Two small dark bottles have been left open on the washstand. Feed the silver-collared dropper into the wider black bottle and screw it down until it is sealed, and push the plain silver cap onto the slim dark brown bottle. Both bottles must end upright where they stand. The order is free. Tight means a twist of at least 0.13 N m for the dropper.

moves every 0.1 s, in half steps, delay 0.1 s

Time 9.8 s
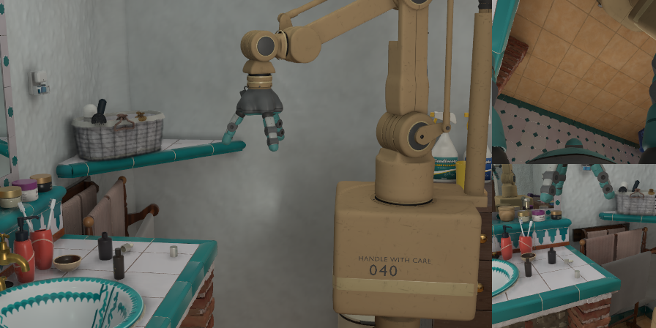C512 R508566639500600500599500484133t500420620i570540620m430540620e603480678

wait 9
R499500501500504500500
R488508511496522498500t500504500i497498500m503498500
R477520522492542497500t500507500i494496500m506496500
R463528531490560495500t500510500i491495500m509495500
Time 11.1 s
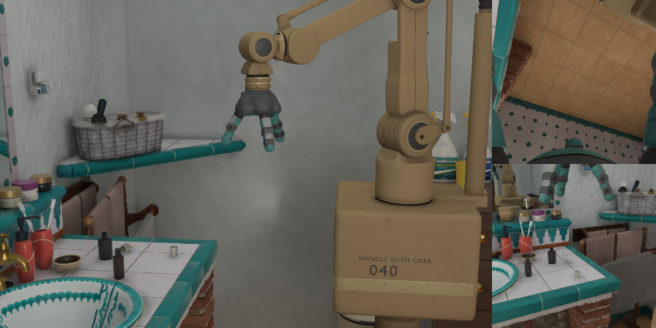C512 R506567640501600498596499473133t500422620i568539620m432539620e602480678

R456532538489574494500t500511499i491495499m509495499
R452536545488582490500t500511499i491495499m509495499
R447538549486584488500t500511499i491495499m509495499
R444540552486586488500t500511500i491495500m509495500
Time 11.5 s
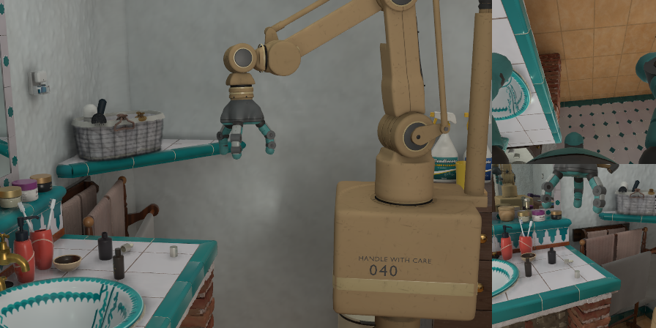C512 R497575649503599488567489426110t500435619i557533620m443533620e593480676

R444540552488586487500t500511500i490494500m510494500
R443542553488586484500t500512500i489494500m511494500
R441542554488586481500t500512500i490494500m510494500
R441542557487586480500t500512500i490494500m510494500
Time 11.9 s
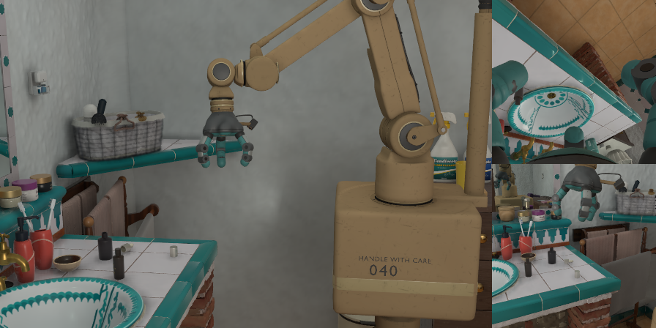C512 R484584660502597476506476403085t500448619i546527620m454527620e579483677

R441542557485586478500t500512500i490494500m510494500
R440542556484586477500t500512500i490494500m510494500
R440542556484584474500t500512500i489494500m511494500
R441544554484582474500t500508500i489494500m511494500
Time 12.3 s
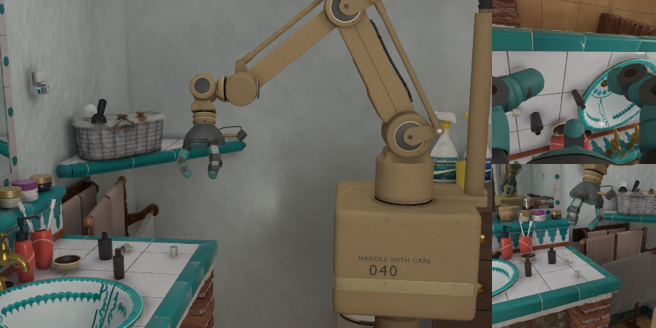C512 R471594672499593464443470424060t500462619i536521620m464521620e564490682

R441544554483582472500i495497500m505497500
R441542554481582471500t500503500i495497500m505497500
R441544554481582468500i497498499m503498499
R443544553479580465500t500505498i493496497m507496497
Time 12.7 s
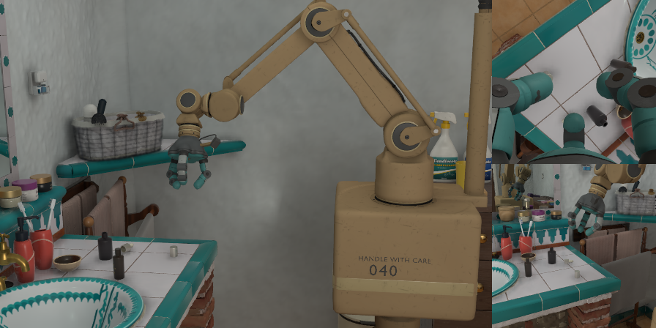C512 R458603684494588453405481476044t500468619i528516620m472516620e550499690

R444544552476580465500t500501500i499499500m501499500
R446544550476578465500t500503499i496498498m504498498
R447542546476578462500t500499501i501501501m499501501
R447542543475576461500
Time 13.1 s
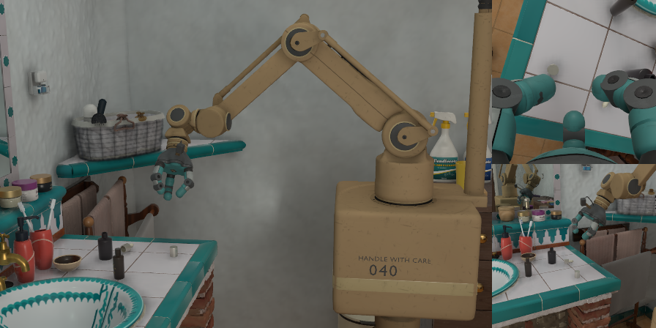C512 R445613695487582444407509536037t500471619i525514619m475514618e538512699

R449544542472574461500
R452544539469574461500
R455542536468574459500
R456542532466572458500
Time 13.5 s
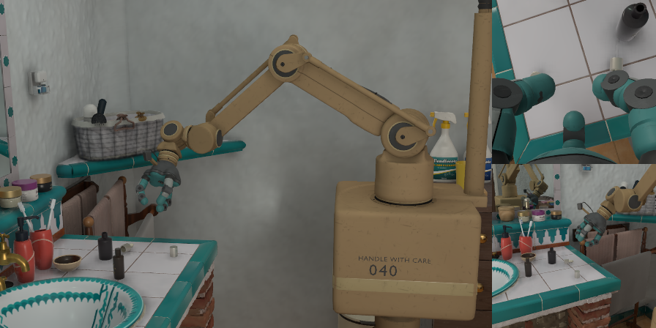C512 R434623704477574437447545572039t500470620i526515619m474515619e531526706

R459542530466570458500
R462540524465564459500
R468536519465560462500
R475530515469550466500
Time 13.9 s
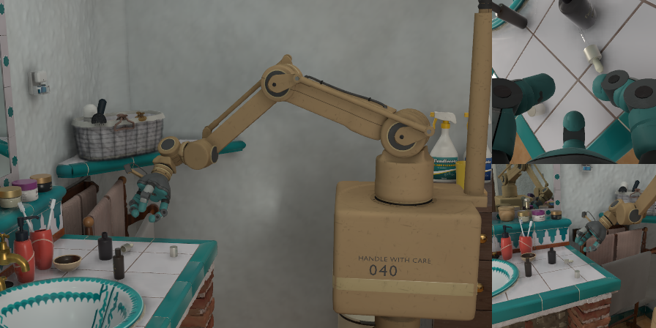C512 R425632710467566433503572569039t500470620i526515619m474515619e526540711

R480522511476540474500
R488512505486522485500
R499504501496508496500
hold
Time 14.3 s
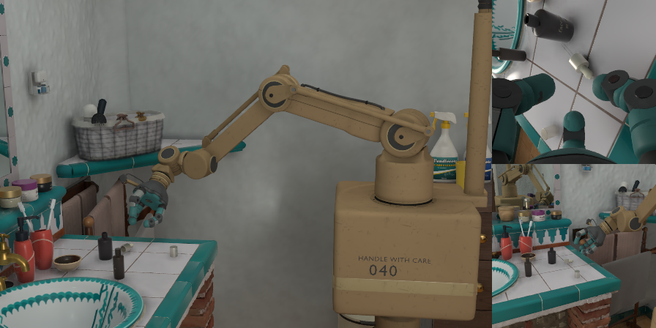C512 R422636712461562432531579553039t500470620i526515619m474515619e524547714

hold
hold
hold
R498508491501500499500t500503500i497499500m503499500
R492518483504498499500t500505500i496498500m504498500
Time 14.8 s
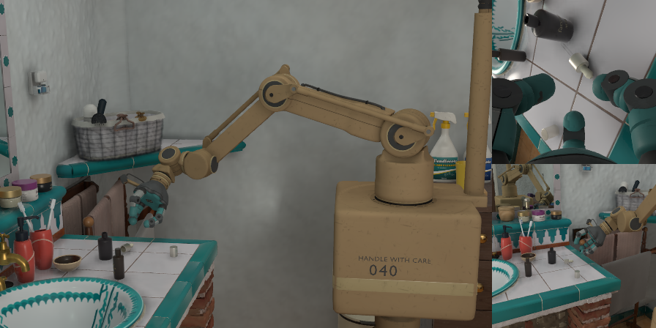C512 R422636711460562432531579553039t500470620i526515619m474515619e524547714

R490524477506498497500
R490526474506500497500t500505500i496498500m504498500
R490528471506500497500t500504499i495497498m505497498
R488530473506498497500t500501500i499500500m501500500
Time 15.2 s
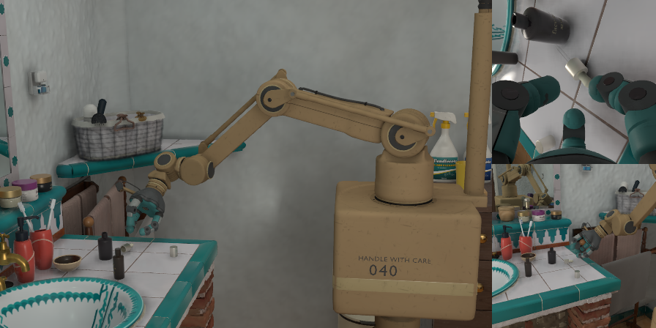C512 R420642706462565434532576557030t500475620i522513620m478513620e522550711

R490528477504498496500t500501499i498499499m502499499
R492524480503500497500t500504498i495497497m505497497
R495520486t500501500i500500501m500500501
R496516490503500500500t500502499i497498499m503498499
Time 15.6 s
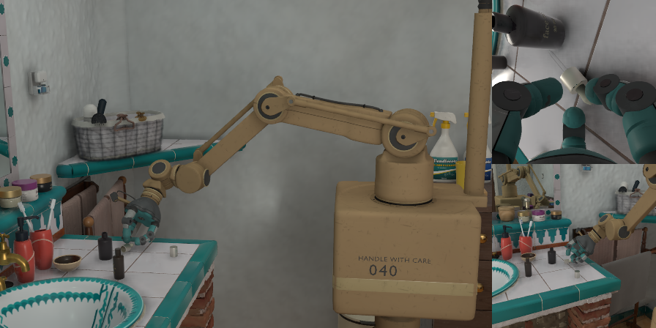C512 R418648701464568436533574559023t500478618i519511618m481511618e520554708

R496514493t500504498i495497497m505497497
R497512494500500500500t500498501i501501501m499501501
R499508496
hold
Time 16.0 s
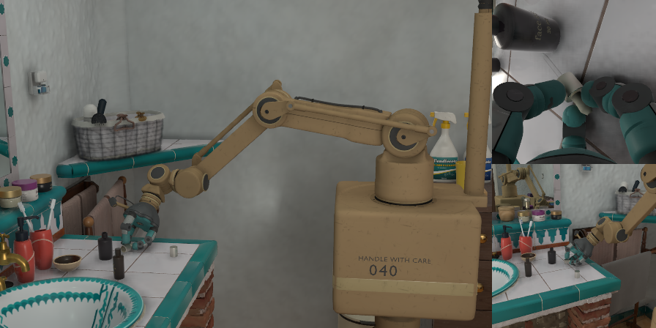C512 R417651700464568436533573559019t500479618i517510618m483510618e520557707

R500500500i503502502m497502502
Ri503502502m497502502
Rt500501500i501501502m499501502
Rt500505500i498499504m502499504
Ri497498504m503498504
Rt500505500i495497502m505497502
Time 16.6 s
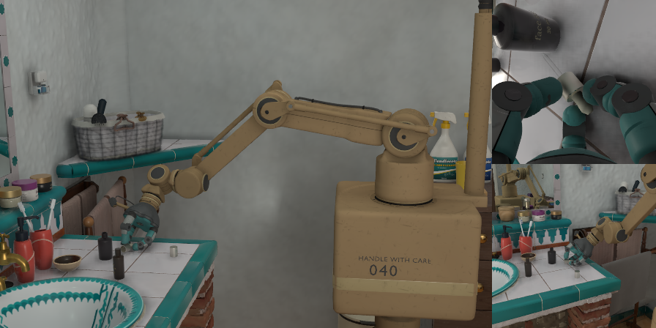C512 R417651700464568436533573559021t500478619i517510619m483510619e520557707

Rt500505500
Rt500505500i502501500m498501500
Rt500505500i502501500m498501500
Rt500504500
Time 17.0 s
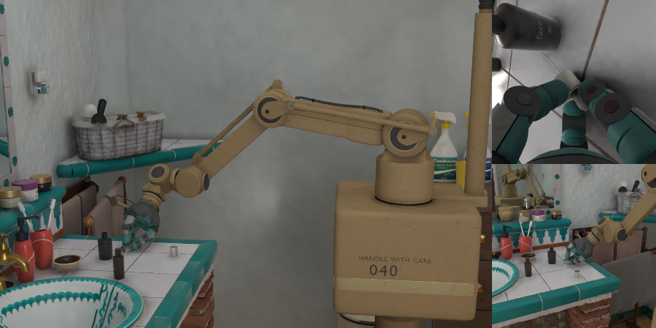C512 R417650700464568436533573559012t500484620i514508622m486508622e520557707

Rt500502498i497498499m504498499
Ri494497498m506497498
hold
Rt500502498i496498498m504498498
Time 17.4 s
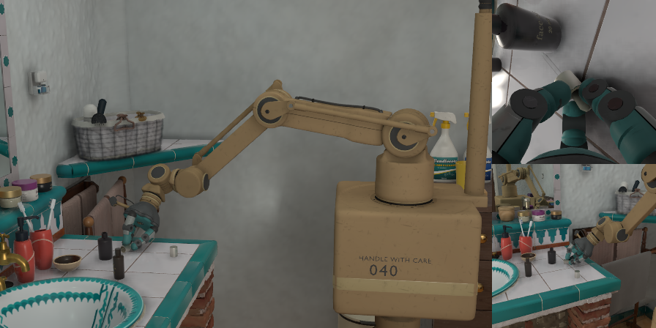C512 R417650700464568436533573559011t500485620i514508622m486508622e520557707

R500502497m504499498
R500480494503496503500m504499498
R500454489505490509500i496499498
R501434486512478519500
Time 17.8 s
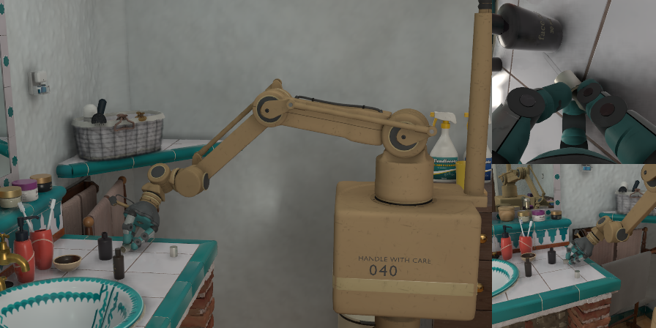C512 R417649700464568436532573560009t500487618i513507622m485509623e520555707

R501430486520464530500
R496438487527452541500
R492446486532442549500
R489450485533436554500
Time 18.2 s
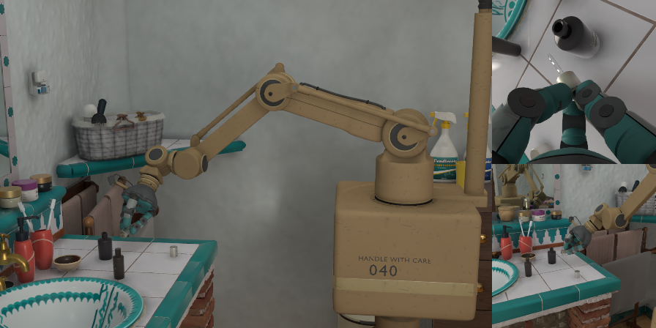C512 R417635697465569437500567574009t500487618i512507621m484509623e522544704

R488456484533434554500
R486462485533434554500
R484466485533434554500
R484470485533434554500
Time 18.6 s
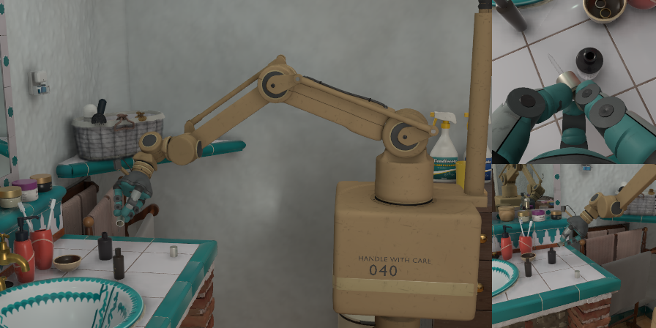C512 R414625693467572438441535572009t500487618i512507621m484509623e523539702

R484476485532432552500
R484480485532432552500
R482482487530432554500
R482484487530430554500
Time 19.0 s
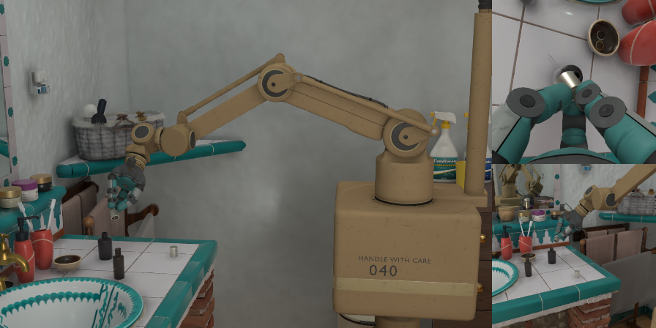C512 R410620690469574440407490535009t500487618i512507621m484509623e522538699

R483486488532430552500
R485490487531430551500
R486492488529432549500
R489494491528434548500
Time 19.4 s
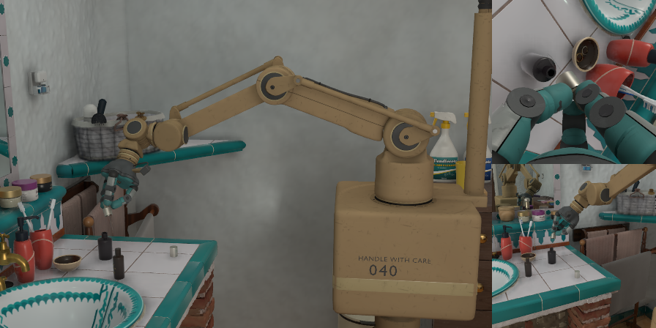C512 R407617687471576442415452479009t500487618i512507621m484509623e521540697

R490494493527438546500
R493496493523446539500
R496498496517456530500
R499500499511476517500
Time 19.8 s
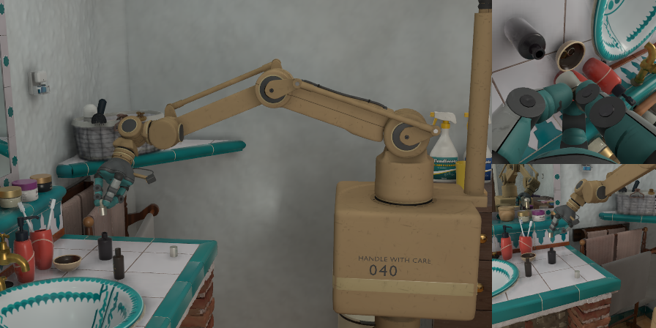C512 R404616686472577443454437437009t500487618i512507621m484509623e520542696

R500498500503492506500
R501498499
hold
hold
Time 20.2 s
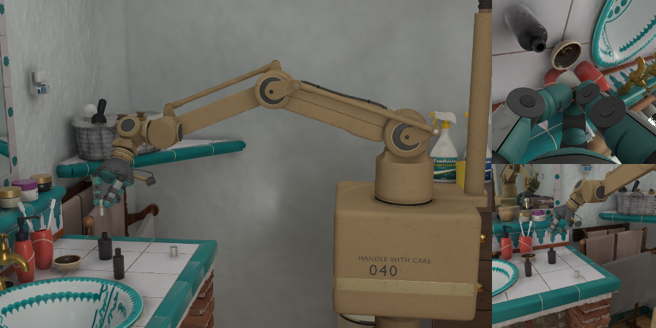C512 R404616685473578443466437430009t500487618i512507621m484509623e520543696

hold
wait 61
R501500501503500497500
R504502504
R503508503504500499500
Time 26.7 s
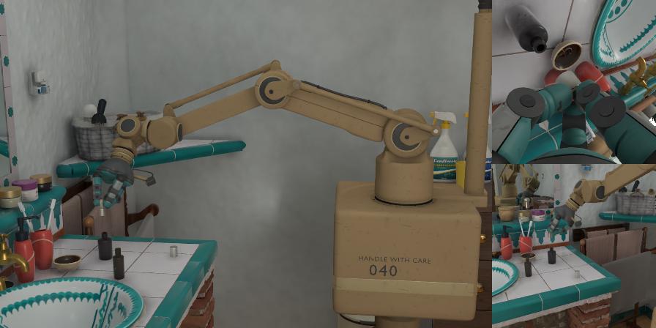C512 R404616685473578444466438430009t500487618i512507621m484509623e520543696

R501514501
R500518500500500500500
R500522500
R500528500
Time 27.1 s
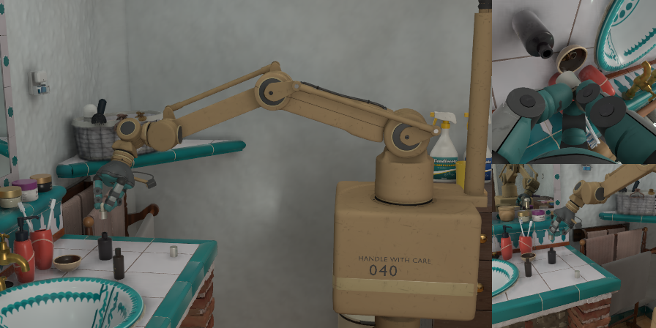C512 R404619686474579445465439429009t500487618i512507621m484509623e520544696

R500532500
R500534500
R501532501
R503524500
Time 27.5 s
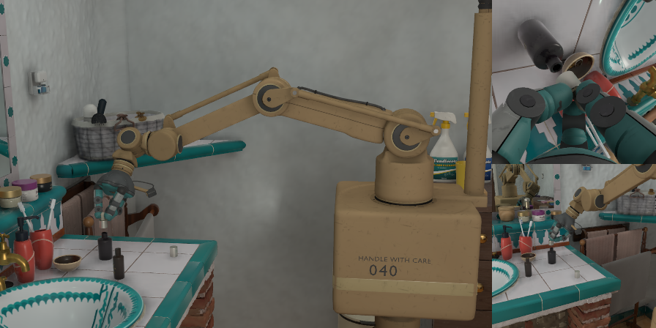C512 R404626686473579445465439429009t500487618i512507621m484509623e518548696

R501516499
R500512500
R500510500
R500506500
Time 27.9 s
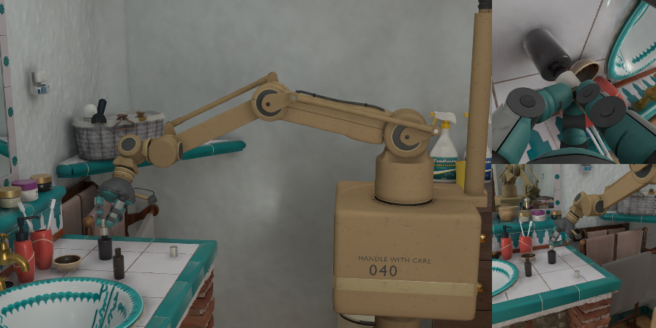C512 R404630686473579445465439429009t500487618i512507621m484509623e518551696

hold
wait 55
Rt500499500i499500499m504497497
Rt500492501i506503500m498501498
Rt500488501i509505499m491505499
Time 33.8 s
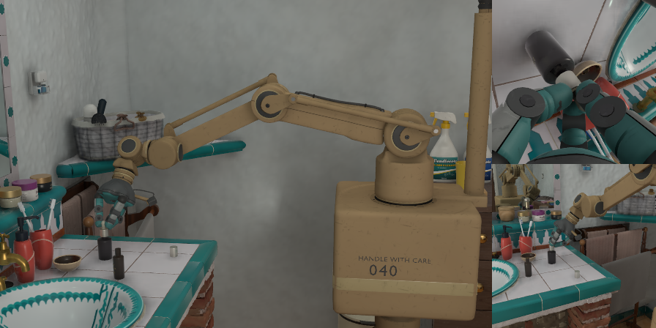C512 R404631686474579445465439429010t500487618i512507621m484509623e518552696

Rt500485501i514508499m489506497
Rt500487501i515509498m487508497
Ri511506499m492505498
Rm496502500
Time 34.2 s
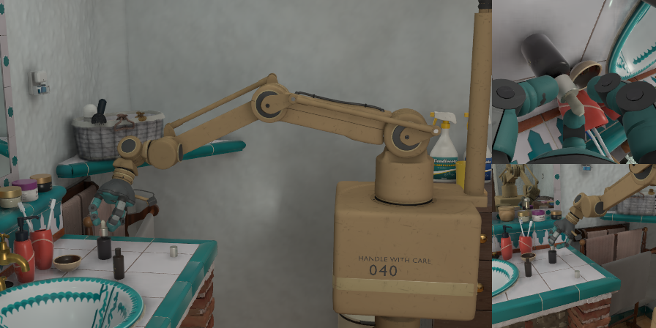C512 R404631686474579445465439429035t500472619i523513620m475514620e518552696

Rm499501500
R500500500508494500500
R497502497523484501500
R496504493537474501500
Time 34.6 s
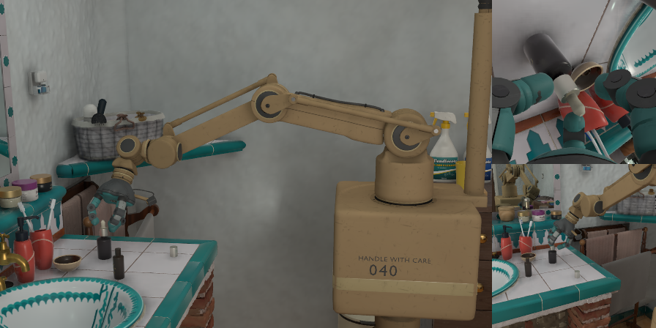C512 R404631686475582448468442425042t500469619i527516619m473516619e518552696

R495506491547466500500
R495508491550460501500
R495508491548458502500
R496508493539458504500
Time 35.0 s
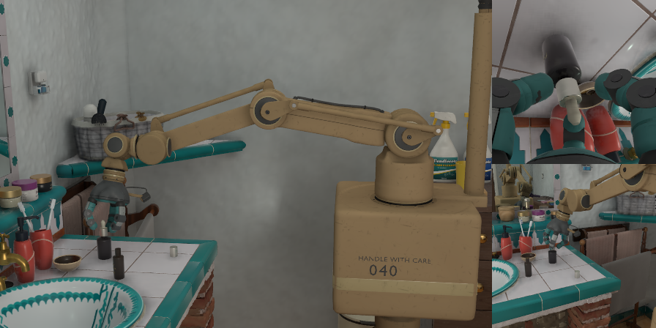C512 R403633684485595472491471405042t500469619i528516619m473516619e516555689

R497506494528460504500
R497502497517470503500
R499500499507486502500
R501500499
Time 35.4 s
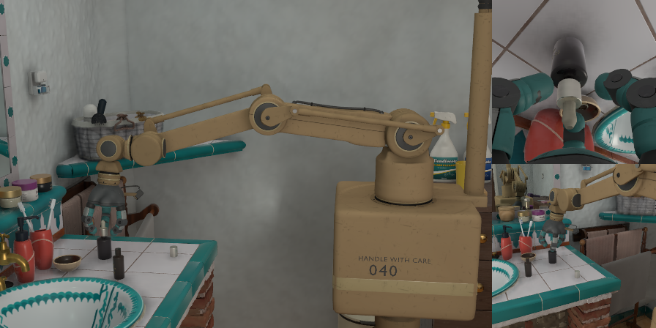C512 R402634683487598486517489402042t500469619i528516619m473516619e515558684

hold
hold
R497498506t500503500i498499500m502499500
R495498510500500503500t500505500i496498500m504498500
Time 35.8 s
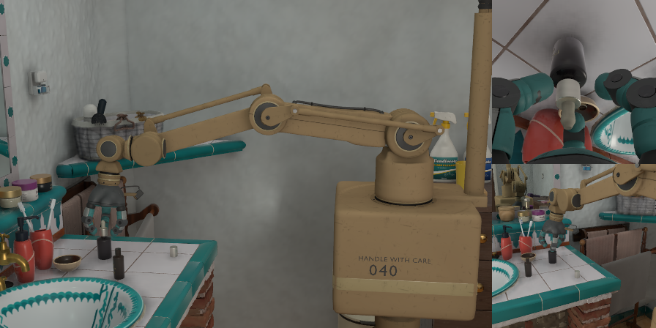C512 R402634683487598487517489402042t500469619i528516619m473516619e515558684

R497500508
Rt500505500i496498500m504498500
Rt500505500i496498500m504498500
Rt500505500i496498500m504498500
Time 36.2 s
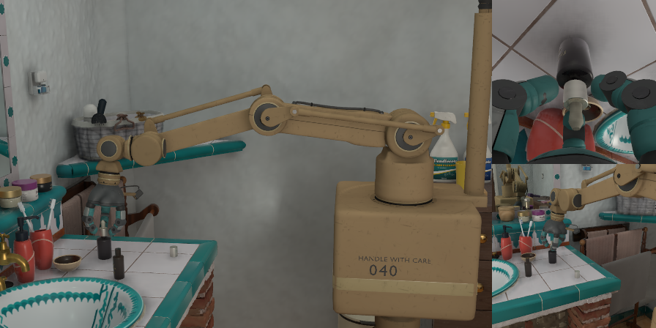C512 R402634685486598487517489402033t500474619i524514619m476514619e515558685

Rt500505500i496498500m504498500
Rt500505500i496497500m504497500
Rt500505500i495497502m505497503
Rt500505500i494497503m506497503
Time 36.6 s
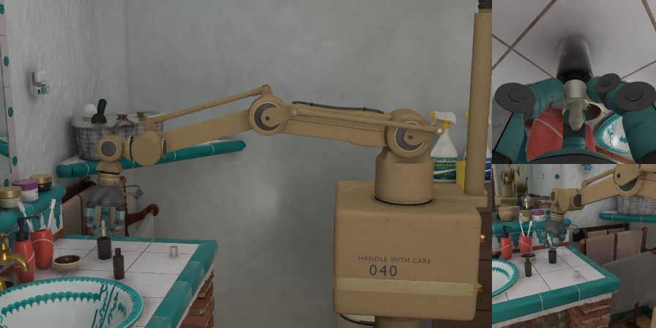C512 R402634685486598487517489402024t500480620i520512620m480511620e515558685

Rt500505500i493496502m507496501
Rt500500499i495497500m507496498
R501500499t500504497i491495494m508495495
R507500493t500511492i482490487m517490488
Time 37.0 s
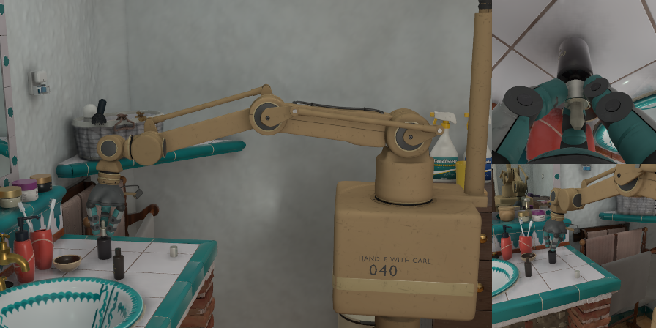C512 R402634685486598487517489402019t500482620i518510624m483510624e515558685

R512500489t500518487i476486477m524486479
R509506495t500518487i474485476m525485477
R503514500499502501500t500512492i479488483m519489485
R497520503497510500500
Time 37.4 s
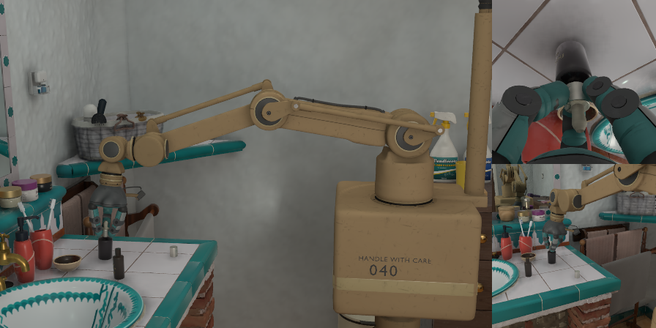C512 R404635683486598486517489402015t500484618i517510623m485509622e516555684

R497524503497524497500t500513491i477486481m521488483
R497524500498550491500t500515489i476486478m524486479
R499522499496574487500i475485477m525485477
R500522497496586490500t500515489
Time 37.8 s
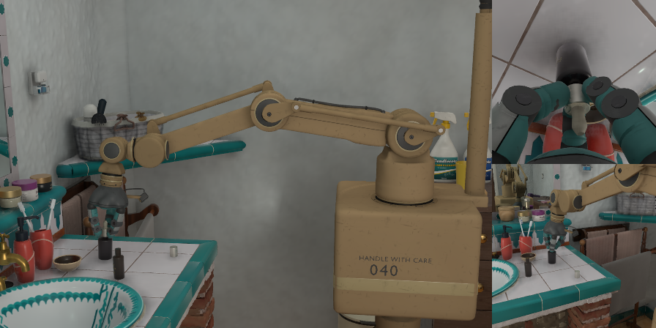C512 R403635684486598488490486401015t500485618i517510623m484509623e515556684

R503522497499592496500
R503522497500594497500
R502522496500592497500
R499522496500592497500
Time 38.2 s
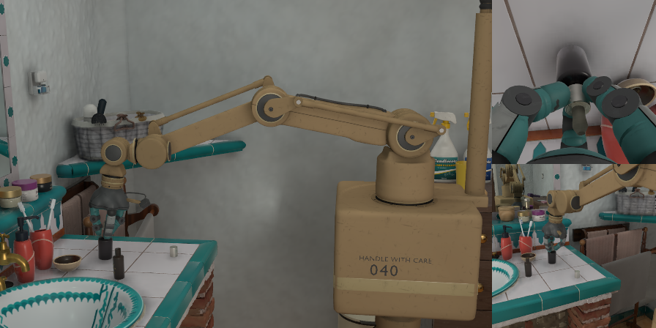C512 R404636683483599497430486430015t500485618i517510623m484509622e516552682

R499522496501592499500
R499522496500594500500
R499522496499594499500
R499522496499592501500
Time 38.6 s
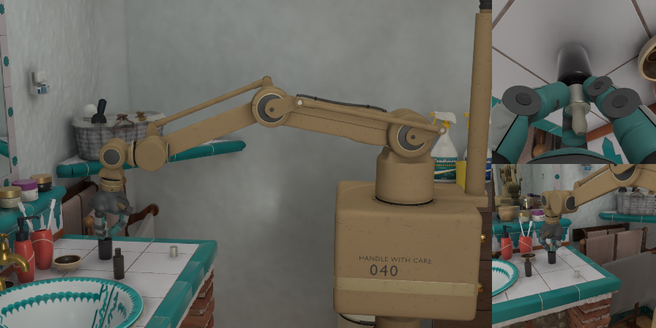C512 R404636683484598507402485491015t500485618i517510623m484509622e516552679

R497522494498592504500
R499522496497592508500
R499522496494592511500
R497522497492592512500
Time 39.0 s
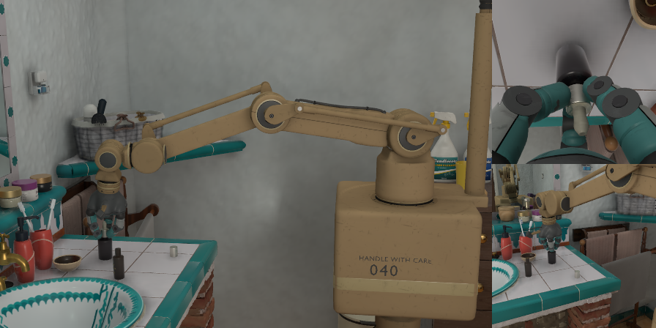C512 R404636682487598515419481555015t500486617i518510623m484509622e515556677

R496520496491590514500
R496520496488588514500
R497520497485584514500
R496518498487570512500
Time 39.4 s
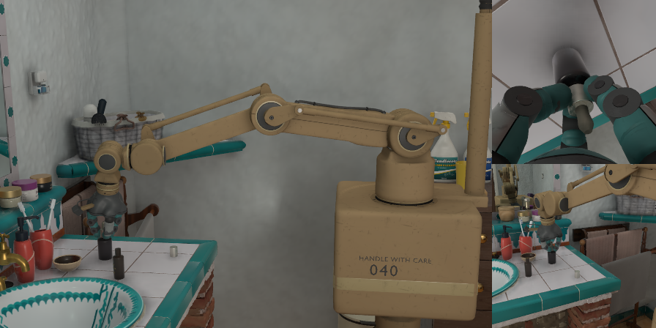C512 R404636682487598516472481594014t500486617i518511623m485509622e515557676

R496518498488550508500
R497518497493528504500
hold
hold
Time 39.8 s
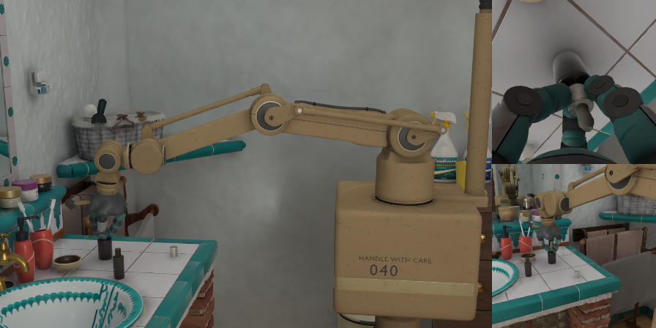C512 R403636682486598515504486599014t500486617i519511623m485509622e515557676

R500512497499500499500t500512492i475486479m522488482
R501506499t500508495i480489486m516491488
R504500499497500497500t500505497i484491490m512493492
R504498499t500504498i488493493m509495494
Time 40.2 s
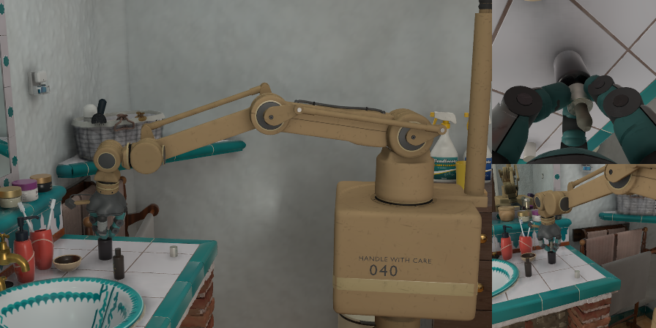C512 R404636681488598514504486599015t500485618i519511623m485509622e515556676

R503498500499500499500t500503499i490494495m507496496
Rt500501500i494496497m504498498
R500500500t500499500i496498498m501499499
hold
Ri497498499
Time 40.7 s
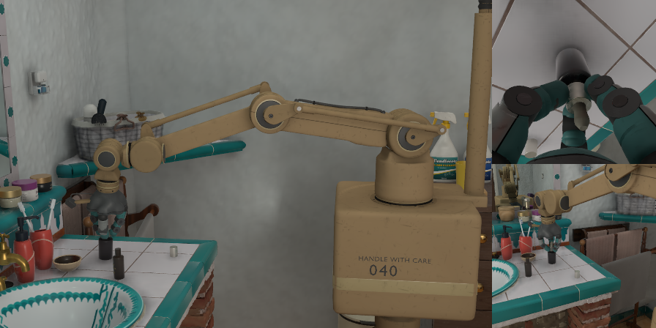C512 R404635681489598514503487599018t500483619i519511624m483510623e515556677

Rt500501500i499499500m501499500
Rt500501500i500500499m500500499
Rt500500501i502501497m499501497
Rt500499500i503502498m498501497
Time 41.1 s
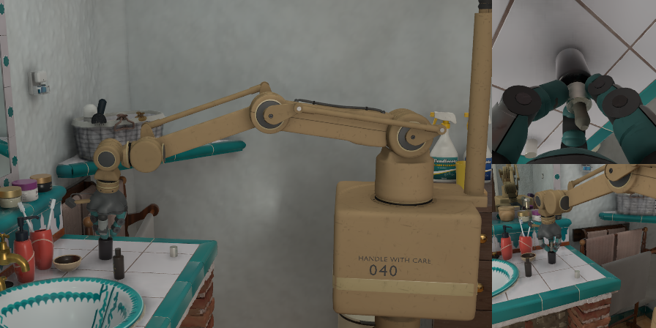C512 R404635681489598514503487599019t500483619i520512624m483510623e515556677

Rt500498500i502501498m497501498
Rt500496499i503502498m496502499
Rt500492500i504503498m494504500
Rt500489500i506503498m492505499
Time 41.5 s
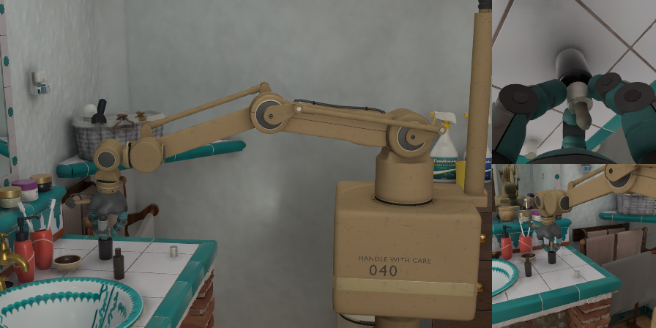C512 R404636681489598514503487599024t500481619i522513621m481511620e515556677

Rt500490501m493504500
Rm496502500
hold
R500498500501496499500t500499500i499500500
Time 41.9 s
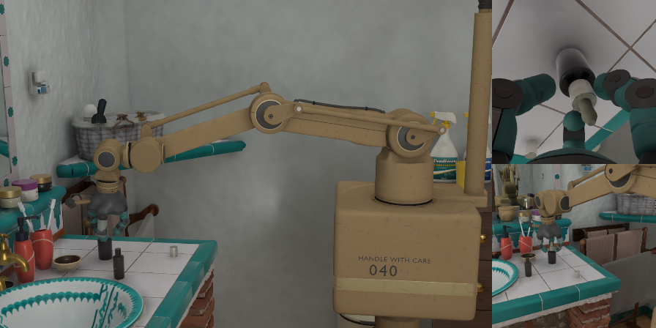C512 R404636681489598514503487599040t500470620i527516620m474515620e515556677

R497496503503472497500
R493496504506444495500
R493496504506420492500
R496496504506406489500
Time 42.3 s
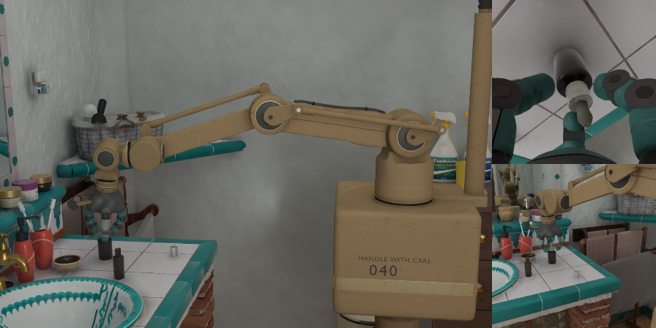C512 R403635682488598513475484595040t500470620i526515620m474515620e515556677

R500498503505398490500
R501498501503394492500
R501498501503392494500
R500498503503392497500
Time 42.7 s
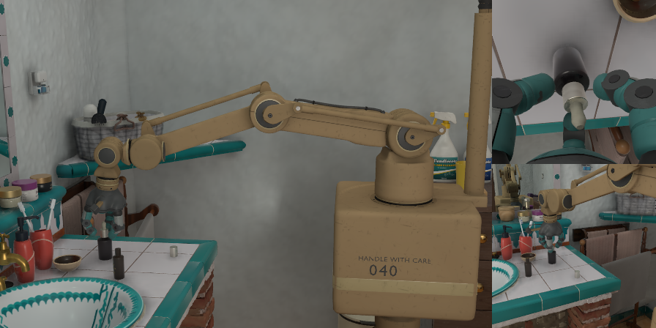C512 R403635682487599507414485550040t500470620i526515620m474515620e515556678

R500500503501390499500
R500500503500390500500
R500500503501390501500
R500500503503392503500
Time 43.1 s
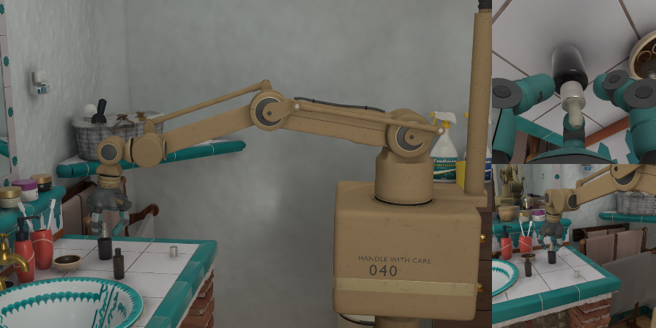C512 R403635683486599496406485471040t500470620i526515620m474515620e515555681

R500500500503392506500
R500498500505392509500
R500498503507394510500
R500500503508402512500
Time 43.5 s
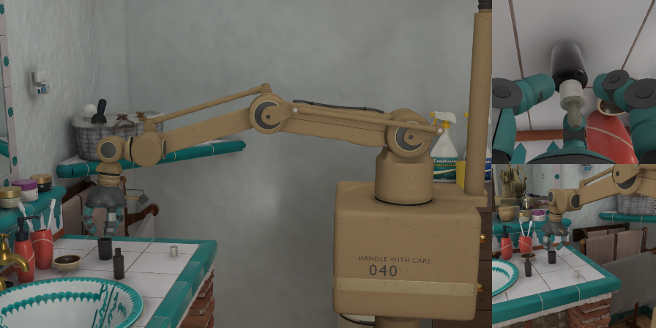C512 R403635683487599488457484411040t500470620i526515620m474515620e515557683

R500500500508414512500
R501498499510430510500
R500498500505460506500
R500500500501486501500
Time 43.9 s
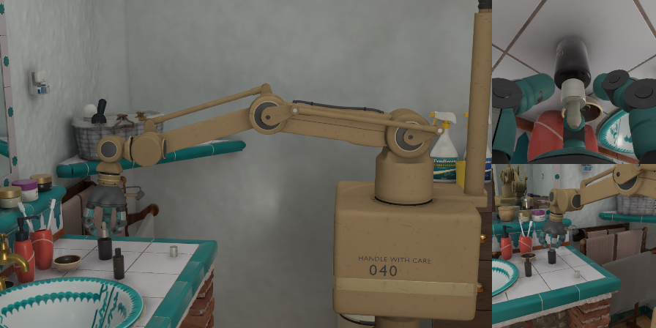C512 R403635683487598487515489402040t500470620i526515620m474515620e515558684

hold
hold
R501498501t500502500i498499500m501499500
R500498503t500505500i496497500m504498500
R500500503t500505500
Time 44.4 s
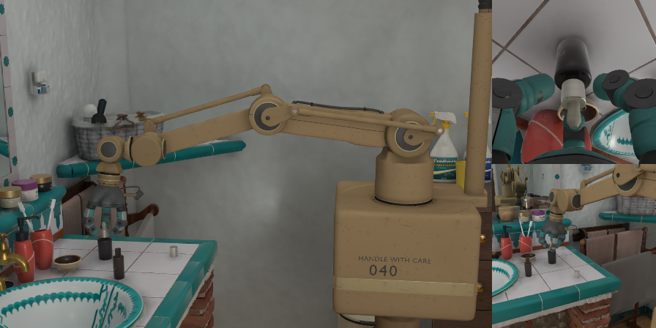C512 R403635683488598487517489402039t500470620i526515620m474515620e515558684

Rt500505500i495497500m504497500
Rt500505500i495497500m505497500
Rt500505500i495497500m505497500
Rt500506500i494496503m506497502
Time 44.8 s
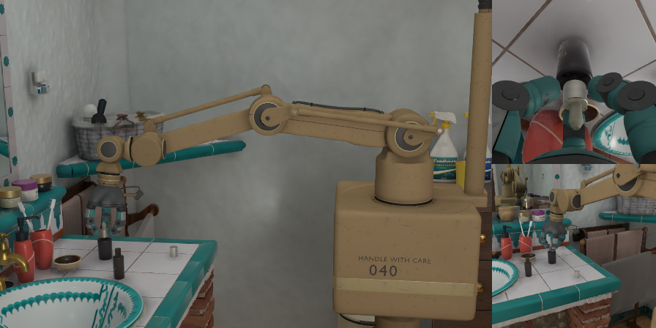C512 R403635684488598487517489402029t500476620i521512620m478513620e515558684

Rt500506500i494496502m506496502
Rt500506500i493496500m507496501
Rt500503500i496498499
Rt500507495i488493493m511494492
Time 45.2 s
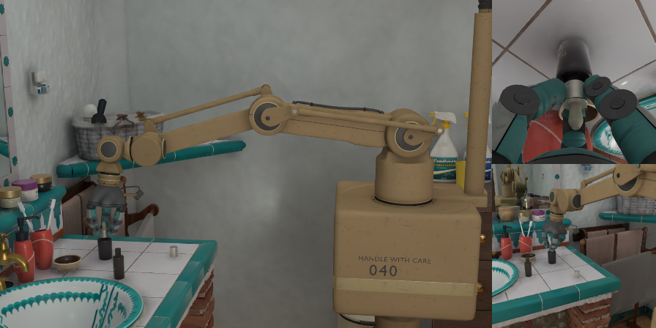C512 R403635684488598487517489402019t500481621i518510624m482510623e515558684

Rt500513489i479488484m519489483
R500502500t500518485i473484475m525486475
R499508501500500503500t500513490i479488483m519489483
R499514501500502506500t500512492i481489485m517490486
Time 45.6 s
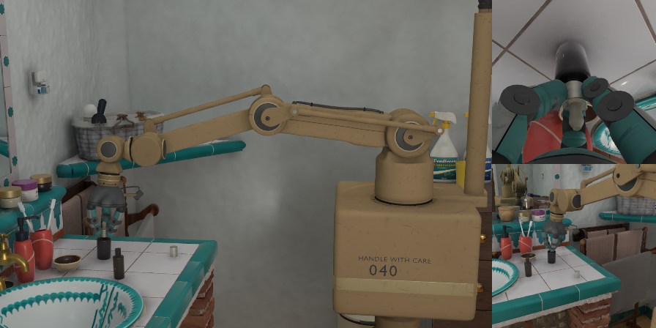C512 R403635684488598487517489402016t500483619i516509623m484509622e515558684

R499518501498514504500i480488484m518489485
R497522500497528500500t500514491i478487482m521488482
R497524500497552494500t500515489i476486479m523487480
R497522500496574490500t500516488i475486477m524486478
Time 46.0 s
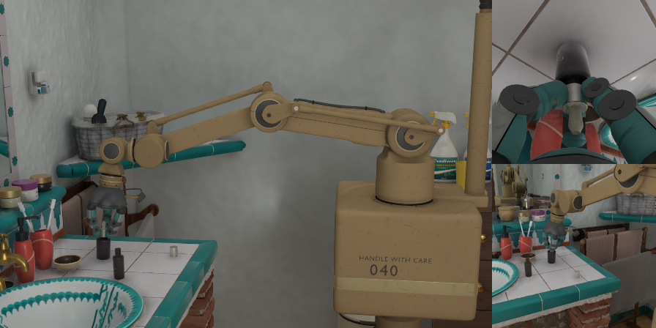C512 R402636684484598487507488401016t500483618i516509623m483510622e515556684

R499522499496586490500
R500522500496590490500t500515489
R501522499496590493500
R500522497499590496500
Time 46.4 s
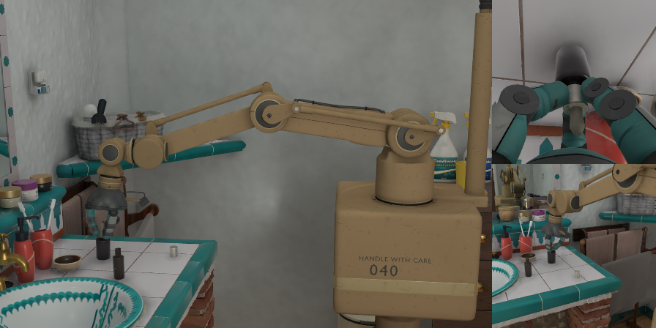C512 R402636684484599493450486415015t500484618i516509622m483510622e515557683

R500522497500590497500
R500522497500588497500
R500522497499588499500
R500522497499584501500
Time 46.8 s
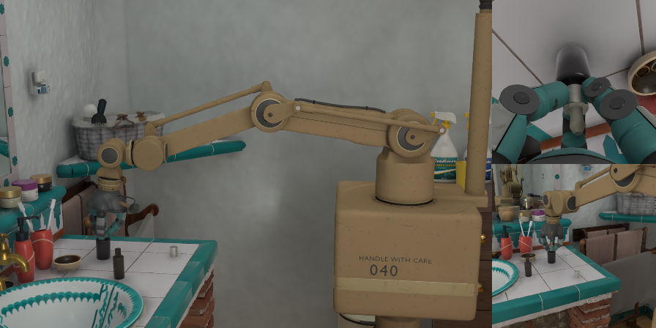C512 R402636683484599503408486464015t500484618i516509623m483510622e515556680

R501522499498568504500
R501522499498550504500
R500522500500530500500
hold
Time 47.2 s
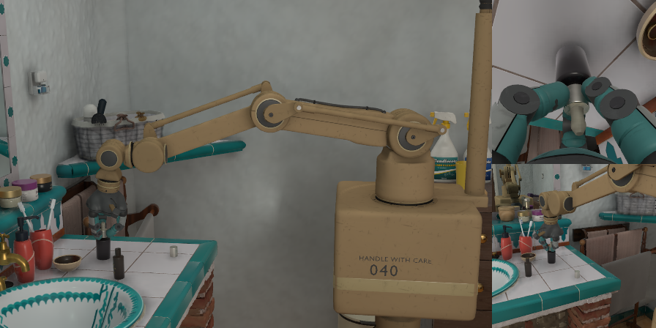C512 R403636683484598509402482513015t500484617i516510623m484509622e515555678

hold
hold
R499524499499522501500
R496526496497544506500
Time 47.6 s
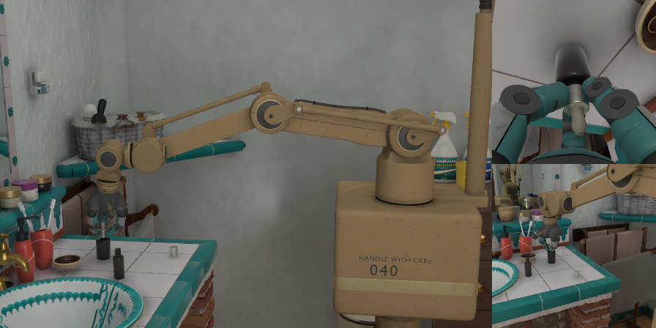C512 R402636683484598510403482518015t500485617i517510623m484509622e515556678

R497526494494564508500
R499526496490580510500
R497524497488586511500
R496524496487588512500
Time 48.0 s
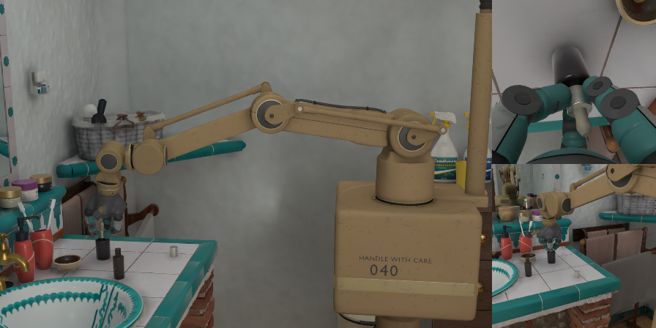C512 R402637682483598513422478559014t500486616i517510623m484509622e515556677

R496522496485586511500
R496522498483580511500
R496522498484566509500
R496522498487550507500
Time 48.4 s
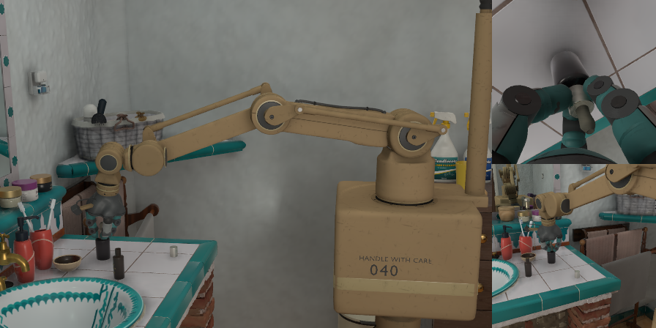C512 R402637682482597515474481595015t500487616i518511623m484509621e515556677

R496522496493528504500
R496524496
R496524496496502501500
hold
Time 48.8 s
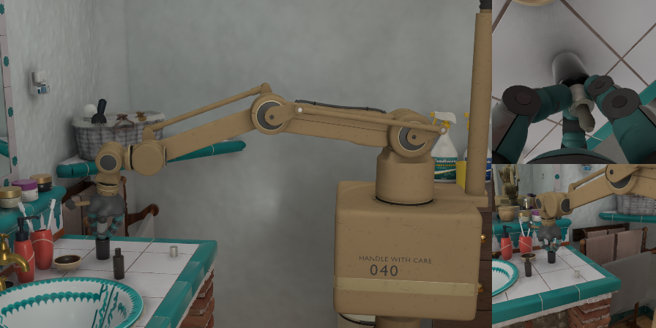C512 R402637682483597515496484599015t500487616i519511624m484509621e515557677

R496522496t500510493i474485479m521488481
R500514497496502498500t500505497i479488486m516491487
R503506497t500502499i483490490m513493491
R503500497497500497500t500501501i486492493m510494494
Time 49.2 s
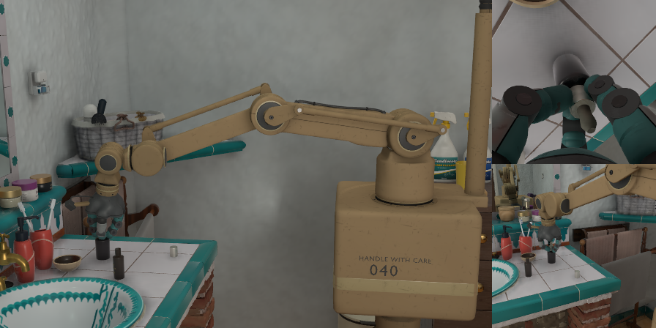C512 R402637682483598514497485599015t500487615i519511624m484509622e515557677

R506494497497500497500t500500501i488493494m507496496
R503496497497500497500t500498501i493496496m503498498
Rt500498501i496497497m501499499
Rt500498501i496497498
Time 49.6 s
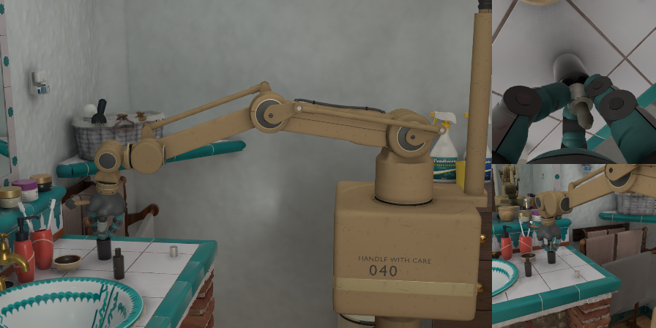C512 R403636681485598513497486599017t500485618i519511624m483510622e515556677

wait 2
Rm502498499
Ri498499499m501499499
Ri501500500m501500500
Ri501501499m499501498
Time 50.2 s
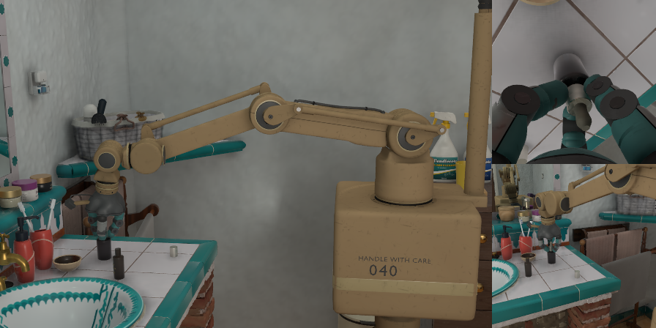C512 R402636681485598513497487599019t500483619i519511624m482510623e515556677

Rt500499500i503502498
Rt500498500i504502499m498501498
Rt500498500i503502498m498501499
Rt500494500i505503498m495503499
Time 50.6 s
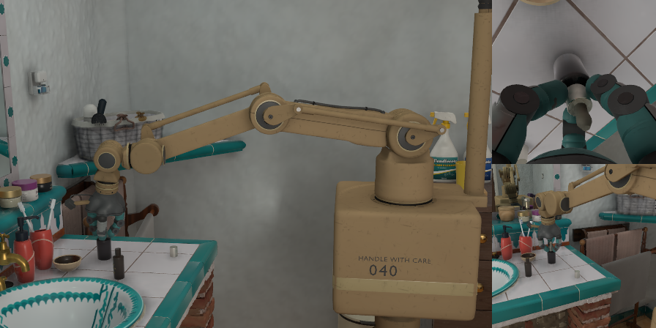C512 R402636681485598513497487599022t500482619i521512623m481511621e515556677

Rt500491500i505503497m493504499
R501500501t500490500
Rt500492501
hold
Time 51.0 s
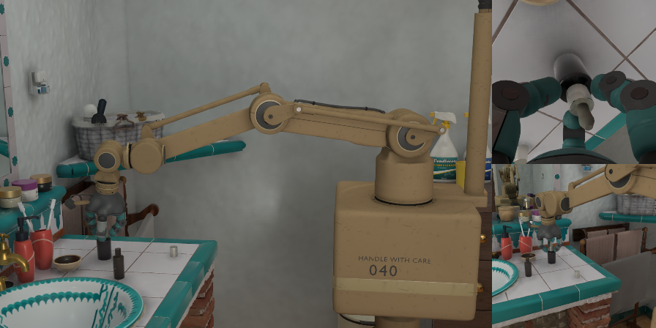C512 R403636681485598513497487599034t500474619i525514620m476514619e515556677

hold
R500488500
R501468501
R508448503
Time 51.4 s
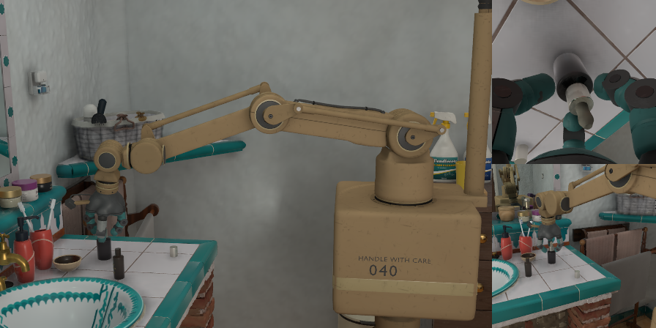C512 R402635682485598513497487599040t500470620i527515620m474515620e515555677

R518434505
R538434506500500497500
R561446507502500496500
R580466507500498494500i499500500
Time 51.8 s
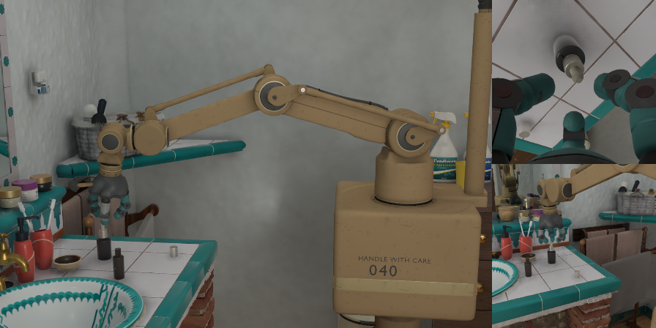C512 R407623682486598513496487599040t500470620i527516620m474515620e519542677

R593492506500498492500
R600518505500498492500
R599538504500496492500
R596548504502496490500
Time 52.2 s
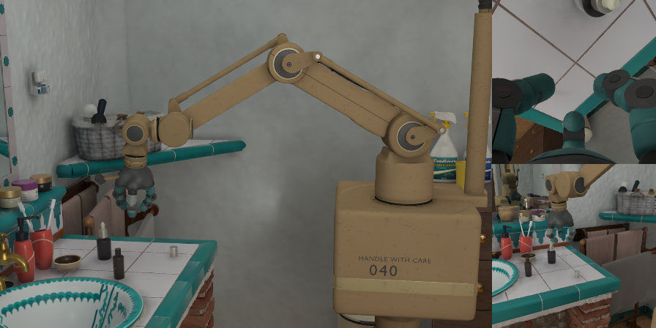C512 R426621684490599513494486599040t500470620i526515620m474515620e528522678

R588552503502498490500
R573550503500498492500
R559546502499498490500
R540534502500498492500
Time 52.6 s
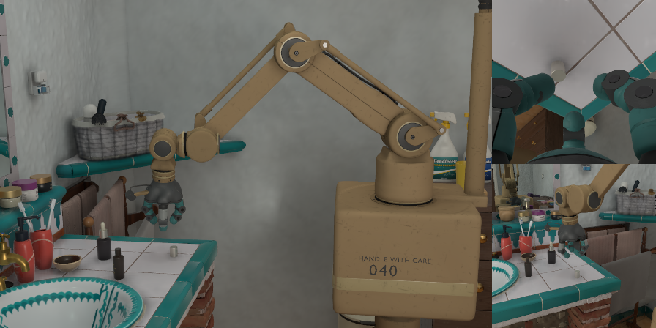C512 R445631685495599514491486599040t500470620i526515620m474515620e531517678

R518516499
hold
R500500500
hold
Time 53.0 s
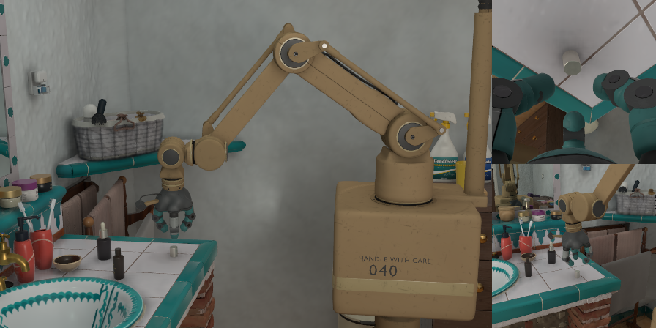C512 R450635685498599514490486598040t500470620i526515620m474515620e531518678

R499508501
R499522501
R497534503
R497538503
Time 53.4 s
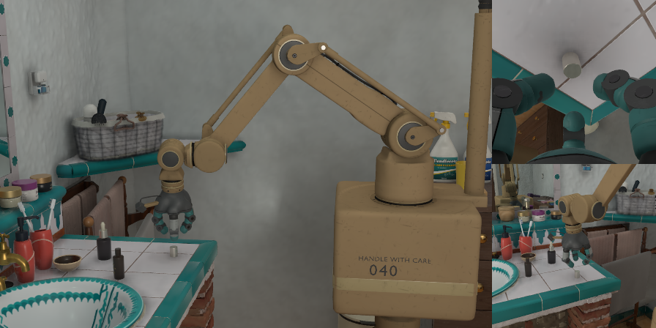C512 R450638685498599514490486598040t500470620i526515620m474515620e530519678

R499538501
R500532500
R500526500
R500522500
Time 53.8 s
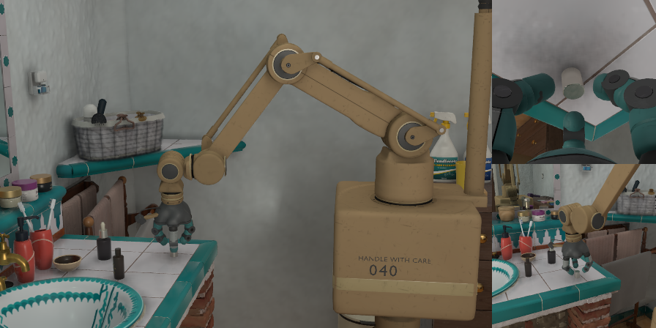C512 R449646685498599514490486598040t500470620i526515620m474515620e526525678

R500514500
hold
hold
hold
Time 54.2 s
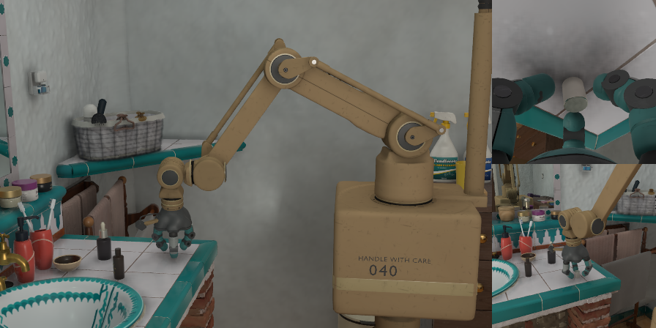C512 R449649685498599514490486598040t500470620i526515620m474515620e525527678

Rt500504500i497498500m503498500
Rt500505500i496497500m504498500
Rt500505500m504497500
Rt500505500i495497500m505497500
Rt500505500i495497500m505497500
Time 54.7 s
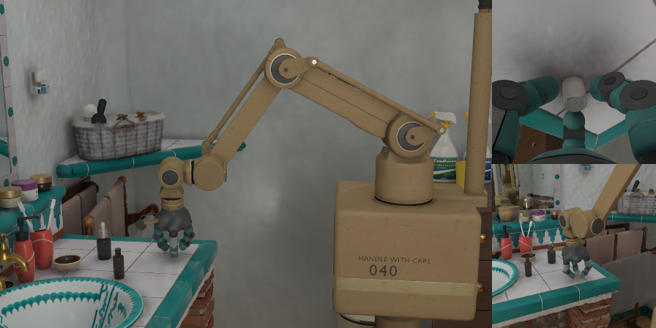C512 R449649685498599514490486598032t500474620i523513620m477513620e525527678

Rt500506500i495497500m505497500
Rt500506500i494496503m506496503
Rt500506500i494496502m506496502
Rt500506500i493496500m507496500
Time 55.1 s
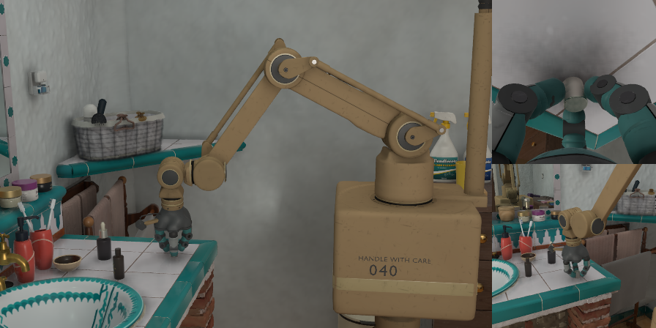C512 R449649685498599514490486598021t500481620i519511623m481511623e525527678

Rt500506499
Rt500507495i488493493m511493493
Rt500513489i479488484m521488484
Rt500517485i473484475m527484475
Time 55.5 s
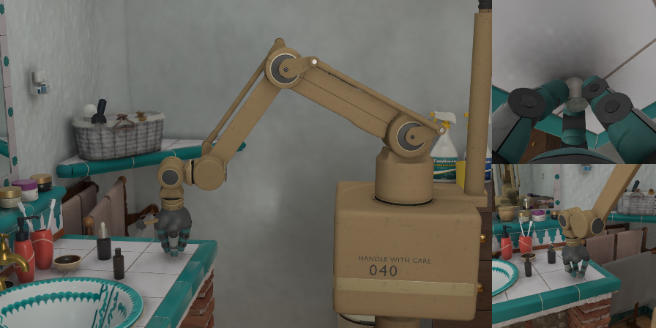C512 R449649685498599514490486598016t500484620i517510623m483510624e525527678

Ri474485477
Rt500515488
Rm526485476
R497488494
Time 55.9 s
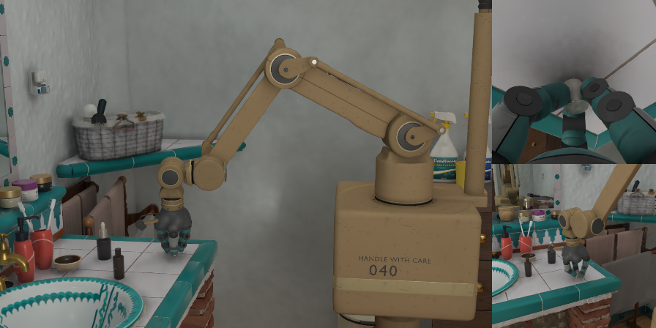C512 R449649685498599514490486598014t500485618i516509623m483510623e525527678

R489464485500496500500
R478444471500492500500
R468434456500488500500
R455434443500482500500t500514490i475486477
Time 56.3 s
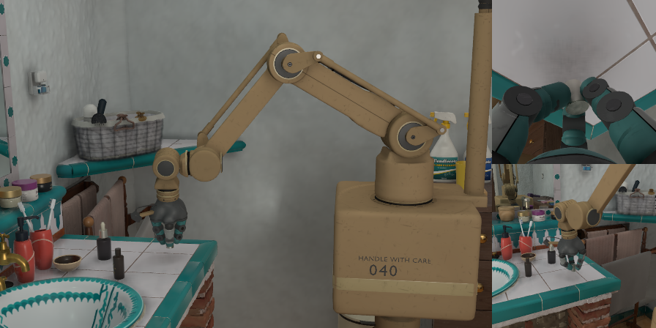C512 R446640681498599514486486598014t500485618i515509623m483510623e527524677

R447438434500480500500
R442446426499478501500
R437456420499476501500
R435470418500476500500
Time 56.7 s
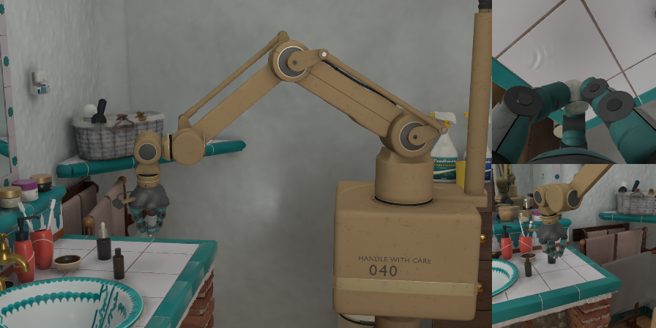C512 R434628666496599513471487595014t500485618i515509623m483510623e528523670

R438484421501476501500
R446496430500476503500
R454506442499476501500
R469510461499482501500
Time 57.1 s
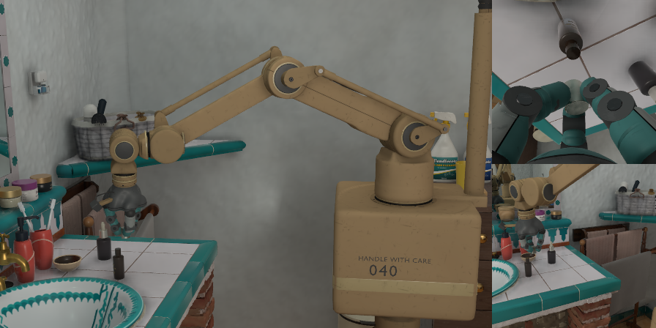C512 R422625649494599512454486588014t500485618i515509623m483510623e524532663

R487508482
Rt499513491i475487478m527484476
Ri475487478
Rt499513490i475487477m527484475
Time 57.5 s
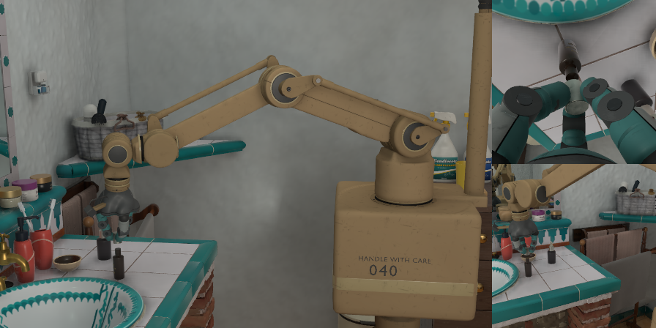C512 R419626646493599512449486585014t500485618i515509623m483510623e522537661

R500502500503500500500t499513490i475487478
R500508500506500500500t499513490i475487478
R499514499507500499500t499513491i475487478
R499518499509500498500t499513491i475487478
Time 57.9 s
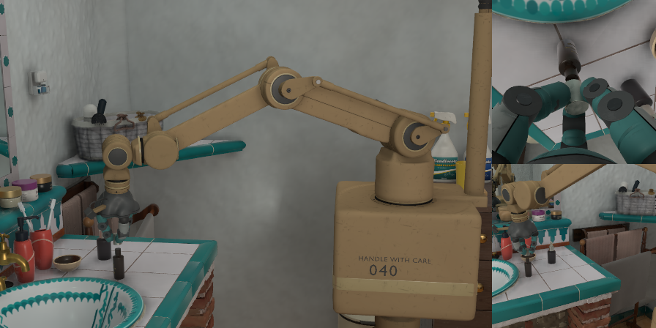C512 R419627646493599514449484585014t500485618i515509623m483510623e522538660

R500516500507500499500t499513491i475487478
R501512501504500499500t499513491i475487478
R501512501t499513491i475487478
R500516500t499513491i475488478
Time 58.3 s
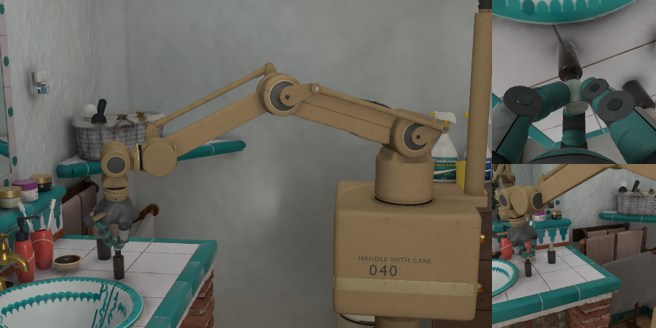C512 R419631646494598518449481584014t500485618i515509623m483510623e521542659

R500518500t499513491i475488478
R500518500t499513491i474488478
R500516500t499513491i474488478
R500516500t499513491i474488478
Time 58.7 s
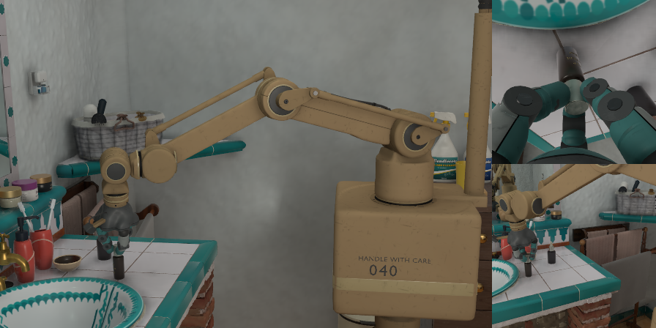C512 R419634645494598519449481584014t500485618i515509622m483510623e520545659

R497522500t499513491i474488478
R496526498t500514489m526485477
R496528498
hold
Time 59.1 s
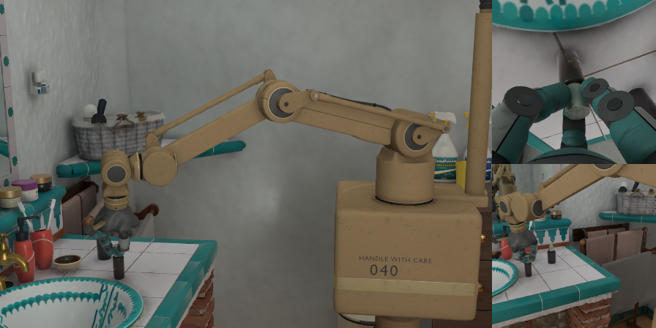C512 R419636645494598519449481584014t500487617i515509622m482510624e520546658

hold
hold
R499508501
R499500501
R500492503
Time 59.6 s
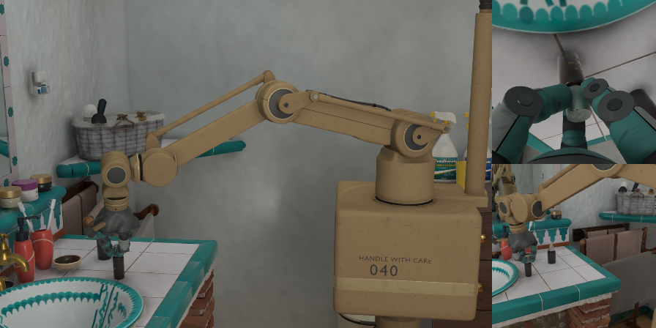C512 R419636645494598519449481584014t500487616i515509622m482510624e520547658

R501486501
R503488500
hold
R500498500
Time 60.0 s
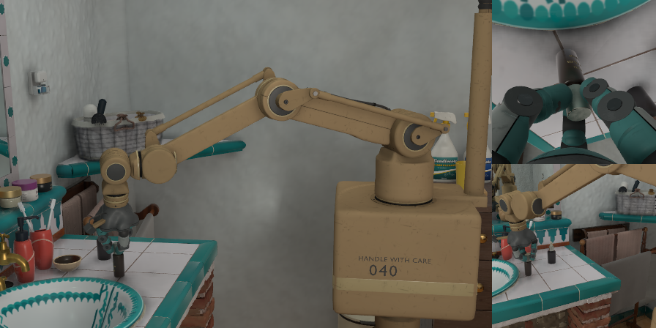C512 R419634645494598519449481584014t500487617i515509622m482510624e520545659

hold
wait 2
R500502500501500501500t500509494i480489484m522487483
R501504499503500503500t500505497i485491490m517490489
R503506497504500502500t500503499i489493493m514492492
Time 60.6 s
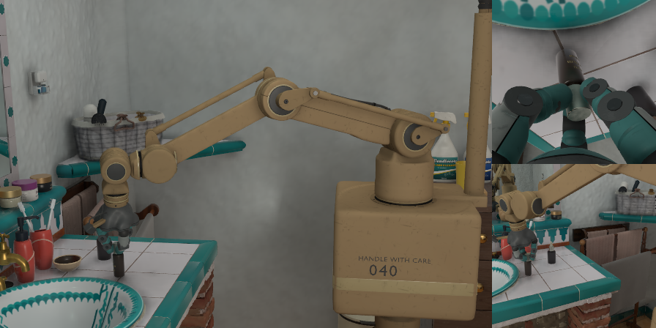C512 R419634645494598519449481584014t500487617i515509622m482510624e520545659

R502506496504500502500t500501500i493496496m510494495
R500504497t500498501i499499499m504498498
hold
hold
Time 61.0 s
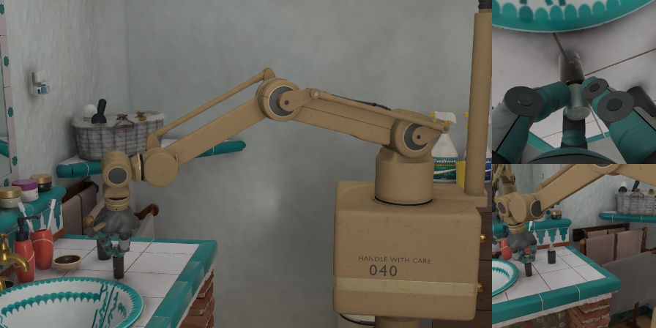C512 R419636645492597521449478583016t500485618i516509623m481511624e520545658

Ri498499499m503498498
Ri499499500m501499500
Ri500500499m499500500
Ri501501498m499501498
Rt500499500i502501497m498501497
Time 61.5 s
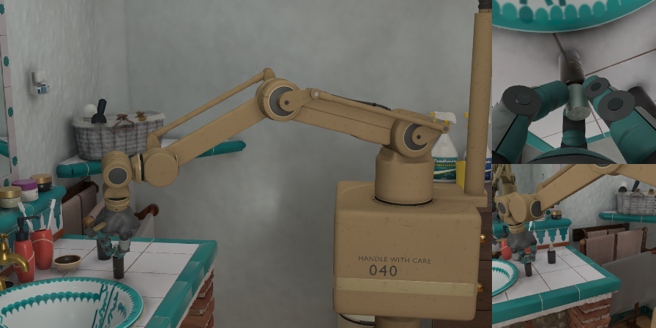C512 R419636645492597521449478583019t500484619i517510624m480511625e520545658

Rt500498500i503502498m497502498
Rt500496500i505503498m496502498
Rt500492500i507504499m494503498
Rt500489501i508505499m494504498
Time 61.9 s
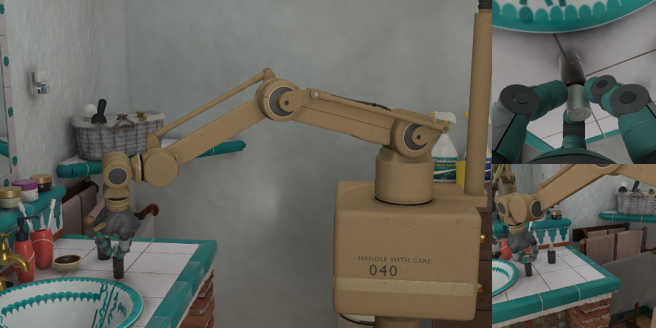C512 R419636645492597521449478583023t500482619i519511621m478512622e520545658

Rt500490501i506503500
Rm498501500
Rt500496500m499500500
R500496500
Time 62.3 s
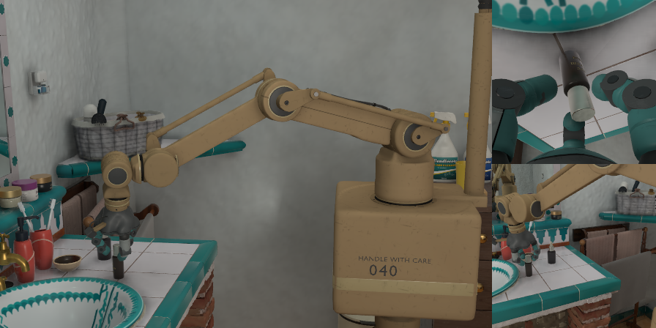C512 R419636645492597521449478583039t500471619i526515620m473515620e520545658

R500480500t500499500
R501464501
R506452500
R511446503
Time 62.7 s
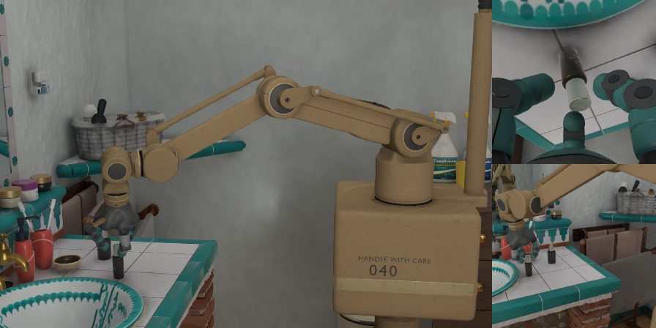C512 R419632645492597521449478583040t500470619i526515620m473515620e521543658

R527446505
R542450507
R558456509
R568462511
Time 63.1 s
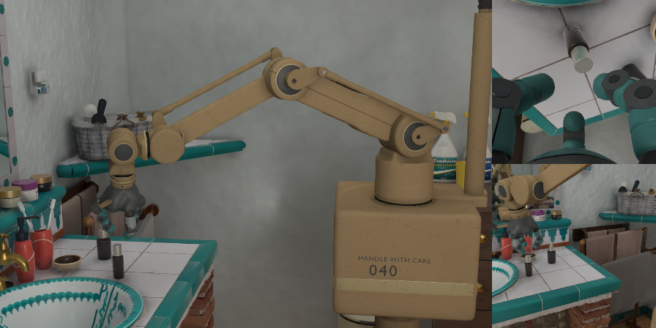C512 R424621646492597521449478583040t500470619i526515620m473515620e526530659

R565470511
R553476511
R530486505
hold
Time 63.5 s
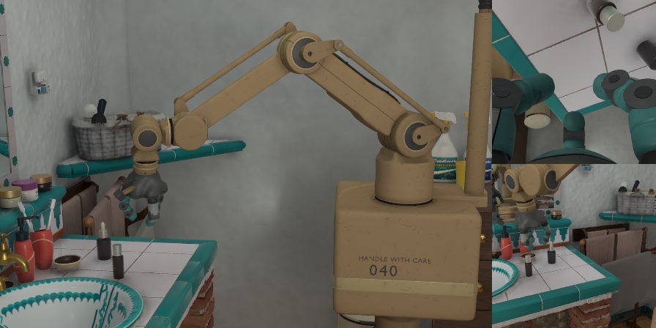C512 R437614648492597521449478583040t500470619i526515620m473515620e535516661

R500500500
hold
hold
hold
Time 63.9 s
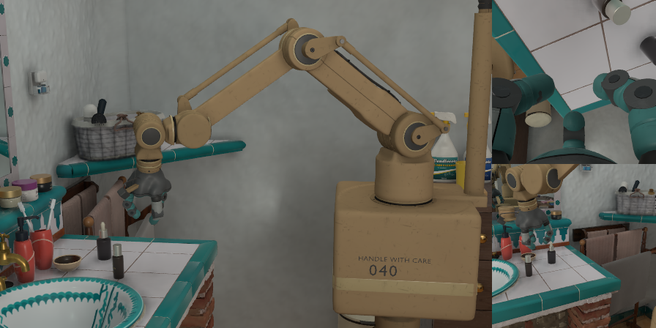C512 R439613648492597521449478583040t500470619i526515620m473515620e535515661

hold
hold
hold
hold
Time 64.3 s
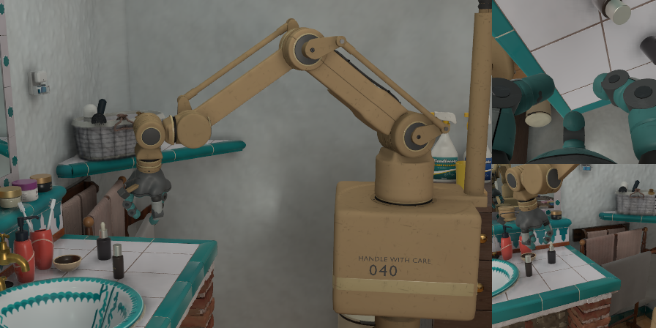C512 R439613648492597521449478583040t500470619i526515620m473515620e535515661

hold
hold
hold
hold
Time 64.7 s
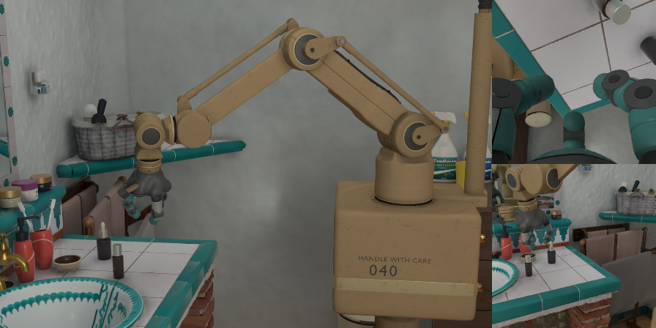C512 R439613648492597521449478583040t500470619i526515620m473515620e535515661

done
